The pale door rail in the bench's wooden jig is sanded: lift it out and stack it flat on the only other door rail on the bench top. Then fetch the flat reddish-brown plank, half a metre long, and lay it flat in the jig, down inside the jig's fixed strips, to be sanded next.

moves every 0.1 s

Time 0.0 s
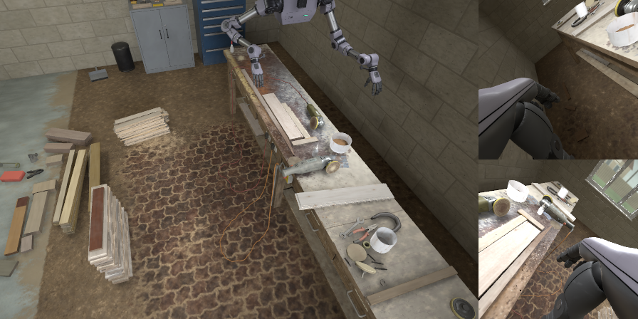C547 R542787710500600500530500404096t515488623i526605624m505606625r484606622l460602603e484722797 L755804707500600500471500596096t515512623i526395624m505394625r484394622l460398603e704753798

hold
B500499502
B500495506
B500489512
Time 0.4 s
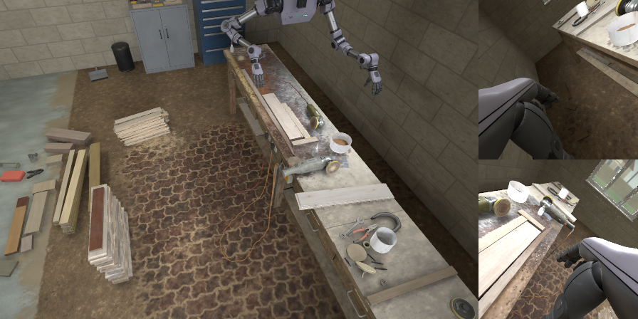C547 R542787709500600500531500405096t515488623i526605624m505606625r484606622l460602603e484722796 L755803708500600500470500595096t515512623i526395624m505394625r484394622l460398603e704753798

B500482518
B500476524
B500472530
B500467536
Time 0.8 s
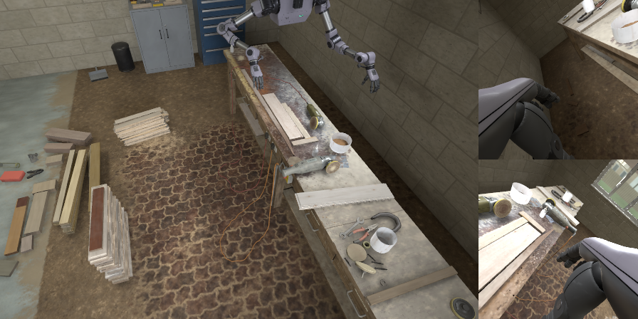C547 R540787701500600500538500407096t515488623i526605624m505606625r484606622l460602603e477722785 L753803716500600500463500593096t515512623i526395624m505394625r484394622l460398603e696753802

B501461541
B501457545
B502452551
B502447557
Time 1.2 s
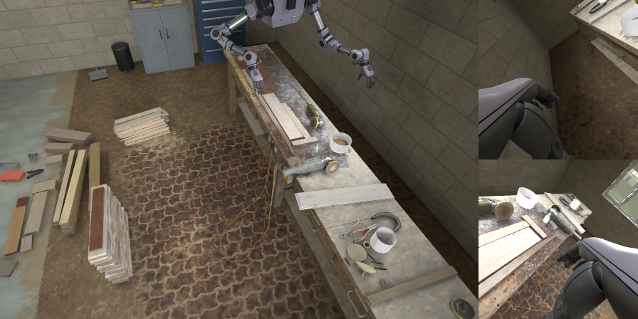C547 R540787686500600500550500413096t515488623i526605624m505606625r484606622l460602603e466722762 L748803731500600500450500587096t515512623i526395624m505394625r484394622l460398603e681753807

B502443561
B502440564
B503436568
B504432572
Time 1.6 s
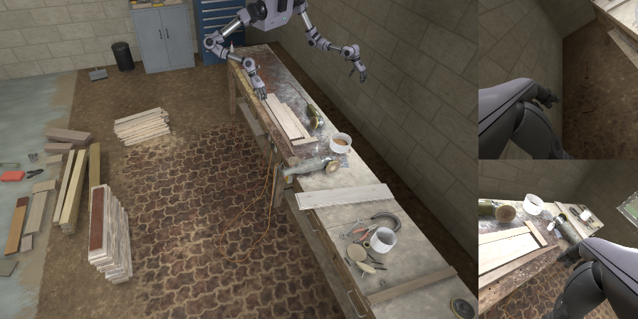C547 R542787666500600500565500424096t515488623i526605624m505606625r484606622l460602603e455722727 L738804749500600500435500576096t515512623i526395624m505394625r484394622l460398603e659753812

B504430575
B504428578
B504426579
B504425580
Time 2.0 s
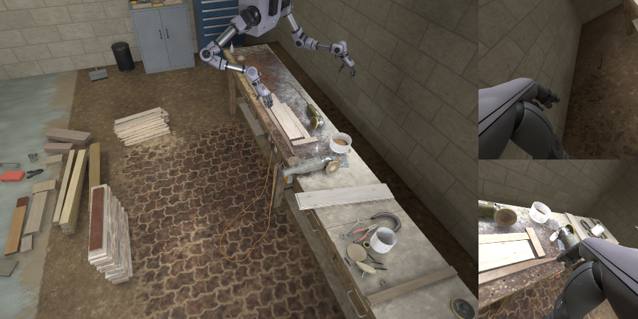C547 R549787643500600500581500441096t515488623i526605624m505606625r484606622l460602603e452722684 L722804768500600500420500559096t515512623i526395624m505394625r484394622l460398603e631753811

B504423582
B504422583
B505424581
B505423583
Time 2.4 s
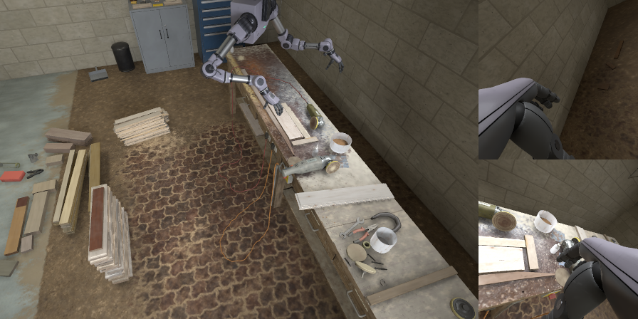C547 R563787621500600500593500462096t515488623i526605624m505606625r484606622l460602603e458722637 L701804784500600500408500538096t515512623i526395624m505394625r484394622l460398603e602753804

B505424582
B504424581
B504427578
B504429576
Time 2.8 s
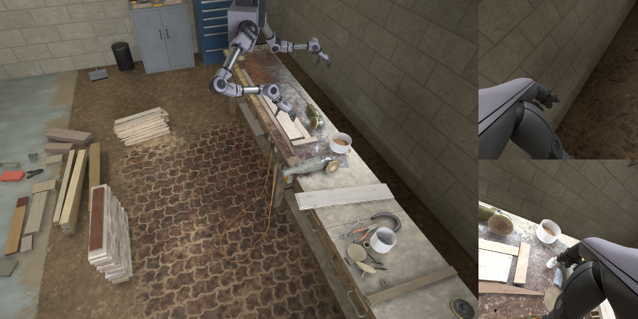C547 R581787603500600500599500485096t515488623i526605624m505606625r484606622l460602603e475722595 L678804794500600500401500516096t515512623i526395624m505394625r484394622l460398603e577753790

B504430575
B503432572
B503435569
B502439565
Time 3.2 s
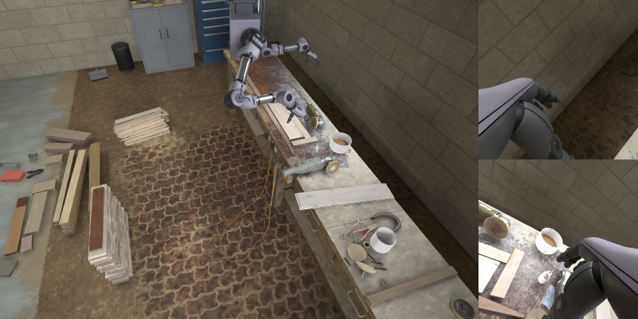C547 R600787591500600500600500505096t515488623i526605624m505606625r484606622l460602603e499722561 L656804797500600500400500495096t515512623i526395624m505394625r484394622l460398603e557753773

B502443561
B502446557
B502452552
B501456547
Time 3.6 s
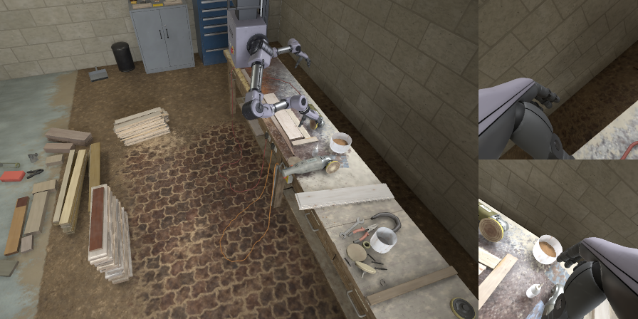C547 R617786585500600500598500521096t515488623i526605624m505606625r484606622l460602603e523722537 L638804797500600500402500479096t515512623i526395624m505394625r484394622l460398603e544753757

B501462541
B500466536
B500471531
B500476525
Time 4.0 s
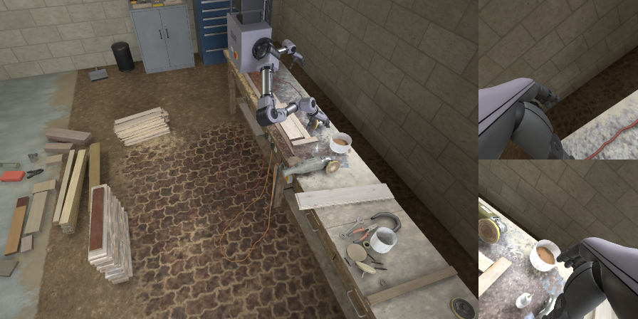C547 R627786582500600500595500531096t515488623i526605624m505606625r484606622l460602603e540722525 L627804796500600500405500469096t515512623i526395624m505394625r484394622l460398603e537753745

B500483519
B500488513
B500494507
hold
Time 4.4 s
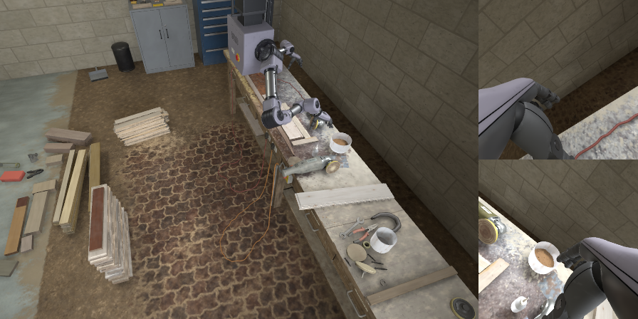C547 R631786582500600500594500534096t515488623i526605624m505606625r484606622l460602603e547722521 L623804795500600500406500466096t515512623i526395624m505394625r484394622l460398603e535753741

hold
hold
hold
R498502503500497499500t500502501i500498501m500498500r500498500l500499501 L496500497499497500500t500498501i500502501m500502500r500502500l500501501
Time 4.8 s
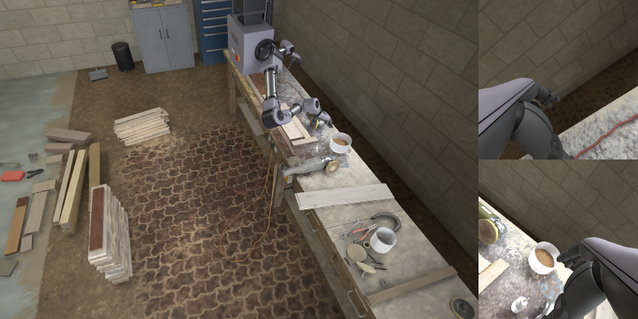C547 R630787582500600500594500534096t515488623i526605624m505606625r484606622l460602603e547722521 L623803795500600500406500466096t515512623i526395624m505394625r484394622l460398603e535753741

R496504508501493498500t500505501i499495501m500494500r500495500l501496502 L492500495497493501500i500503501m500501500r500505500l501503502
R493507513502488497500t500508501i499492501m500495500l501494503 L486502491495489501500t500492502i500504501m500502500
R491509517502484496500t500507501m500495500r500495500l501494503 L482502488494486501500t500497501i500502501r500501500l500499500
R488511522503480495500i500496500m500495500r500495500l500499500 L475503484493481502500t500497501r500501500l500501500
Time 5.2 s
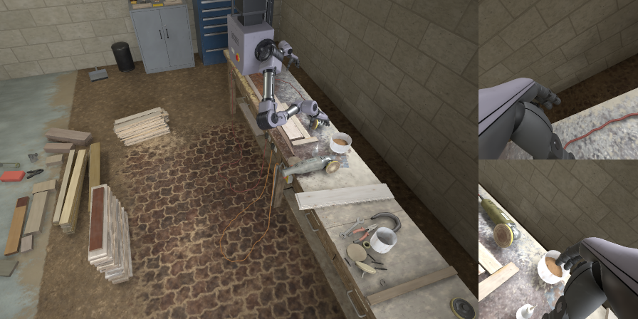C547 R627790588505600503585495552087t515496625i525597626m505600625r484600622l462596606e541728525 L617804791499600493413496450095t515507625i526398626m505396625r484398622l461400604e530756738

R486513527504476493500t500501500i500501500m500499500r500495500l500499501 L471503482491478503500t500489502i500505501m500503500
R486514529504474492500t500508501i500497500m500499500 L469503480490476503500t500479503i499510503m500506501
R484516531504472492500t499500500i500499500m500499500r500499500 L467503479489474503500t500480502i499510502
R484516532504471492500t500504500i500498500m500498500 L466504478488473503500t500509498i500496499m500500499
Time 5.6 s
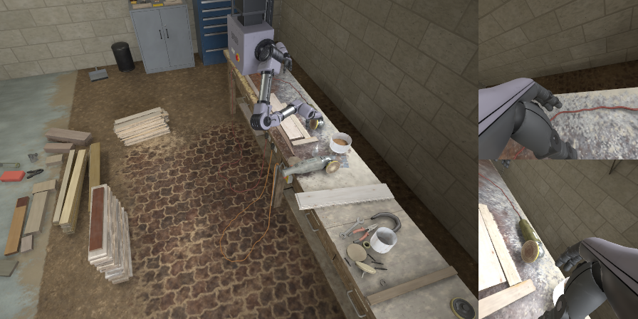C547 R621796601513598511559483579082t515500625i525595626m505598625r485596622l462595607e534738533 L604805782501598478437484424068t515488627i525408628m505401626r484399622l461402605e518760734

R485516531504471493500t500511501i500495501m500495500 L466504478488473503500t500518497m500498499l500502501
R485515530504472493500t500499500i500500499m500499500 L467503479489474503500
R485516530505471493500t500494499i500502499 L466504478489473503500
R484516531505471493500m500501500 L465504478489473503500
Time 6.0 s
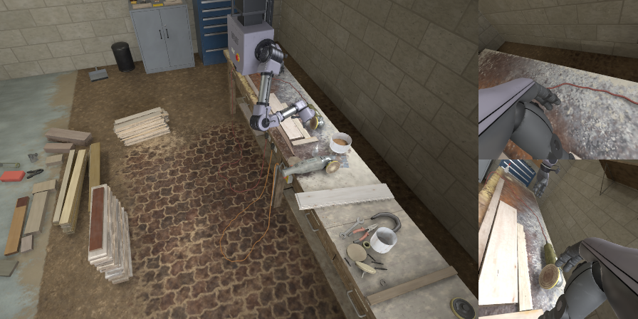C547 R615803614517596523521473594081t515500625i525595625m505596625r485596622l462595607e534746542 L590806772508593465471469410092t515507625i525400626m505399625r484399622l461404606e507762729

R485517531504471493500t500496499 L465505477488474503500
R485520530504472493500 L466508478488475503500t500501500
R486524529504472493500 L467512479489475503500
R487530526504475494500 L471520481490477503500
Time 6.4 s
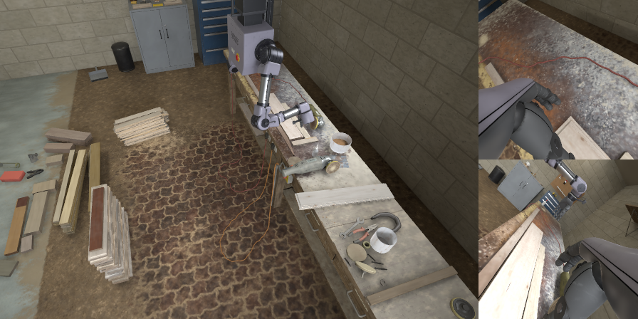C547 R609811627516592536480468592084t515497624i525596625m505596625r485596622l462595607e536756557 L576810762520588456506454411094t515508624i525400626m505399625r484399622l462404606e495762726

R489537523503479495500 L475529484492480502500
R493542513501487497500 L485537490495489501500
R497544506500494499500 L493543495497495501500
R499537501500498500500 L499536499
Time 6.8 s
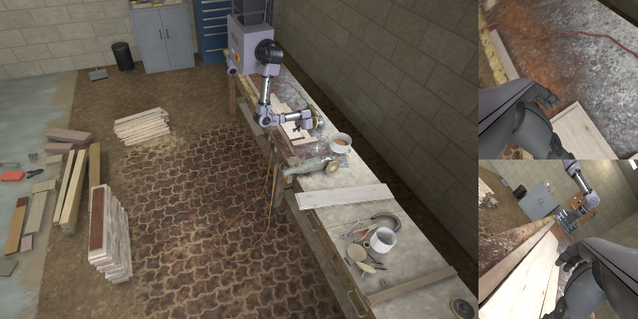C547 R607829632513591540464467587084t515497624i525596625m505596625r485596622l462595607e540763572 L571826759525585454520449417093t515508624i525400626m505399625r484399622l462404606e491762720

R500525500 L501525500
R500513499 L500513500
hold
R500501500 L500500500
hold
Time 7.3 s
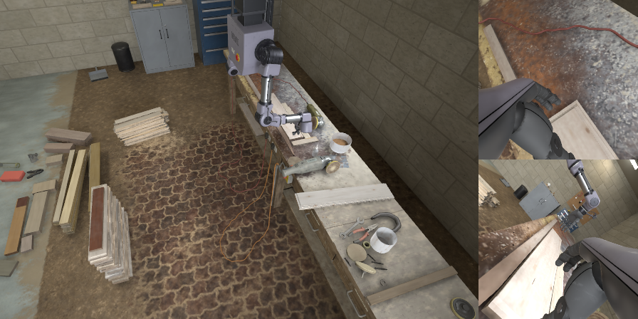C547 R607834632513591540464467587084t515497624i525596625m505596625r485596622l462595607e542764575 L571831759525585454520449416093t515508624i525400626m505399625r484399622l462404606e493763719

R500501500 L500501500
R501509499 L501509499
R501518499 L501518499
R501521499 L501521499
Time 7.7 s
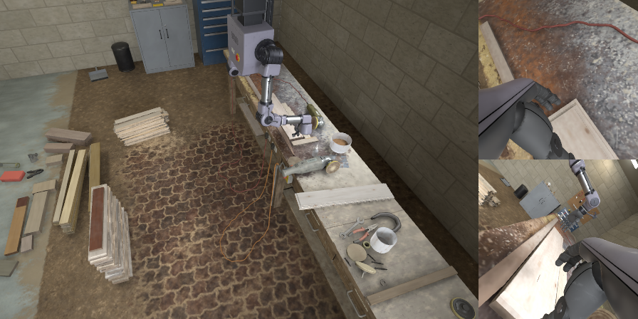C547 R607839632513591540464467587084t515497624i525596625m505596625r485596622l462595607e543764576 L571835759525585454519449416093t515508624i525400626m505399625r484399622l462404606e494764718

R501519499 L500519499
R500517499 L500516500501500499500
R500514499 L500515500
R499514500 L500514500
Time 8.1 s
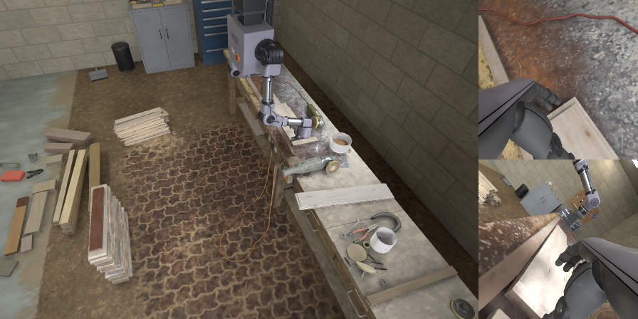C547 R607846632513591540464467587084t515497624i525596625m505596625r485596622l462595607e547765578 L571842759526585454519449416093t515508624i525400626m505399625r484399622l462404606e497764716

R500512500 L500512500
R501508500 L500508500
R500503500
L500500500
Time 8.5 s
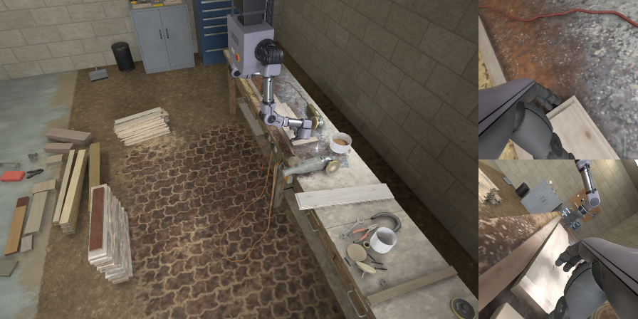C547 R607848632514591539464468587082t515499624i525596625m505596625r485596622l462595607e548765580 L571845758526585454519449416093t515508624i525400626m505399625r484399622l462404606e498765716

R499502501500500500500
hold
hold
R499501501 L500500499
R497501507t501498500 L502500494
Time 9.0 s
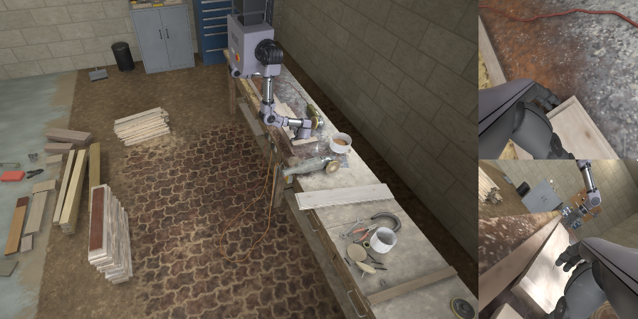C547 R607848632514591539464468588083t515498624i525596625m505596625r485596622l462595607e548765580 L571845758526585454519449416093t515508624i525400626m505399625r484399622l462404606e498765716

R496501513 L504500488
R495501515 L504500486
R495501512t501505501 L504500486499500500500
R496501509t501509502 Li499506501m500505501
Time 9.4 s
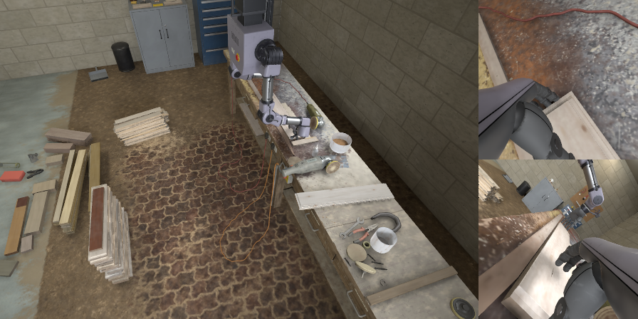C547 R606848636514592538464469588094t514487622i525596625m505596625r485596622l462595607e546766583 L572845755525586456519451415096t515508624i526392623m505392624r484394620l461404606e499765712

R498500506t502514503 L502500492i499509502m500509502r501506502
R498493506t502517503 L502494493i499512503m500511503r501508502l500499500
R497484507t502520504 L502485492i499513504m500513503r501509502l500500501
R497474508t501523503 L503476492i498515504m500515502r501511502l500499500
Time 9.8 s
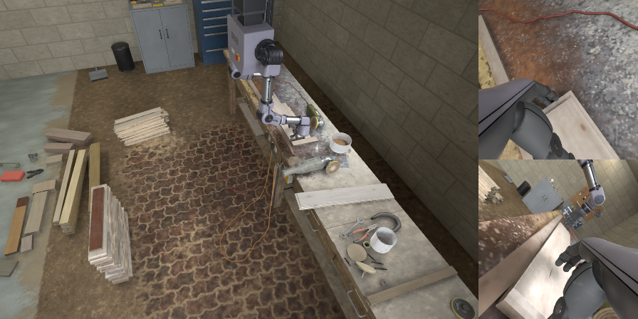C547 R606845636514592537464470588096t517485622i525596625m505596625r485596622l462595607e544766582 L572841754524586456519451415096t515508624i526392623m505391624r484393620l461403606e497765712

R499466509t499526503 L504469493i498516504m500517502r501512502l500499499
R499457508t499529503 L504460493i498518505m500518502r501513502
R499450509t499531503 L503454492i498519505m500519502r501513502
R498448509t498533502 L503452491i498520505m500520502r501514503
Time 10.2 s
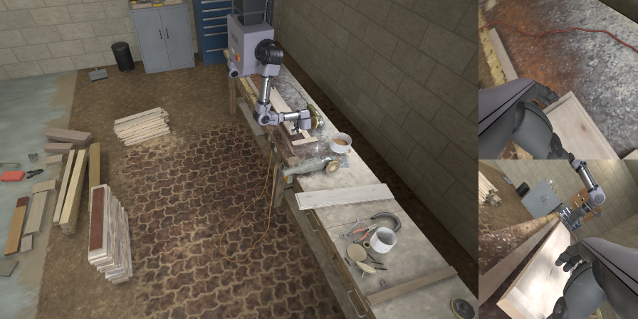C547 R606830636514592537464470588095t517486622i525596625m505596625r485596622l462595607e538764578 L572826754524587457520452415096t515508624i526393624m505392624r484394620l462405607e493764713

R498449509t498535502 L504453492i498521504m500521501r501514503
R498459508t498537501 L504463492i498522504m500522501r501515503
R498470509 L504475491i498522504m500523501r501515502
R498483509t499537501 L504488490i498523504m500523501r501515502
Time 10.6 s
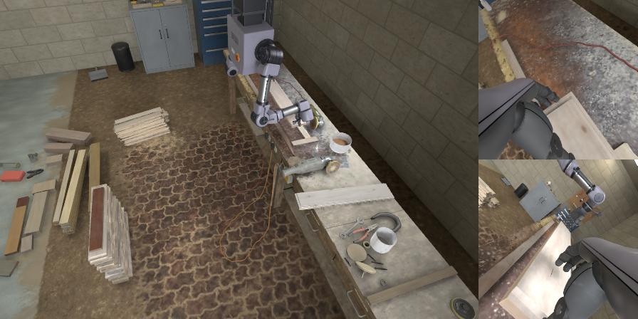C547 R606814635514592537464470588093t515488623i525596625m505596625r485596622l462595607e536762572 L572810755524587458520453414096t515508624i526395624m505394625r484396621l462405607e491763717

Rt499537500 L504497490i498523504m500523501r501516502
Rt499538500 L504501490i498524504m500524501
Rt499539500 Li498524504m500524500
Li498525504m500525500r501516502
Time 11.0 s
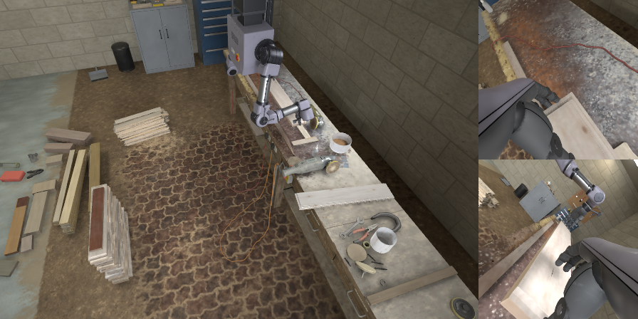C547 R606813635514592537464470588092t514489623i525596625m505596625r485596622l462595607e536762572 L572808755524587458520453414096t515508624i526396625m505396625r484398621l462405607e491763718

Rt500540500 Li497525504 B502500497
Rt500541500 Li497526504m500525500 B504501491
B507502484
Rt501542500 Lm500525499r501515502 B510502477
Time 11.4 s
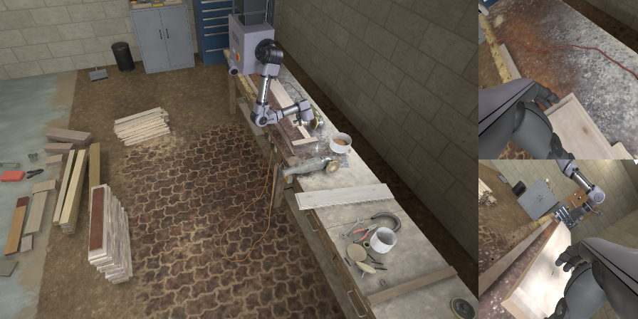C547 R607813633515592536467470590093t514488623i525596625m505596625r485596622l462595607e535762572 L577808755523587457517453413095t515508624i526397625m505397625r484399621l462405607e494763719

Rt501543500 Li497526503 B514502471
Lm500525499 B517502464
Li497526503r501514502 B519503459
Lr501513502 B522503452
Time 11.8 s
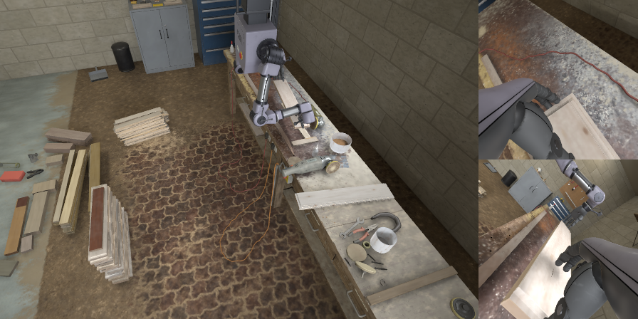C547 R612813627519592534477470593093t514488623i525596625m505596625r485596622l462595607e534762574 L594808751518588455508453412095t515508624i526398625m505398625r484400622l462405607e507763725

Li497526502m500525499 B525504447
B527504442
Lr501512502 B530504436
B532504432
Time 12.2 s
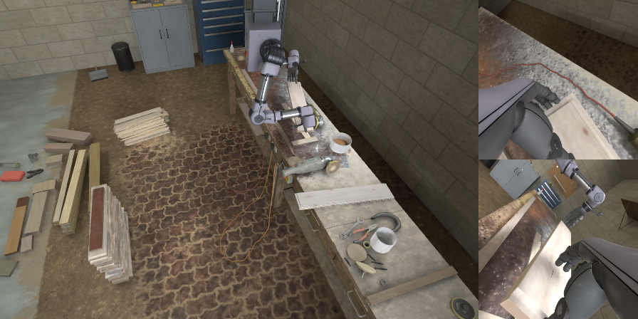C547 R618813617525592530493470595093t514488623i525596625m505596625r485596622l462595607e532762577 L622808742510588453493453412094t515508624i525399625m505399625r484400622l462405606e530763731

B534504428
Li497526503r501511502 B535504424
Lm500525500 B536504421
B538504418
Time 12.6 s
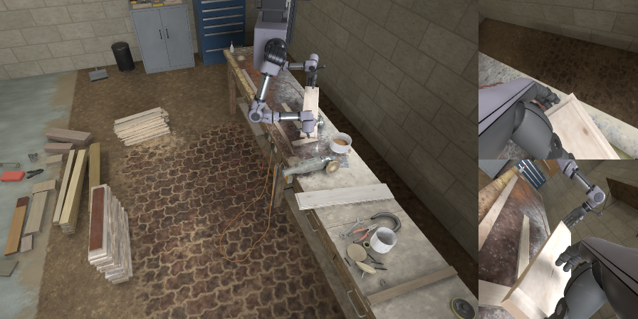C547 R623813601531592524515470594093t514488623i525596625m505596625r485596622l462595607e530762582 L655808723499588452473453416094t515508624i526399625m505398625r484400622l462404606e562763732

Lr501511501 B539505417
B540505414
Lm500525499r501510501 B541504412
Li497527503 B541504411
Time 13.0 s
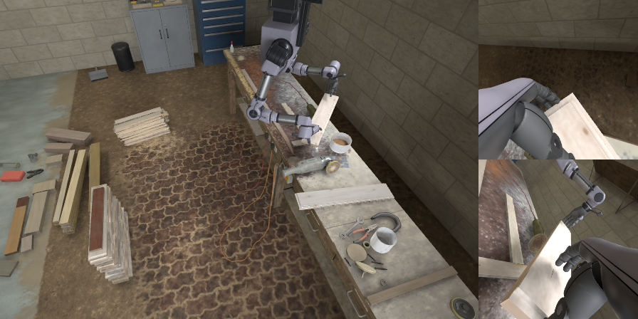C547 R624813584536592516538470588093t514488623i525596625m505596625r485596622l462595607e530762588 L686808693487588454453453425094t515508624i526399625m505398625r484400622l462404606e598763726

B541504412
B541505412
Lr501509501 B541505414
B540504415
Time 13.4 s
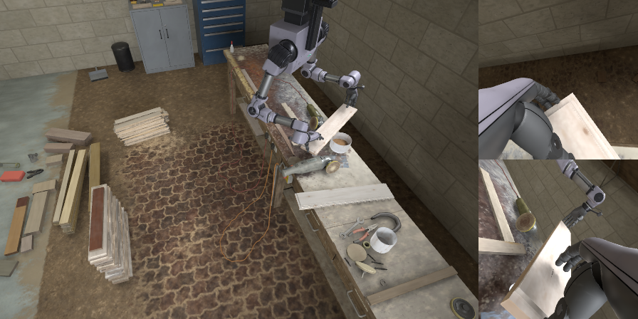C547 R621813566539592506559470575093t514488623i525596625m505596625r485596622l462595607e531762594 L708808657475588459436453439094t515508624i526399625m505398625r484400622l462404606e631763710

B540504414
Lr501508501 B538504418
B537505419
Li497528503 B535504424
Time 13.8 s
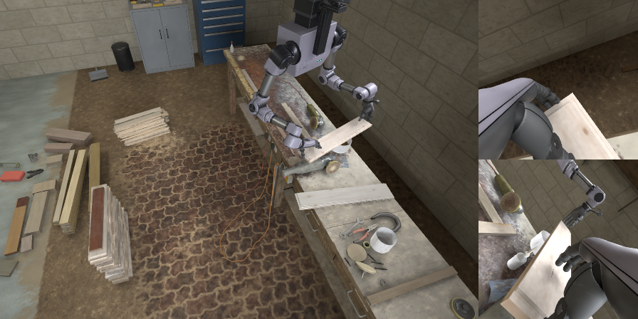C547 R614813551539592496575470559093t514488623i525596625m505596625r485596622l462595607e533762600 L720808617466588465423453457094t515508624i526399625m505398625r484400622l462404606e659763687

B533504428
Lr501508501 B532504432
Lm500525498r501507501 B530504437
B528504441
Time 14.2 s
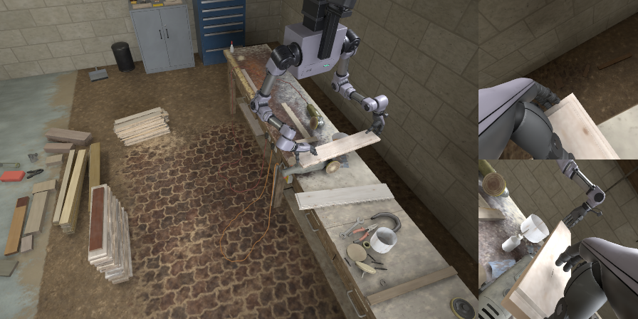C547 R606813540538592489585470543093t514488623i525596625m505596625r485596622l462595607e536762604 L723808584460588473416453472094t515508624i526399625m505399625r484400622l462404606e677763664

Li497528502 B524503447
B522503452
B520503457
Li497528502m500525499r501506501 B517503463
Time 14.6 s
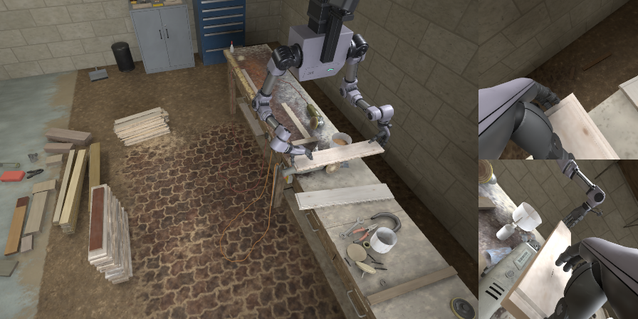C547 R598813533536592484590470531093t514488623i525596625m505596625r485596622l462595607e538762606 L721808561457588478413453484094t515508624i525399625m505399625r484400622l462404606e686763646

B514502470
B511502476
B508502482
Lr500505501 B505501489
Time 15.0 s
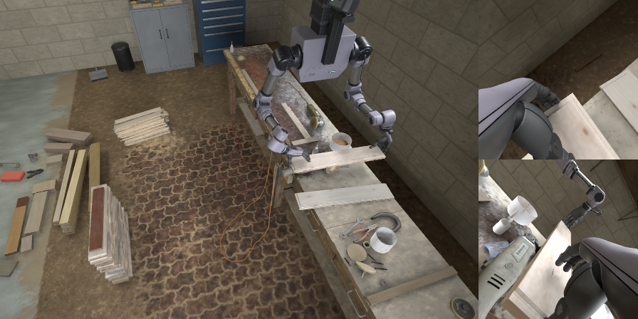C547 R595813530535592482592470525093t514488623i525596625m505596625r485596622l462595607e540762607 L719808551456588481412453490094t515508624i525399625m505399625r484400622l461403606e690763636

hold
R511496501
hold
Li497528503
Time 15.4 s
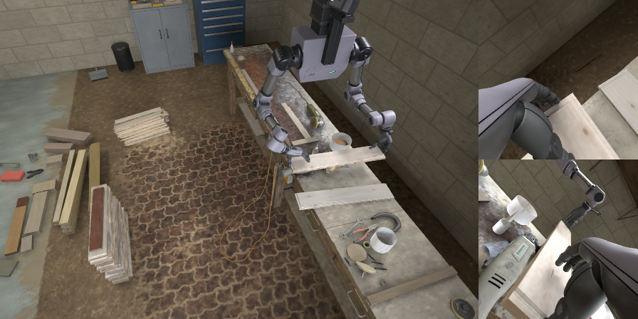C547 R594813530535592482592470525093t514488623i525596625m505596625r485596622l462595607e540762607 L718808550455587481412453490094t515508624i525399625m505399625r484400622l461403606e691763635

Lr500504500
hold
hold
R500500500500500500500 L500500500500500500500
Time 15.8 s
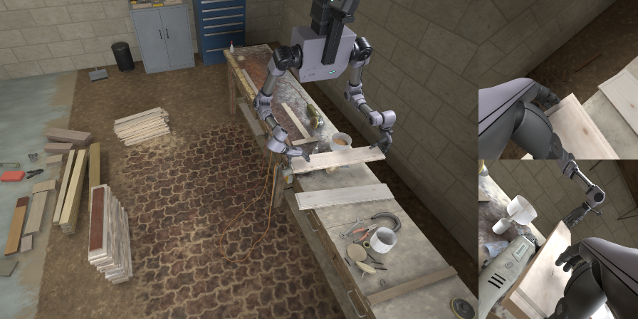C547 R594813530534592481592470525092t514489623i525596625m505596625r485596622l462595607e540762607 L719808550456588481412453490093t515508624i525399626m505399625r484400621l461403606e691763635

R501500497 L500500497r500504501
R509500489500500499500 L496502485r500500501
R515499476t501535499 L496502470499501503500i498520501m500516499r500497500
R516500464500501497500t501535499 L501502454499502503500i498519501m500514499r500496500
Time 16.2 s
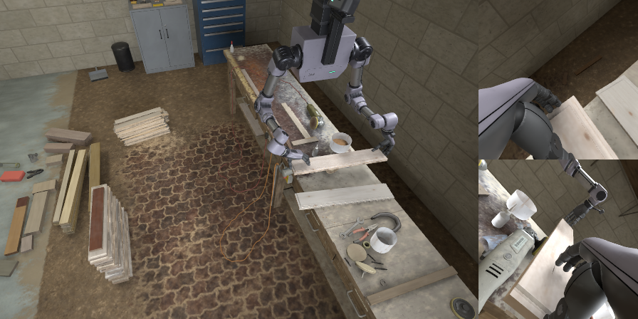C547 R594814524532593481593472524086t513495624i525596625m505596625r485596622l462595607e542763603 L721808543458589482411456490087t515508624i525405627m505406626r485401622l461403606e690764629

R517501456t501534500 L503504447i498518501m500514500
R518500452500501498500 L504505442499502503500i498517501m500512500
R518500450500501498500t502533500 L504506441499502503500i498516501m500511500
R518501451500501498500t502532500 L504507441499502503500i499515501m500511500
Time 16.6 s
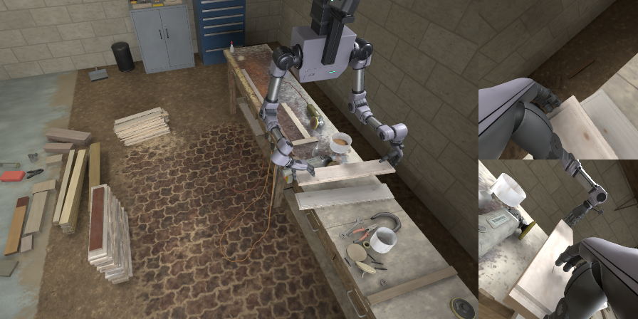C547 R598816504533592481593471522086t513495624i525596625m505596625r485596622l462595607e549765586 L726811521457589483411455492089t515507624i525404627m505404626r484399622l461403606e690764606

R517504454499501498500 L504510445499502503500i499515501m500510500
R516509462499501499500t502530501 L502514452499502502500i499514501m500510500
R514517471500501499500 L500521463i499514501m500509500
R511525482t502529501 L497530477i499513502m500509500
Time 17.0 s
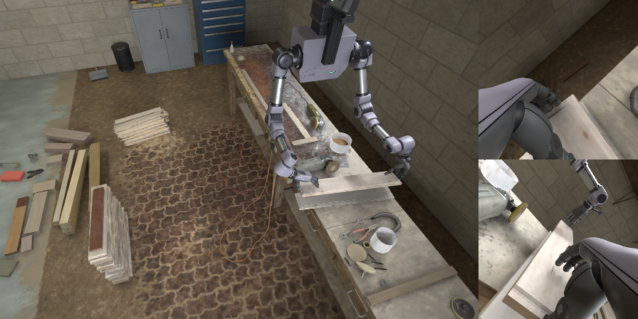C547 R602823489532592480594472520085t514496624i525596625m505596625r485596622l462595607e556763569 L729817504456588483411455494091t515507624i525402626m505402626r484399622l461403606e691759586

R510531490t502528501 L496537485500501502500m500509500
R509534496 L494540491i499513502m500509500
R509532499 L494538495m500509500
R509528500t501527501 L492534497i499514502
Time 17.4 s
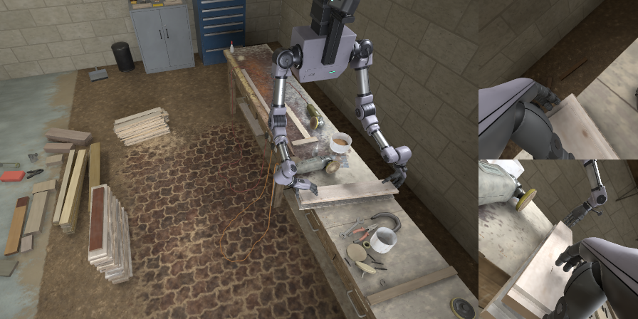C547 R602837488532592480594472520085t515496624i525596625m505596625r485596622l462595607e560760560 L729833502456588484411454494093t515508624i525400626m505400625r484399622l461403606e691755578

R509521501t501527501 L492526498i499514502m500509500
R509514500t501527501 L492518497
R509510500 L492514497
L492508497m500510501
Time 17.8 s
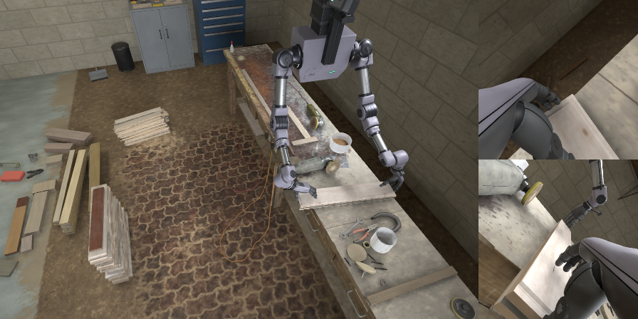C547 R603843487532593479594472520086t514495624i525596625m505596625r485596622l462595607e562758554 L729840501456588484411455494093t515508624i525400625m505400625r484399622l461403606e691752573

R509501501 L491505498499500502500
hold
Li499514503
R508501503t503526501
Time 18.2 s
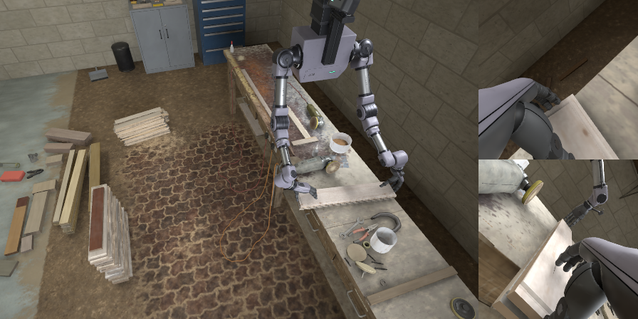C547 R603844487531593479594473520085t513496624i525596625m505596625r485596622l462595607e563758554 L730840501457589483411456494093t515508624i525399626m505399625r484399622l461403606e690752573

L490503500m500509502
hold
Rt504526502
Lm500509501r500500499
Rt504525502
hold
Rt504526501
hold
R505500503t505523502i500503500m500503500r500503500l500502499 L492504500t500503499i499512503m500506501r500497501l499496498
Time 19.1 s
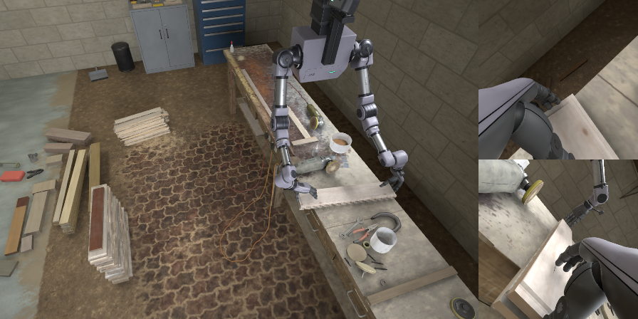C547 R603844487531593479594473520085t514496624i525596625m505596625r485596622l462595607e563758554 L729840501457589483411456494094t515508624i526399626m505398625r484398621l461403606e690753574

R500499503t504518504i500505501m500506500r499506500l499504498 L497503501t500505499i499509503m500503502r500496501l499495497
R496498502t504512503i501506500m500509500r499509500l499506497 L502501502i499509502r500496500
R493498502t503507502i500504500m500508500 L505501503i499507501m500501501
R493495501t503503501i500504499l499503498 L506497502i500504501m500499500
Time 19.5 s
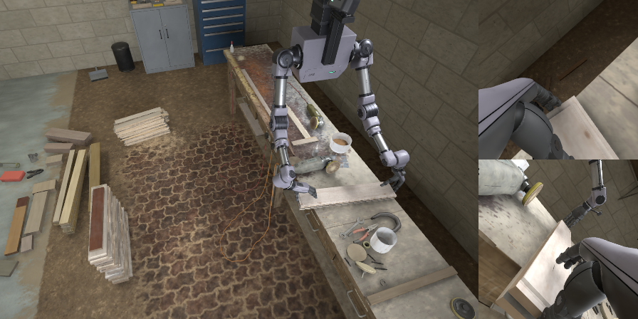C547 R601843487532592479594472520088t516501626i526602625m505605625r484605622l461601604e561758554 L731840502456588483411454495095t515512623i525404627m505400627r484394622l461401605e692752573

R494486500t502499500 L505486501i500499500m500495499
R496477499500500499500t500496499r500501500 L504475501i501494499m500494499
R497470500t498489497l500499501 L502467501i501490498
R499466501t497488497 L499463501i501491497m500498499
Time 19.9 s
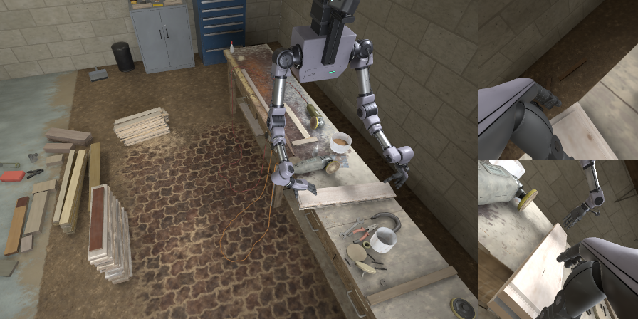C547 R599834487533592479593471521094t518497626i526605624m505607625r484606622l460602603e558760560 L733831502455588483412453494096t515512623i525401627m505395626r484393621l461401605e693754578

R501458500l500499501 L496456500500502500500i501493498
R503452500l500501500 L495454503499505499500
R503448500502501499500t499498499 L493461510498513496500
R502447500503502499500 L492474518497521494500
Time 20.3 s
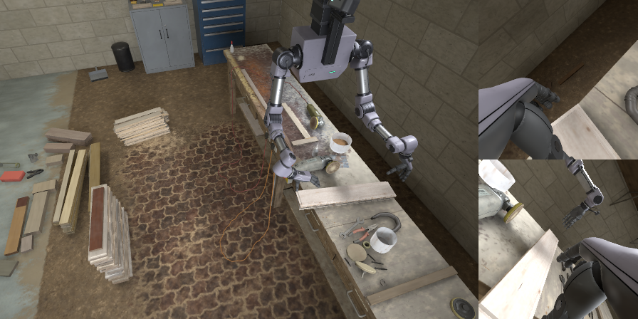C547 R600815487534592480593470520096t515489623i526605624m505607625r484607622l461601604e554762567 L731813504456589486410456503096t515512623i526394624m505394625r484393621l461401605e692758586

R498447499504502499500 L492486522496526493500
R497446498505503498500 L493493524496529492500
R496447497506504498500 L493500525496530492500
R494446497507504498500 L494503526495531492500
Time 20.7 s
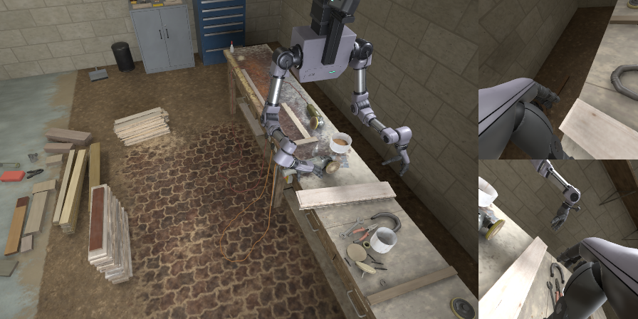C547 R599793487534593484594468514096t515488623i526605624m505607625r484607622l461601604e549762567 L728809514463593497414467540096t515512623i526394624m505394625r484393621l461401605e691763601

R494446497507504498500 L494504526495530492500
R494447497507504498500 L494504525495529492500
R494447497507504498500 L493504525495529492500
R494447497507504497500 L493504526495530492500
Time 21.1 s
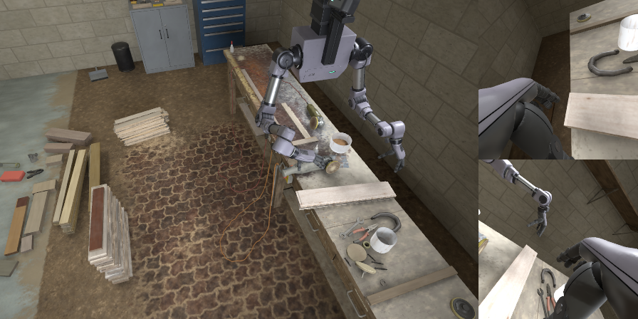C547 R597770486536593491593464505096t515488623i526605624m505607625r484607622l461601604e540758561 L726811525475597504436481575096t515512623i526394624m505394625r484393621l461401605e693764618

R494450498506504497500 L493505526495530491500
R495455498506503498500 L494505526495529491500
R497465498505502499500 L494505527495529492500
R498477499503502499500 L494504527496529492500
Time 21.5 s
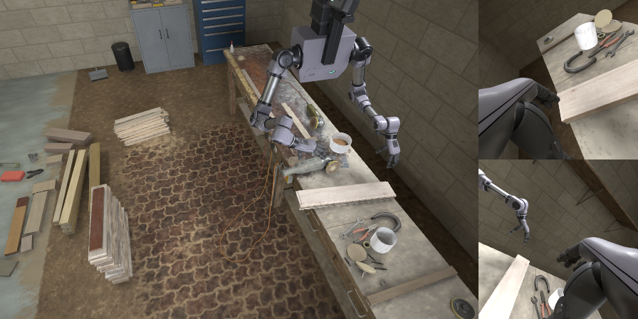C547 R595751486538592497592462497096t515488623i526605624m505607625r484607622l461601604e533752554 L723813536490599504472493596096t515512623i526394624m505394625r484393621l461401605e698761635

R499490500 L495504526496528492500
L494504524496526493500
L496503519496521495500
L497502514497516496500
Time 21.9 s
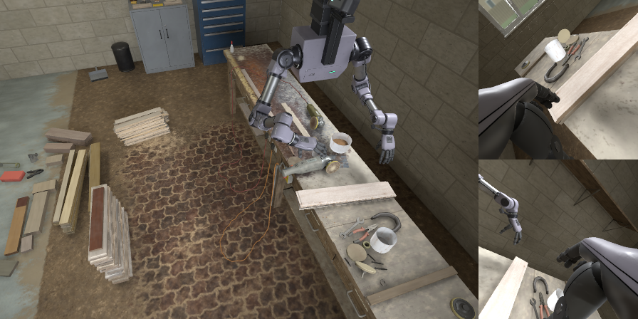C547 R594749486539592498592461496096t515488623i526605624m505607625r484607622l461601604e532751553 L722814545501600500508500600096t515512623i526394624m505394625r484393621l461401605e704755647

L498502510498511497500
L498502506499507498500
L499501503
hold
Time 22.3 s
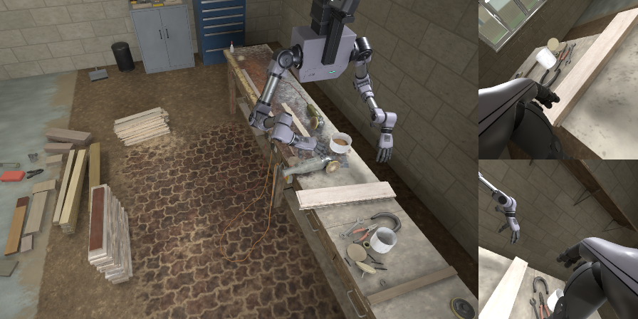C547 R594749486539592498592461496096t515488623i526605624m505607625r484607622l461601604e532751553 L721815548505600498520501598096t515512623i526394624m505394625r484393621l461401605e706753650

hold
hold
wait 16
B501497499
B502494497
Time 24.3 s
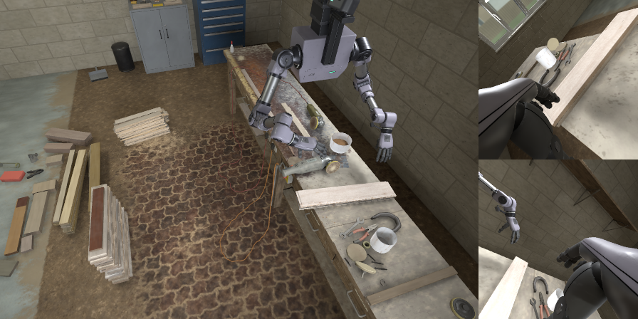C547 R594749485539592498592461496096t515488623i526605624m505607625r484607622l461601604e531751553 L721815548504600498520501598096t515512623i526394624m505394625r484393621l461401605e706753650

B503490495
B504487493
B505483491
B504479489
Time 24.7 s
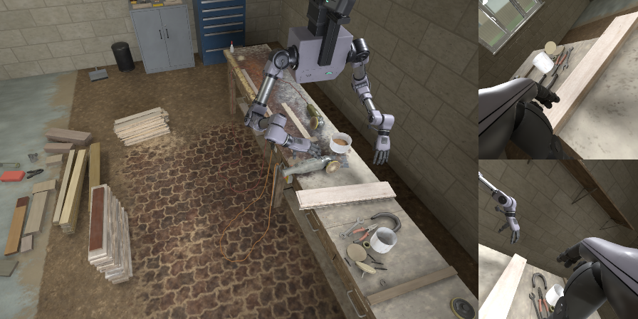C547 R586749483539592497592461494096t515488623i526605624m505607625r484607622l461601604e526751552 L714815542504600498522501598096t515512623i526394624m505394625r484393621l461401605e702753645

B503475487
R499500500 B503472485
B503468483
B504465482
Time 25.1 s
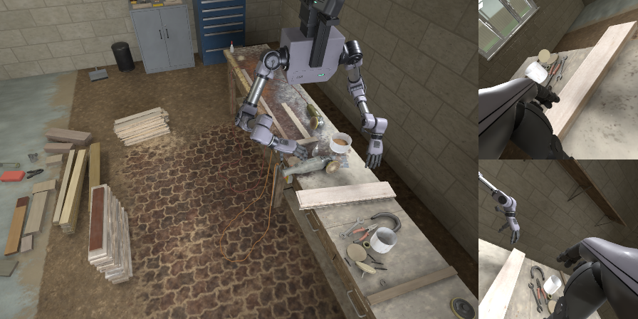C547 R568749480539592495592461490096t515488623i526605624m505607625r484607622l461601604e512751552 L699815534504600498526501596096t515512623i526394624m505394625r484393621l461401605e692753638

B505461480
B506459479
B507455477
B509452475
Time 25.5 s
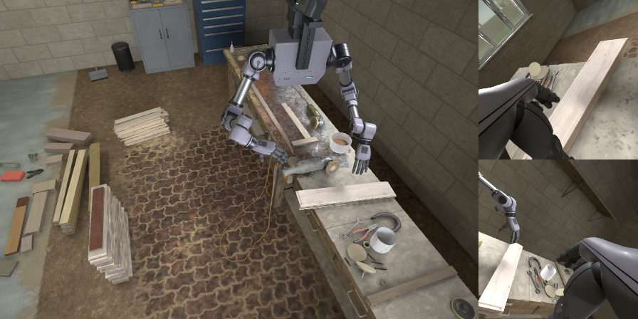C547 R543749477538592493591461484096t515488623i526605624m505607625r484607622l461601604e492751553 L676815523504600497532501595096t515512623i526394624m505394625r484393621l461401605e677753627

B510450474
B512447472
B513444471
B515441470
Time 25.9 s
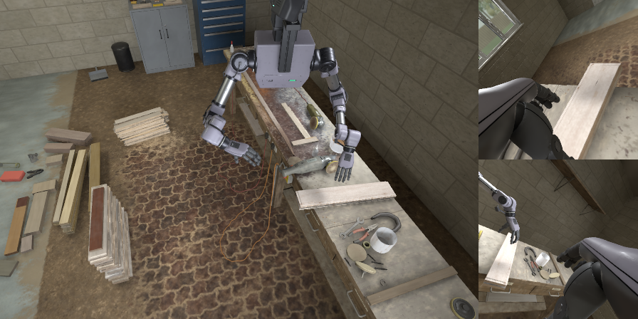C547 R511749474537592490589461476096t515488623i526605624m505607625r484607622l461601604e467751553 L648815508504600497540501592096t515512623i526394624m505394625r484393621l461401605e657753613

B517439469
L500500500 B519437467
B520435465
B521434465
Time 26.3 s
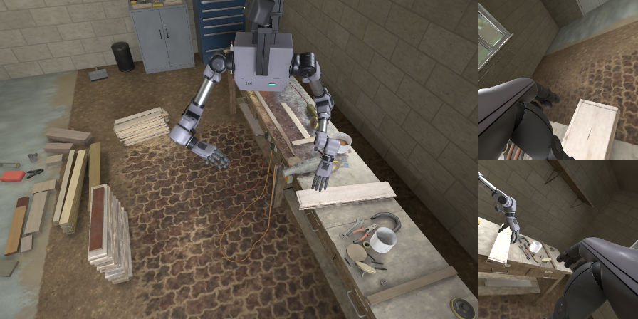C547 R473749471536592486586461468096t515488623i526605624m505607625r484607622l461601604e438751555 L612815492504600497549501587096t515512623i526394624m505394625r484393621l461401605e633753596

B522431464
B522431464
B522428462
B522427461
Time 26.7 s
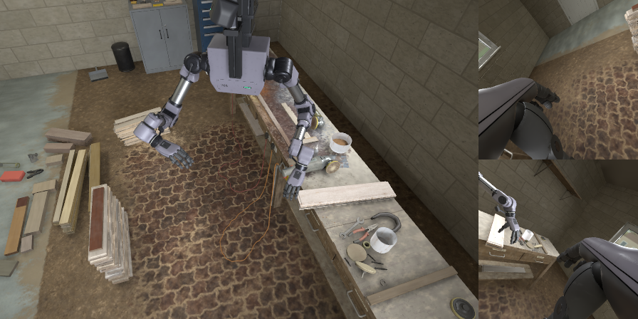C547 R430749472534592482583461459096t515488623i526605624m505607625r484607622l461601604e404751559 L571815478503600496558501582096t515512623i526394624m505394625r484393621l461401605e603752579

B523428462
B524425461
B523425461
B523425460
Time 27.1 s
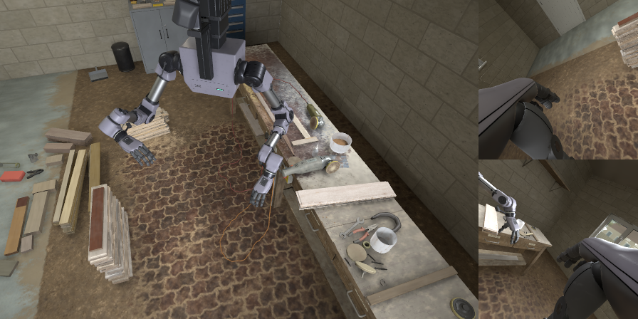C547 R385749478532592478577461450096t515488623i526605624m505607625r484607622l461601604e370751567 L526815468503600496567501574096t515512623i526394624m505394625r484393621l461401605e570753565

B523425460
B523425460
B524423459
B524423460
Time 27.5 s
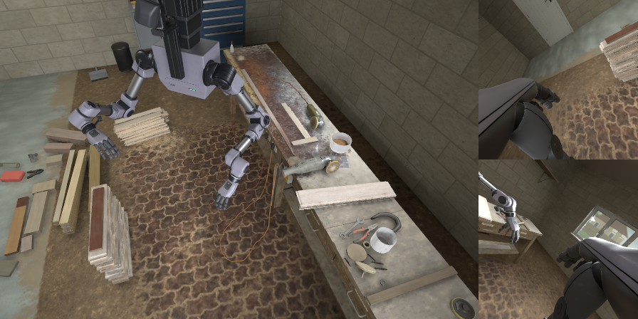C547 R341749490529592475571461441096t515488623i526605624m505607625r484607622l461601604e337751580 L480815463502600496575501566096t515512623i526394624m505394625r484393621l461401605e535753554

B524423460
B523425461
B523426461
B523427461
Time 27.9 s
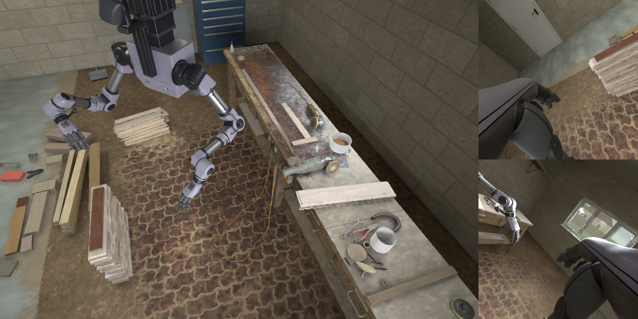C547 R300749506527592472564461433096t515488623i526605624m505607625r484607622l461601604e305751596 L434815464502600496582501557096t515512623i526394624m505394625r484393621l461401605e498753548

B523426461
B522428462
B522430463
B522431464
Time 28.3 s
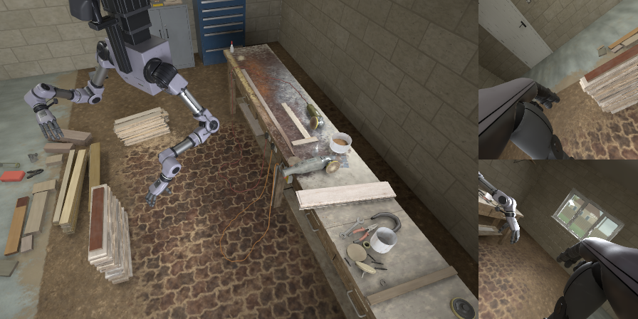C547 R261749526523592469556461427096t515488623i526605624m505607625r484607622l461601604e276751615 L391815469501600495588501548096t515512623i526394624m505394625r484393621l461401605e463753546

B521433465
B520435465
B519438467
B519440468
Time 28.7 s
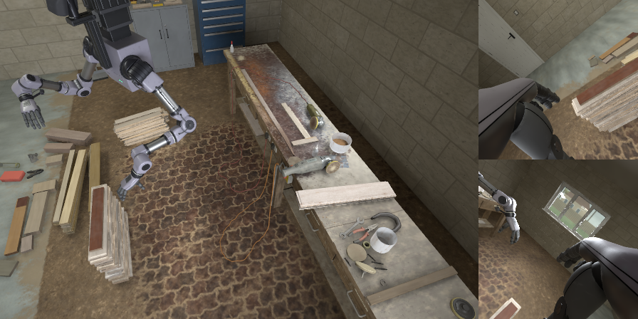C547 R229749547520592467548461422096t515488623i526605624m505607625r484607622l461601604e252751635 L352815478501600495592501539096t515512623i526394624m505394625r484393621l461401605e431753547

B519441469
B518445471
B517447472
B516450474
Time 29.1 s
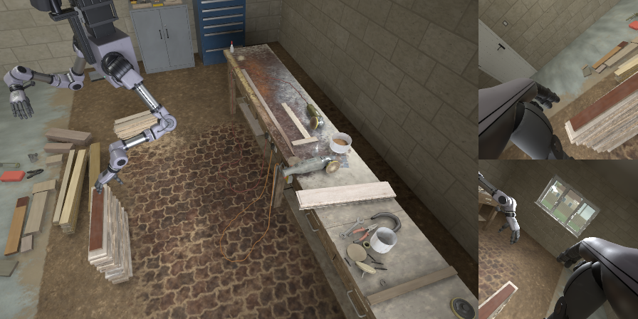C547 R203749568517592465542461418096t515488623i526605624m505607625r484607622l461601604e233751654 L319815489500600495595501531096t515512623i526394624m505394625r484393621l461401605e404753551

B515453475
B514456477
B514459478
B513461480
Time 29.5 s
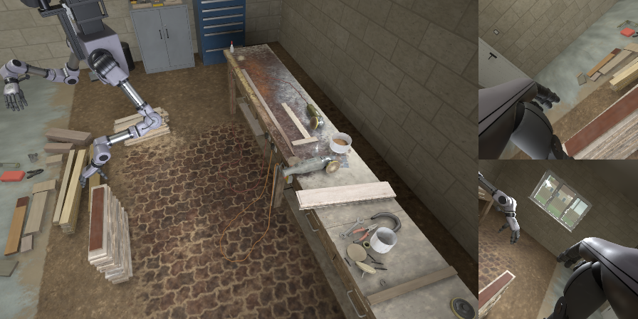C547 R183749586515592464536461415096t515488623i526605624m505607625r484607622l461601604e219751670 L295815499500600495597501525096t515512623i526394624m505394625r484393621l461401605e382753556

B512465481
B510469483
B509472485
B508476487
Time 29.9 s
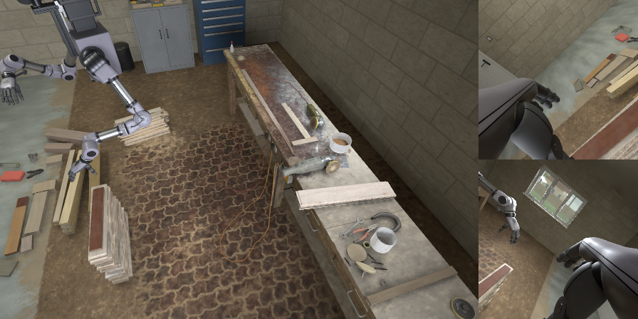C547 R171749600513592463532461414096t515488623i526605624m505607625r484607622l461601604e210751683 L277815508500600495598501520096t515512623i526394624m505394625r484393621l461401605e367753560

B507479489
B506483491
B505486493
B504489494
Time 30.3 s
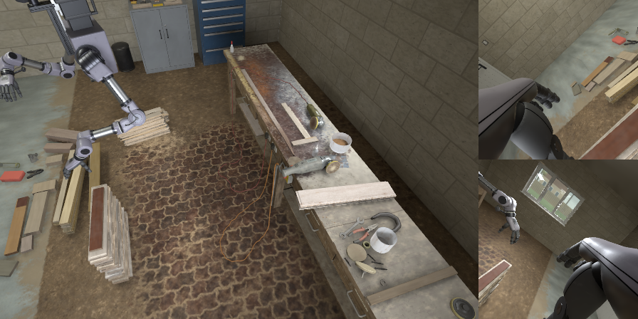C547 R164749607512592463530461413096t515488623i526605624m505607625r484607622l461601604e205751690 L268815512500600495598501517096t515512623i526394624m505394625r484393621l461401605e358753563

B503493496
hold
hold
hold
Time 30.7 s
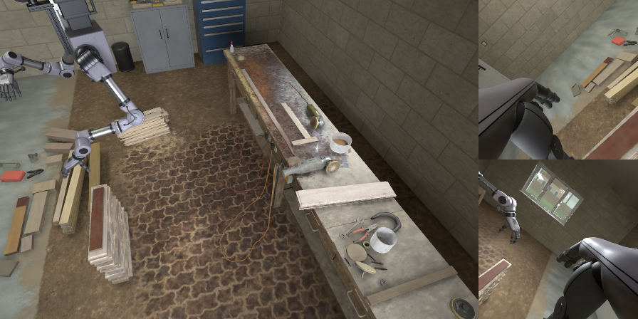C547 R163749609512592463529461413096t515488623i526605624m505607625r484607622l461601604e203751691 L267815513500600495599501517096t515512623i526394624m505394625r484393621l461401605e356753563

hold
hold
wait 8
R500502500 L500502500
R500506500e500506500 L500506500e500507500
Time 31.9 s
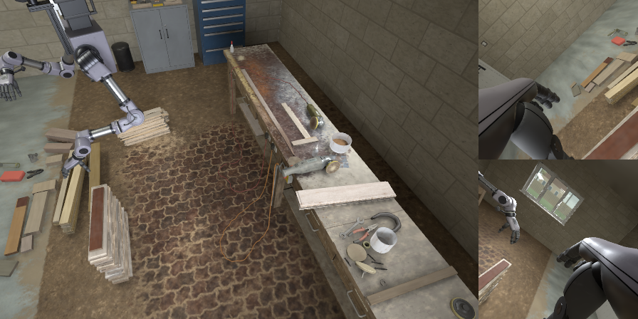C547 R163749609512592463529461413096t515488623i526605624m505607625r484607622l461601604e203751691 L267815513500600495599501517096t515512623i526394624m505394625r484393621l461401605e356753563

R500512500e500513500 L500512500e500512500
R500517500e499518500 L500517500e501518499
R500520500e500520500 L500520500e500520500
R500525500e502522500 L500525500e499523501
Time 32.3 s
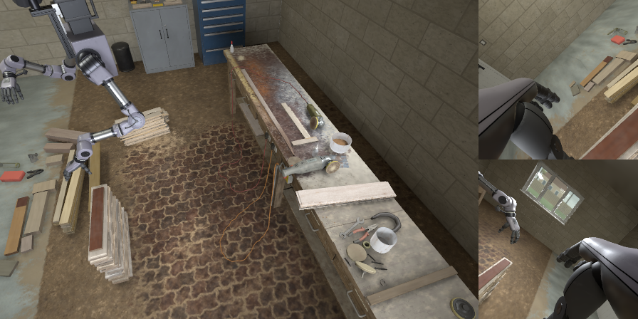C547 R163756609512592463529461413096t515488623i526605624m505607625r484607622l461601604e203757691 L267822513500600495599501517096t515512623i526394624m505394625r484393621l461401605e356759564

R500528500e503524500 L500528500e497524503
R500525500e502523500 L500525500e499523501
R500521500e500521500 L500520500e500521500
R500520500e500521500 L500520500e500521500
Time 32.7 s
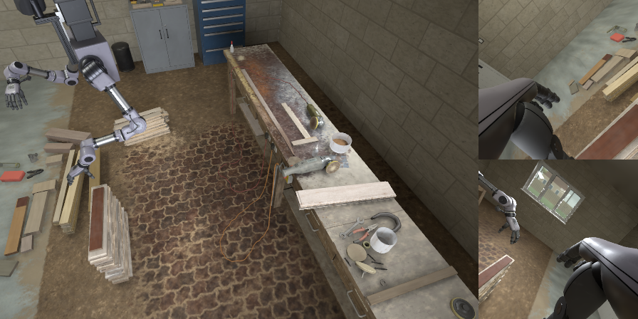C547 R163766609512592463529461413096t515488623i526605624m505607625r484607622l461601604e204767691 L267832513500600495599501517096t515512623i526394624m505394625r484393621l461401605e356769564

R500522500e500522500 L500522500e500522500
R500521500e499521500 L500521500e500522500
R500521500e500521500 L499520500e500521500
R500520500e500521500 L500520500e500521500
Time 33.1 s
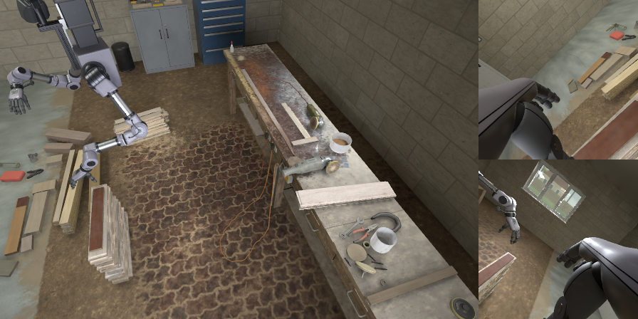C547 R163775609512592463529461413096t515488623i526605624m505607625r484607622l461601604e204776691 L267841513500600495599501517096t515512623i526394624m505394625r484393621l461401605e356778564

R500521500e500521500 L500522500e500522500
R500520500e499521500 L500521500e500521500
R500521500e500521500 L500521500e500521500
R500521500e500521500 L500520500e501521500
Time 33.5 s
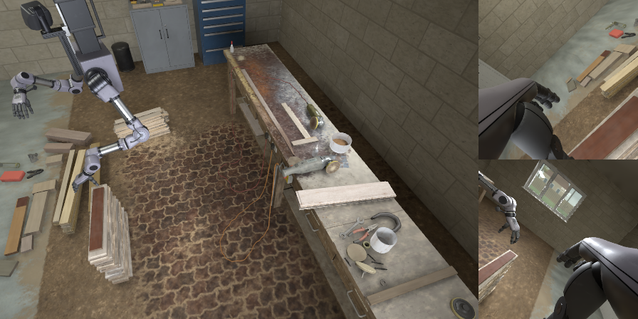C547 R163784609512592463529461413096t515488623i526605624m505607625r484607622l461601604e204785691 L267850513500600495599501517096t515512623i526394624m505394625r484393621l461401605e356787564

R500521500e500521500 L500521500e500521500
R500521500e500521500 L500521500e500521500
R500521500e500521500 L500521500e500521500
R500522500e500521500 L500521500e500521500
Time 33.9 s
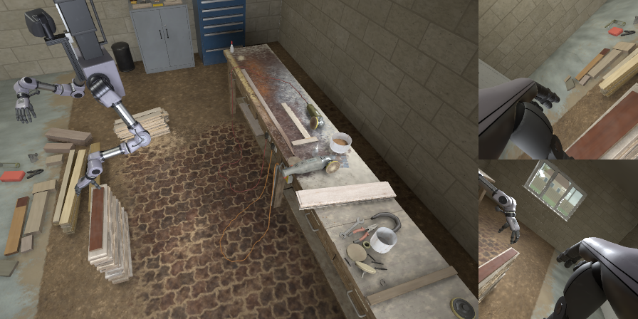C547 R163793609512592463529461413096t515488623i526605624m505607625r484607622l461601604e204793691 L267859513500600495599501517096t515512623i526394624m505394625r484393621l461401605e356795564

R500520500e500521500 L500520500e500521500
R500520500e500521500 L500521500e500521500
R500520500e499521500 L500520500e501521500
R500521500e499521500 L500520500e501521499
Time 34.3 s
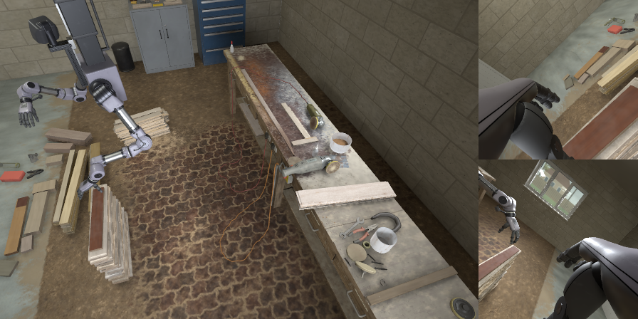C547 R163802609512592463529461413096t515488623i526605624m505607625r484607622l461601604e204802691 L267867513500600495599501517096t515512623i526394624m505394625r484393621l461401605e356804564

R500519500e498521500 L500518500e502521498
R500514500e497518500 L500514500e503518497
R500508500e498511500 L500509500e502511498
hold
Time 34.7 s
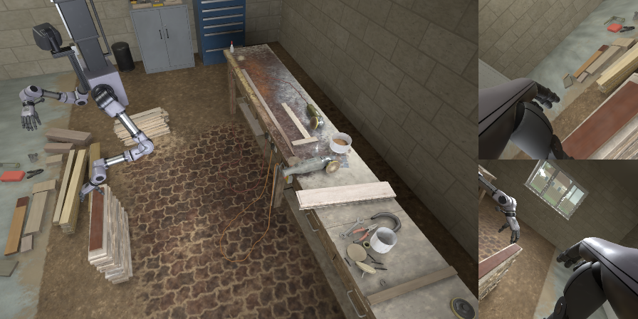C547 R163808609512592463529461413096t515488623i526605624m505607625r484607622l461601604e203810691 L267873513500600495599501517096t515512623i526394624m505394625r484393621l461401605e357811563

hold
hold
hold
hold
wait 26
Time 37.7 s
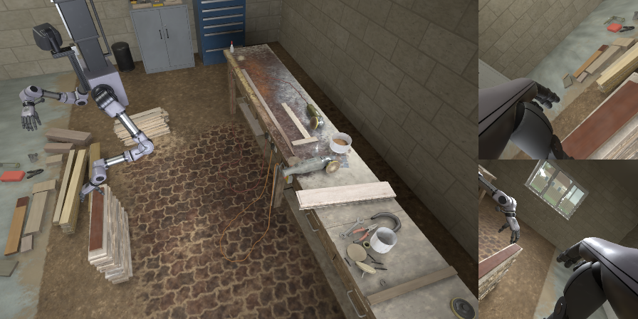C547 R163808609512592463529461413096t515488623i526605624m505607625r484607622l461601604e203810691 L267874513500600495599501517096t515512623i526394624m505394625r484393621l461401605e356811563

L499508497500499500500t500496501i500502501m500503500r500503500l500499500
L497518493501498500500t500494502i500501500m500501500r500504500
L495528489501497501500t500490503i500504501m500502500
L493534486501496501500t500499500m500502500
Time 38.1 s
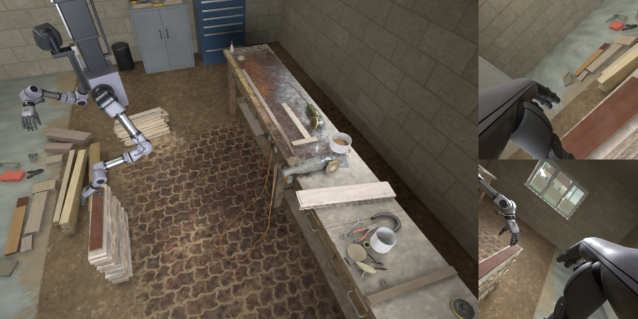C547 R163808609512592463529461413096t515488623i526605624m505607625r484607622l461601604e203810691 L266880510499600496598501519095t515506625i526397625m505396625r484397621l461400605e352814564

L493540484501495501500
L493541483501495501500t500504499
L493540484501496501500
L494535485501496501500
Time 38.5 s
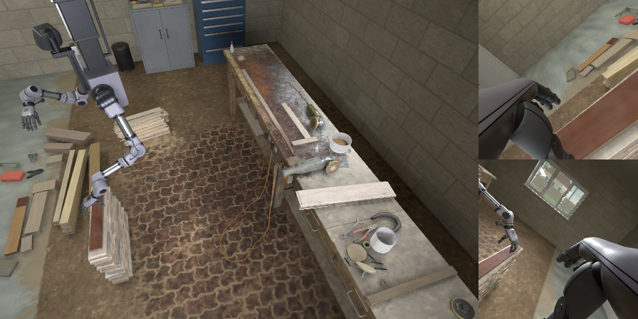C547 R163808609512592463529461413096t515488623i526605624m505607625r484607622l461601604e203810691 L263897504498600498597502525096t515509624i526399625m505398625r484397621l461400604e340819563

L495528488
L497519492500498500500
L499509496
L500503499500499500500
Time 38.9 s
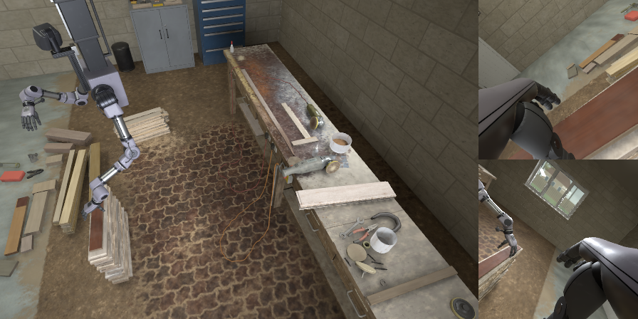C547 R163808609512592463529461413096t515488623i526605624m505607625r484607622l461601604e203810691 L261906500498600499596503529095t515508624i526399625m505398625r484397621l461400604e332820561

hold
hold
hold
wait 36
L500508500r500501500l500499500
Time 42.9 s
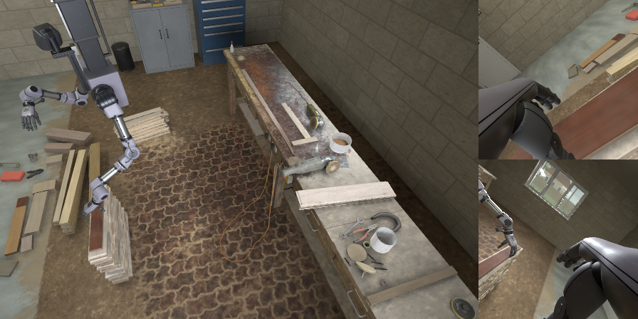C547 R163808609512592463529461413096t515488623i526605624m505607625r484607622l461601604e203810691 L261906500498600499596503529095t515508624i526399625m505398625r484397621l461400604e332821561

L500516500t500499500m500501500l500501501
L500521501
L500521500
L500520500
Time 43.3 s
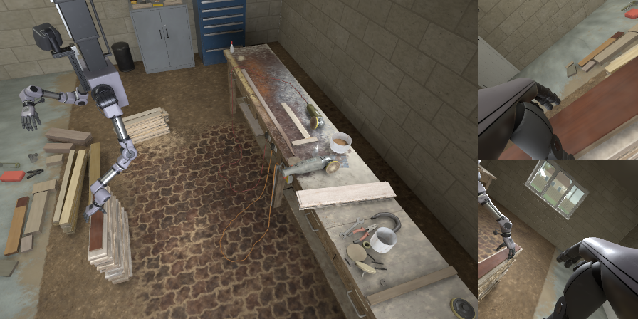C547 R163808609512592463529461413096t515488623i526605624m505607625r484607622l461601604e203810691 L261914501497600499596503529094t515507624i526399625m505398625r484398621l461402605e327821560

L499516500
L500510501
L500504500
hold
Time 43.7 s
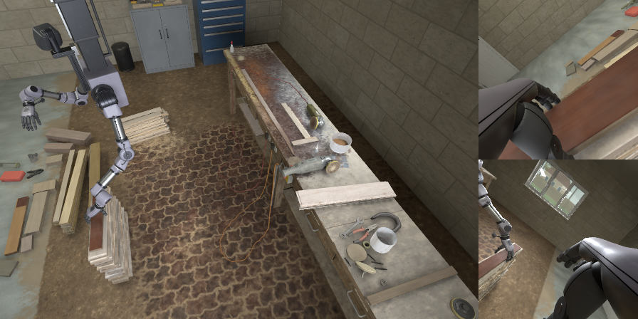C547 R163808609512592463529461413096t515488623i526605624m505607625r484607622l461601604e203810691 L261918500498600499596503529095t515508624i526399625m505398625r484398621l461402605e323821559

Lt500495500i500504500m500504500r500504500
Lt500494500i500505500m500505500r501506500l500501501
Lt500494500i500504500m500505500r501506500
Lt500493501i500504500m500499501r501506500l501503501
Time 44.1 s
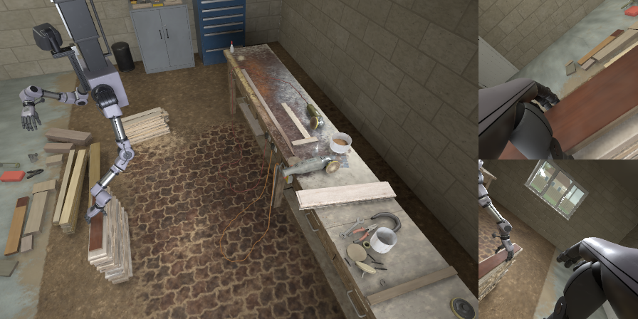C547 R163808609512592463529461413096t515488623i526605624m505607625r484607622l461601604e203810691 L261918500498600499596502529085t515504624i525404626m505403625r485405621l462404606e323821559

Lt500492501i500504500m500498500r501506500l501504502
Li500504500r501506500l501505502
Lt500499500i500504500r500501500l501505502
Li500504500
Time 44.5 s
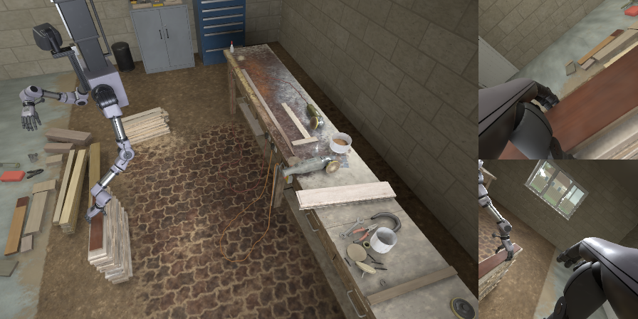C547 R163808609512592463529461413096t515488623i526605624m505607625r484607622l461601604e203810691 L261918500498600499596502529082t515502624i525409626m505401625r485409621l463410609e323821559

Li500504500l501503501
Li500505500l501505500
Lt500492501i500502500m500502500r500501500l500499500
Lt501478501i499508500m500506500r500503500
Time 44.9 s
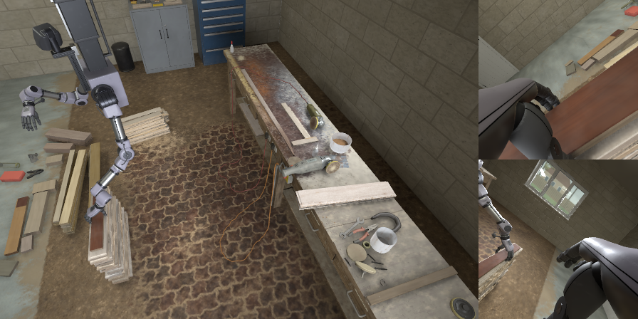C547 R163808609512592463529461413096t515488623i526605624m505607625r484607622l461601604e203810691 L261918500498600499596502529080t515502624i524412625m505402625r485409621l463412609e323821559

Lt502466499i499514500m500509501r500505500
Lt502463497i499516499m500509500r500505500l500502501
Lt502464496i499519499m500508500r500505500
hold
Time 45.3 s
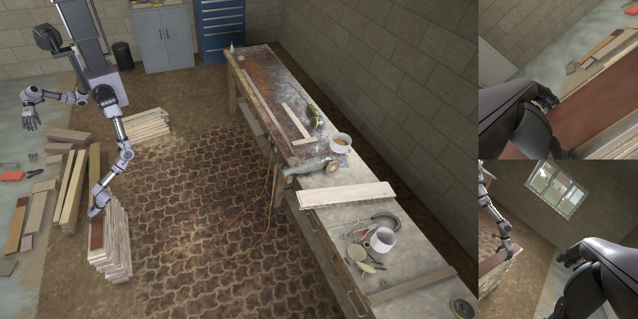C547 R163808609512592463529461413096t515488623i526605624m505607625r484607622l461601604e203810691 L262918500498600499596502529070t515497625i524412626m505410625r485411621l463412609e323821559

Li498520498m500502500r500506500l500502500
Lt502465495
hold
hold
Ll500502501
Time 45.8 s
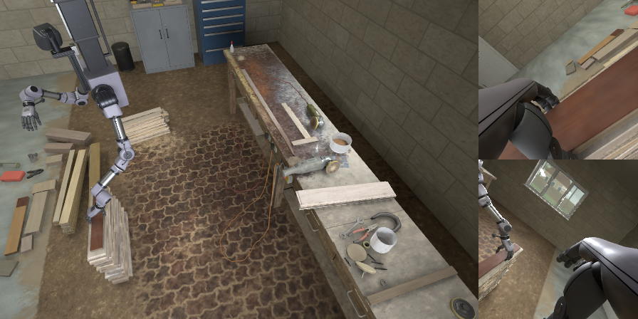C547 R163808609512592463529461413096t515488623i526605624m505607625r484607622l461601604e203810691 L262918500498600499596502529070t515497624i524413625m505410625r486412621l464413609e323821559

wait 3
Ll499501500
hold
hold
L497491501
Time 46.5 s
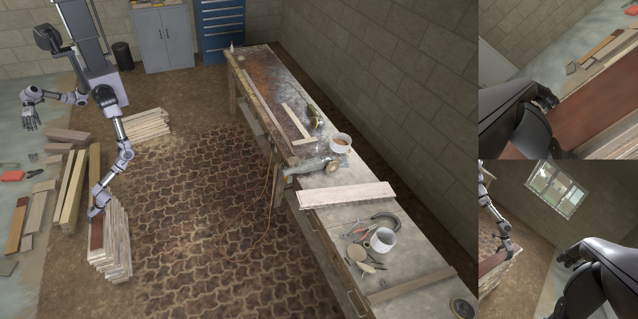C547 R163808609512592463529461413096t515488623i526605624m505607625r484607622l461601604e203810691 L262918500498600499596502529070t515497624i524413625m505410625r486412621l464413609e323821559

L496480501
L497466499
L500456497
L499448495500499500500
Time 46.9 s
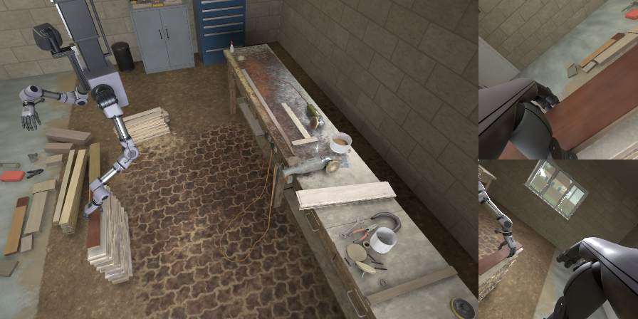C547 R163808609512592463529461413096t515488623i526605624m505607625r484607622l461601604e203810691 L261906501498600499596502529070t514495624i524412625m505410625r485411622l464413609e331821561

L497445493500497500500
L493446488500493500500
L491449482500490501500
L489451475500487501500
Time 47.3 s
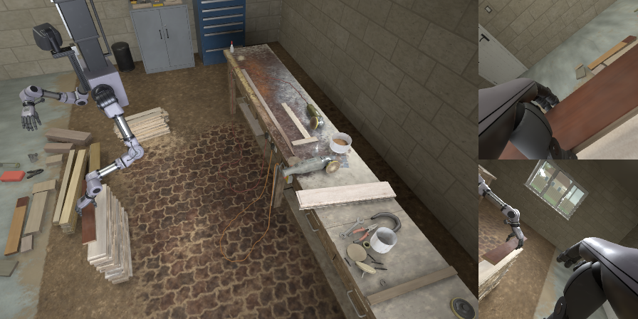C547 R163808609512592463529461413096t515488623i526605624m505607625r484607622l461601604e203810691 L259884496498600499593502537070t514495624i524412625m505410625r485411622l464413609e340818559

L487453471500486500500
L486455471500485500500
L486454471500485500500
L487455472500485500500t503466496i498521498m500503500l499501500
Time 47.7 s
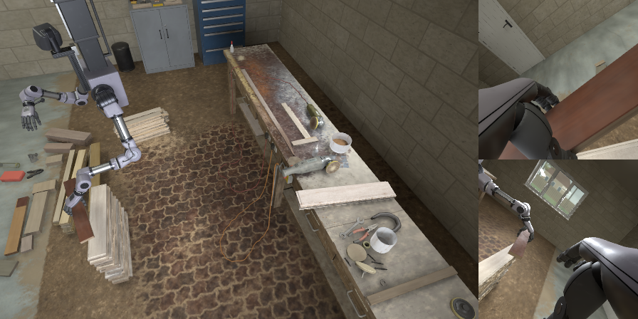C547 R163808609512592463529461413096t515488623i526605624m505607625r484607622l461601604e203810691 L254866484498600499583502556070t514495624i524412625m505410625r485411622l464413609e337816551

L486454470500484500500l499501500
L486455471500485500500l499501500
L486454472500485500500t504466496l499502500
L486453471500485500500l499502500
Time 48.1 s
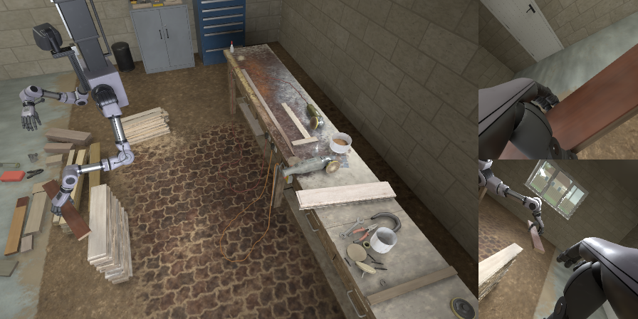C547 R163808609512592463529461413096t515488623i526605624m505607625r484607622l461601604e203810691 L248847472498600499568502573070t515495625i524412625m505410625r485411622l464414609e327814542

L486453470500484500500l499501500
L487454471499485500500t502466496l499500500
L486453471499485500500l498499500
L487456472500485500500l499500500
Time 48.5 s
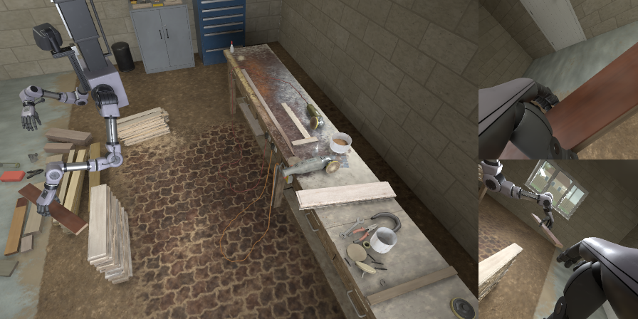C547 R163808609512592463529461413096t515488623i526605624m505607625r484607622l461601604e203810691 L242828460498600498550503587070t515495625i524411625m505410625r485411622l464414609e312809533

L488460475500486500500l499501500
L491469481499490500500l499502500
L494478486499493500500l499501500
L497490493l498500500
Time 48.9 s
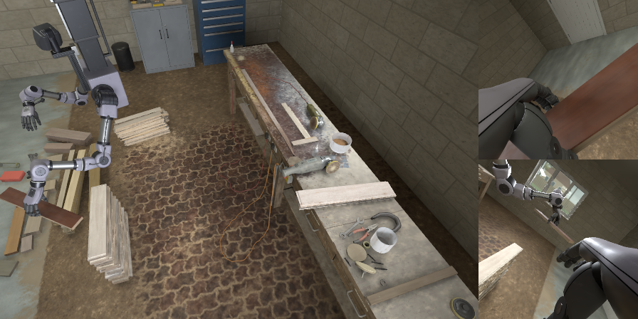C547 R163808609512592463529461413096t515488623i526605624m505607625r484607622l461601604e203810691 L238815452498600498535503594070t515495625i524411625m505410625r485411622l464414609e299804528

Ll498499500
L500498500l498500500
Ll499501500
hold
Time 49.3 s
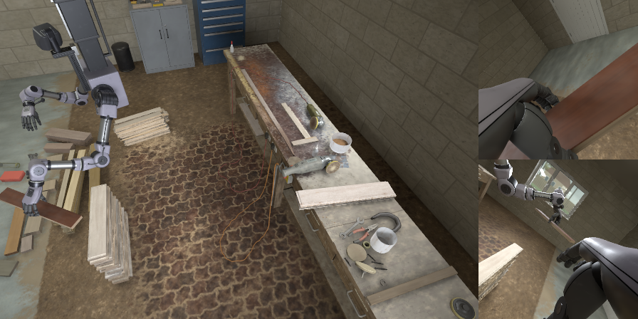C547 R163808609512592463529461413096t515488623i526605624m505607625r484607622l461601604e203810691 L238814451498600498535503594070t515495625i524411625m505410625r485411622l464414609e298803528

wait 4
B500501501
B501503505
B501505511
B502507516
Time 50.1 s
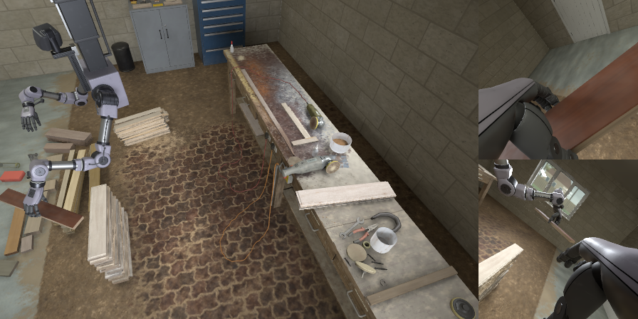C547 R163808606512592463531461413096t515488623i526605624m505607625r484607622l461601604e203810689 L241814450498600498533503594070t515495625i524411625m505410625r485411622l464414609e300803527

Lt501467496 B503510521
B504513527
B504516532
B504518537
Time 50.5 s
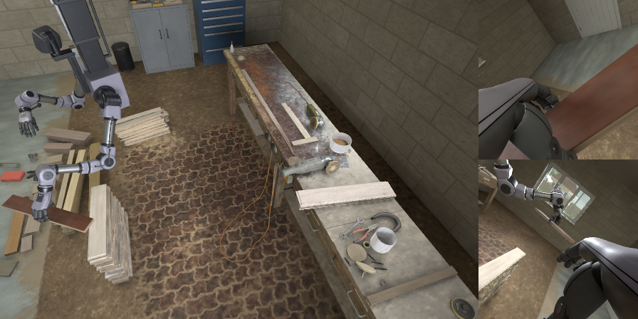C547 R168808592515592464537461415096t515488623i526605624m505607625r484607622l461601604e201810677 L257814442498600497526503596070t514495625i524411625m505410625r485411621l464414609e310803523

B505520542
B506522546
B506525551
B507528557
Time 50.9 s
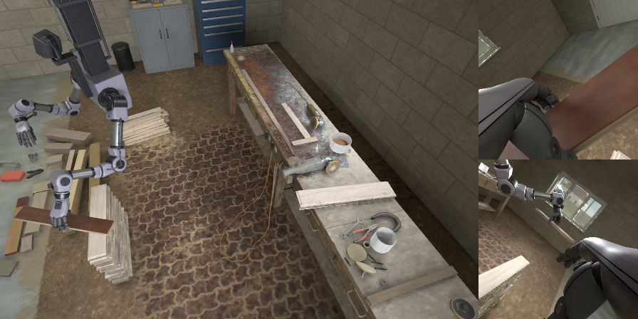C547 R178808567519592467548462421096t515488623i526605624m505607625r484607622l461601604e200810656 L286814430498600497513503599070t514495625i524411625m505410625r485411621l464414609e328803518

B507529560
B507531564
B507533568
B508535571
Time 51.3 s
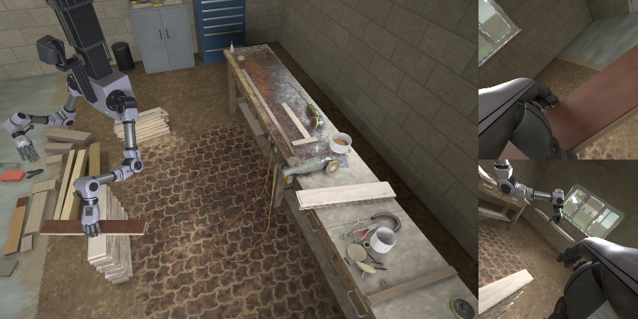C547 R197808536525592471561462431096t515488623i526605624m505607625r484607622l461601604e202810627 L329814421499600497495503600070t514495625i524411625m505410625r485411621l464414609e354803515

B508537575
B508538578
B508539580
Lt503467496 B509540583
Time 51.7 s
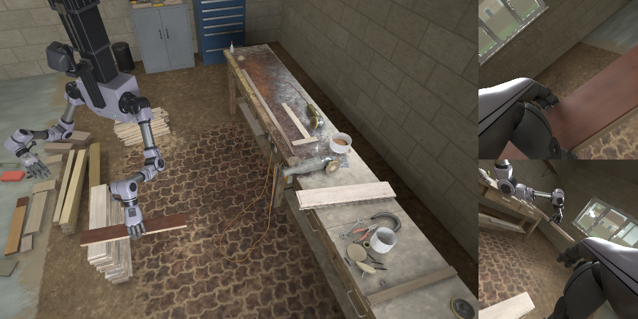C547 R228808503531592477575462446096t515488623i526605624m505607625r484607622l461601604e213810593 L382814420500600497473503596070t514495625i524411625m505410625r485411621l464414609e386803517

B509542586
B509542586
B509542586
B509542587
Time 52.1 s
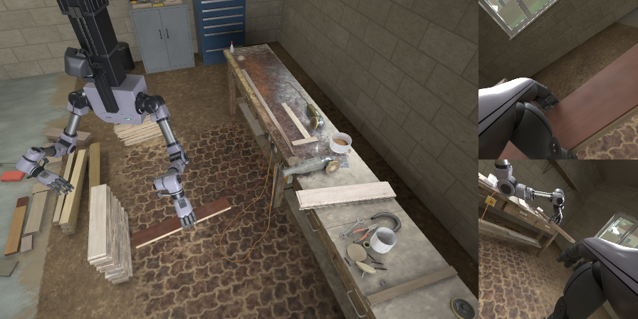C547 R271808475536592486586461467096t515488623i526605624m505607625r484607622l461601604e233810559 L440814433500600497450503587070t514495625i524411625m505410625r485411621l464414609e420803528

B509544590
B509544591
L502498500 B509544589
B509543588
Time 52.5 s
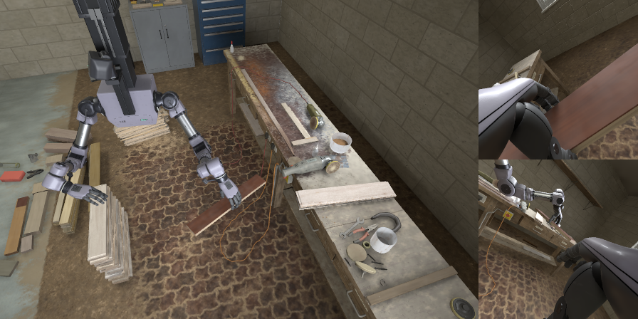C547 R322808458538592496592461491096t515488623i526605624m505607625r484607622l461601604e264810530 L496814462501600497429503571070t515495625i524411625m505410625r485411621l464414609e452803549

B509543589
B509543588
B509543588
B509542585
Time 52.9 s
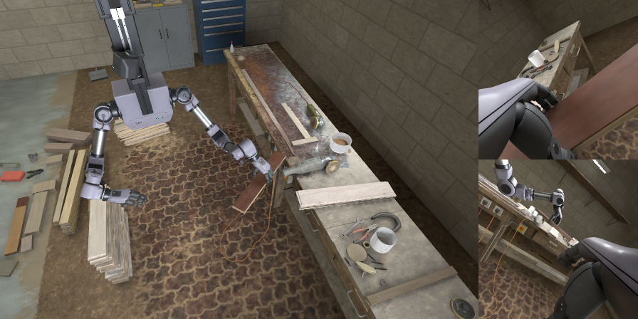C547 R374808455538592506591461514096t515488623i526605624m505607625r484607622l461601604e299810510 L541814503502600497414503550070t515495625i524411625m505410625r485411621l464414609e476803576

B509541585
B509540583
B508538579
B508538578
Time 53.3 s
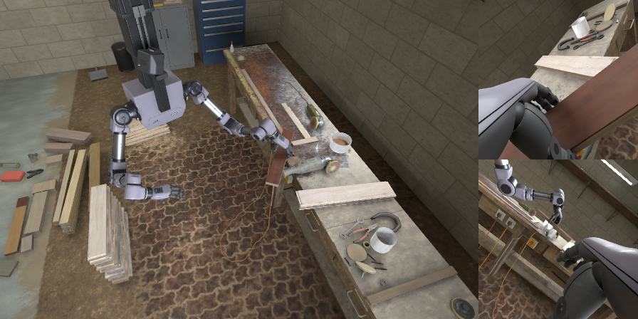C547 R421808465536592514585462536096t515488623i526605624m505607625r484607622l461601604e336810499 L573814551502600498404503528070t515495625i524411625m505410625r485411621l464414609e492803606

B508536574
B508534570
B507533568
B507531563
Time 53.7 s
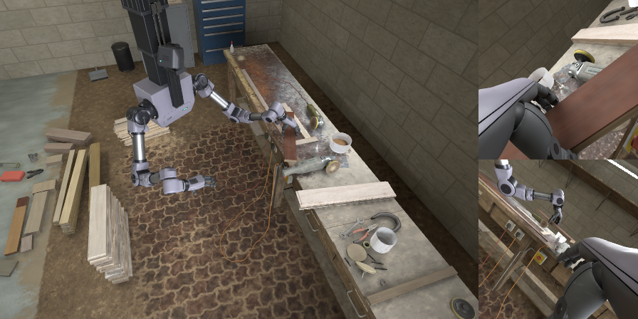C547 R460808482532592522576461552096t515488623i526605624m505607625r484607622l461601604e369810498 L590814598503600498400503508070t515495625i524411625m505410625r485411621l464414609e500803635

B507530560
B507527556
Lt504467496i498522499l499500500 B506525552
B505522546
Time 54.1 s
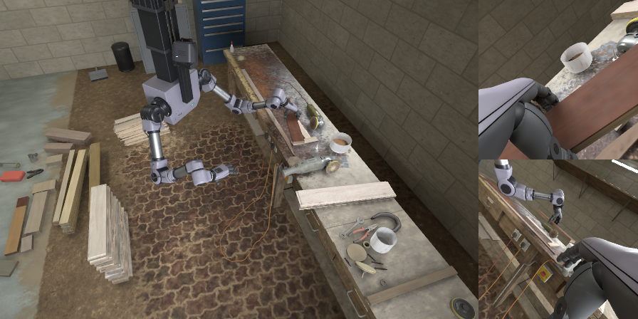C547 R487808501528592527566461564096t515488623i526605624m505607625r484607622l461601604e395810502 L597814637503600499400503491070t515495625i524411625m505410625r485411621l464414609e502803658

B505520541
B505517536
B504515532
B503513527
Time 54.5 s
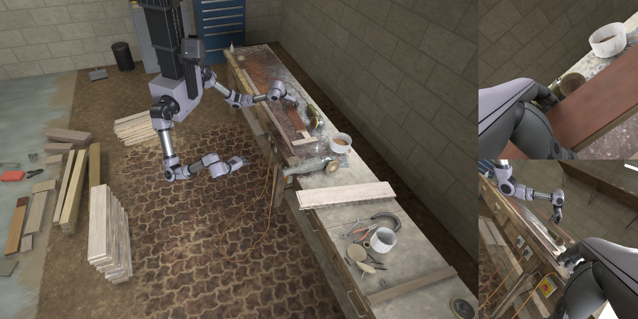C547 R503808516525592529559461571096t515488623i526605624m505607625r484607622l461601604e412810507 L597814663503600499402503480070t516495625i524411626m505410625r485411622l464414609e500803674

B503510521
B502507515
B502505510
hold
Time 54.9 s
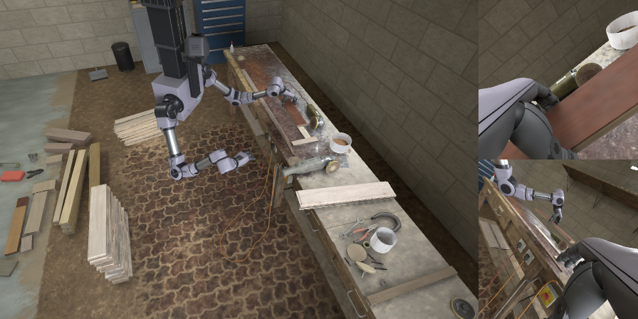C547 R510808523524592531555461574096t515488623i526605624m505607625r484607622l461601604e419810510 L597814674503600500403503475070t516495625i524411626m505410625r485411622l464414609e500803681

Lt502467496l500500501
hold
Li498522498l500502501
hold
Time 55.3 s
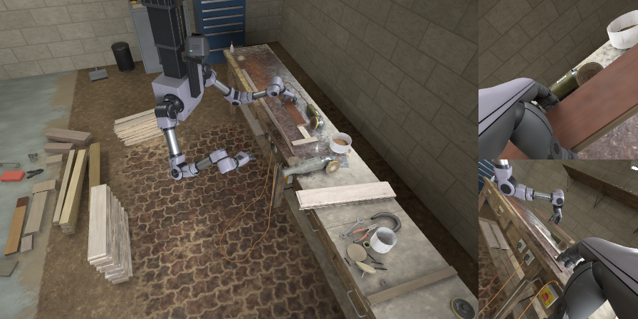C547 R510808523524592531555461574096t515488623i526605624m505607625r484607622l461601604e419810510 L597814674503600500403503475070t515495625i524411626m505410625r485411622l464413610e500803681

hold
hold
hold
hold
Lt501467496
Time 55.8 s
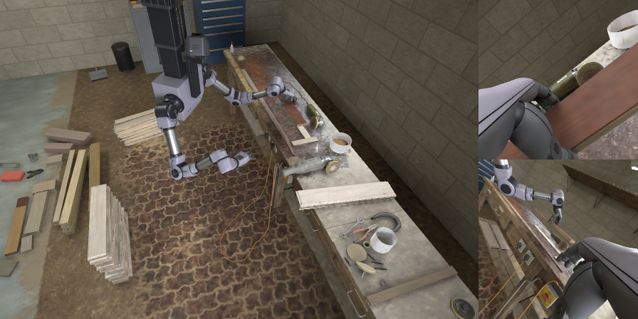C547 R510808523524592531555461574096t515488623i526605624m505607625r484607622l461601604e419810510 L597814675503600500403503475070t515495625i524411626m505410625r485411622l464414610e500803681

hold
hold
hold
hold
hold
hold
hold
hold
hold
Ll499500500
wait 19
Lt503467496
hold
hold
hold
hold
hold
hold
hold
L499507505
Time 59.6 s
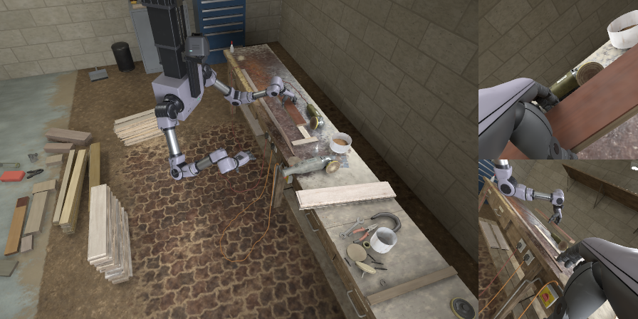C547 R510808523524592531555461574096t515488623i526605624m505607625r484607622l461601604e419810510 L597814675503600500403503475070t515495625i524411626m505410625r485411622l464413610e500803681

L497518511
L494531518
L493537521501499500500
L494539520
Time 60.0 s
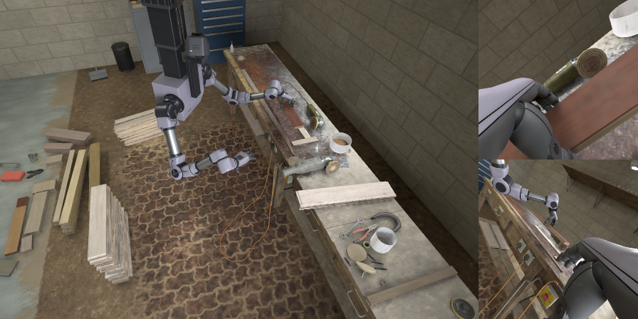C547 R510808523524592531555461574096t515488623i526605624m505607625r484607622l461601604e419810510 L595826681503600500403503475070t515495625i524411626m505410625r485411622l464413610e494806687

L495538517
L496536512500500500500
L498533508
L500527503
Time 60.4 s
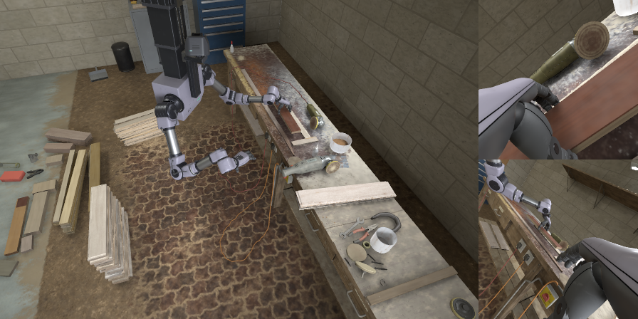C547 R510808523524592531555461574096t515488623i526605624m505607625r484607622l461601604e419810510 L593842687503600501403503475070t515495625i524412626m505410625r485411622l464413610e488809690

L500521500500500500500
L500516500
L500511500
L501509501
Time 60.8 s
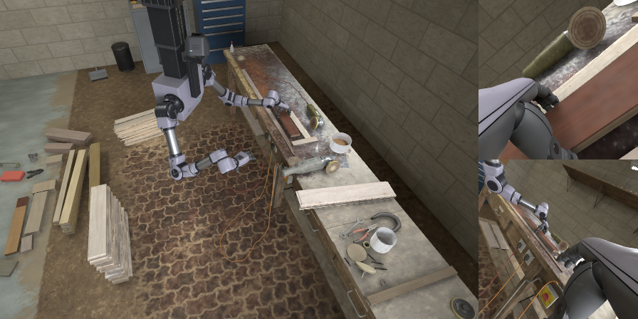C547 R510808523524592531555461574096t515488623i526605624m505607625r484607622l461601604e419810510 L593850687502600501403502475070t515495625i524411626m505410625r485411622l464413610e487810688

L501508500
L501505500
hold
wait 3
Lm500502500l500499500
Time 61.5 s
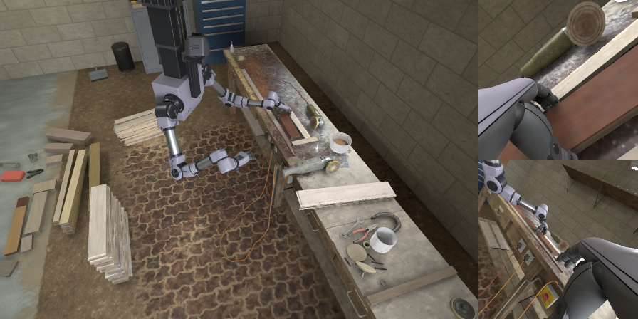C547 R510808523524592531555461574096t515488623i526605624m505607625r484607622l461601604e419810510 L593852687502600501403503475069t515495625i524412626m505410625r485411622l463412609e487810687

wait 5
L501498500
hold
hold
hold
Lt503468496i498521498
L501500500t501484500i499510500m500501500r500503500
Lt499500500i500500501m500499500r500499500
Lt500501500i500499500l500499500
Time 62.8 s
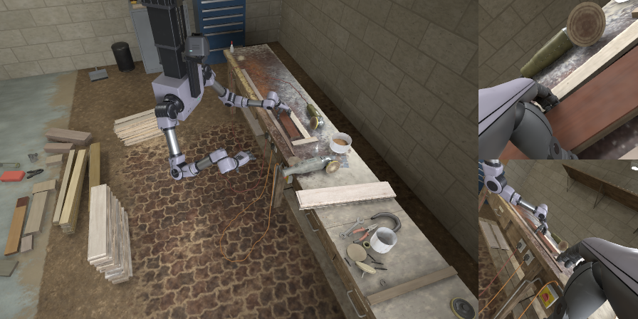C547 R510808523524592531555461574096t515488623i526605624m505607625r484607622l461601604e419810510 L593852687503600501403503475072t515498625i524411626m505411625r485410622l463412609e487810687

Li500499500m500498500r500499500
Lt500499500i500499500r500499500l500498499
Lt500501500i500498500m500496500r500498500l499497499
Lt500504500i500495500m500492500r499494500l499494498
Lt500509500i501492500m500487500r499492500l498491496
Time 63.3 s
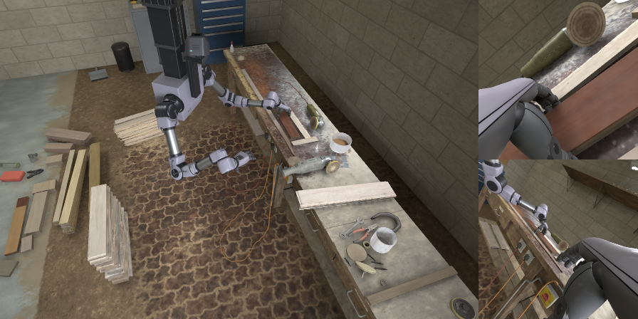C547 R510808523524592531555461574096t515488623i526605624m505607625r484607622l461601604e419810510 L593852687503600501403503475076t515500625i525408626m505410625r485407622l463410609e487810687

Li501493500m500484500r499492500l498493497
Lt500504500i501493499m500483499l499495498
Li501494499m500483498r499493499
Lt501501499m500483497r499492499
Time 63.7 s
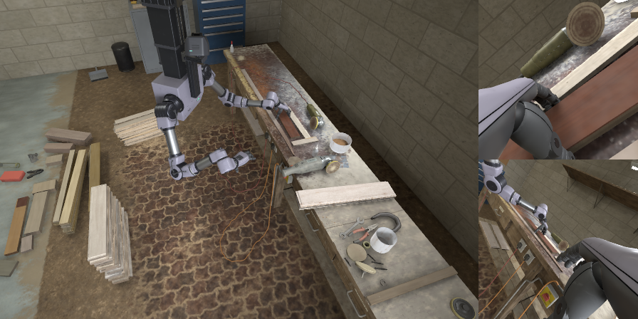C547 R510808523523592531555461574096t515488623i526605624m505607625r484607622l461601604e419810510 L592852686503600501403503474086t514505625i525403626m505406626r485404622l461403606e486811687

L504494501i501494498m500482497
L504484501i501494498m500481497r499492499
L502470501t500505499i501494498m500481497r499492499l500499500
L498457500t500502500i500496499m500487498r500498499
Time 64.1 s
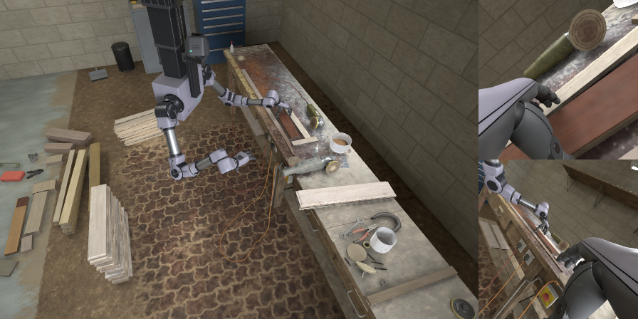C547 R510808523524592531555461574096t515488623i526605624m505607625r484607622l461601604e419810510 L593846686503600501403503475096t515507624i526397625m505388624r484395621l461402606e487810689

L487454497t500503500m500504501r500501500l499498499
L479454494t500501500i500502501m500511502r500503501
L476456493t500503499i500499500m500508502r500499501l499496498
L476458494t500500501i500500501m500506501r500501500l500499500
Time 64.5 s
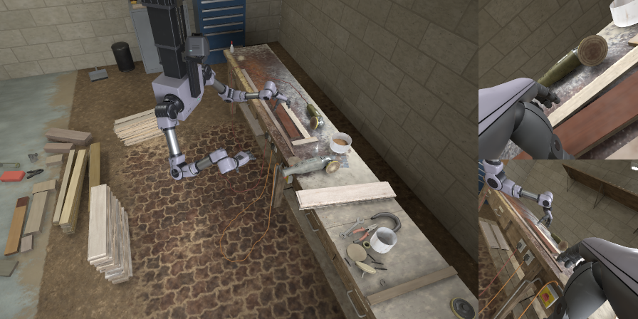C547 R510808523524592531555461574096t515488623i526605624m505607625r484607622l461601604e419810510 L586827684503600501403503475096t515509624i526397625m505395625r484396622l461400604e485807697

L479465495t500503499i500498499m500499500r500497500l499498499
L483474496m500498500
L490485497
L496493499
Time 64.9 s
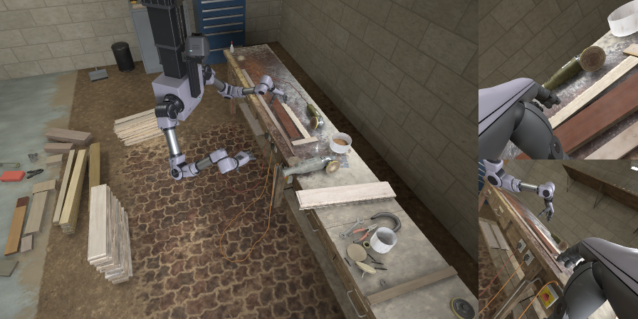C547 R510808523524592531555461574096t515488623i526605624m505607625r484607622l461601604e419810510 L579815683503600501403503475096t515512623i525399626m505394625r484393622l460398603e484804703

hold
hold
hold
hold
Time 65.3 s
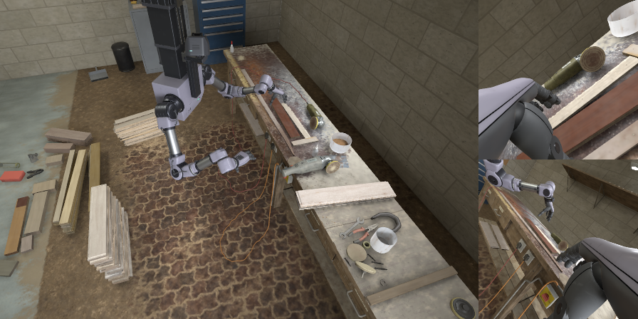C547 R510808523524592531555461574096t515488623i526605624m505607625r484607622l461601604e419810510 L578815683503600501403503475096t515512623i525399626m505394625r484393622l460398603e485804703

hold
hold
hold
hold
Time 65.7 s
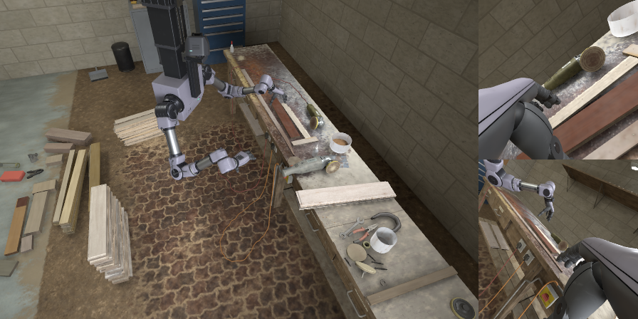C547 R510808523524592531555461574096t515488623i526605624m505607625r484607622l461601604e419810510 L578815683503600501403503475096t515512623i525399626m505394625r484393622l460398603e485804703

hold
hold
hold
hold
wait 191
done
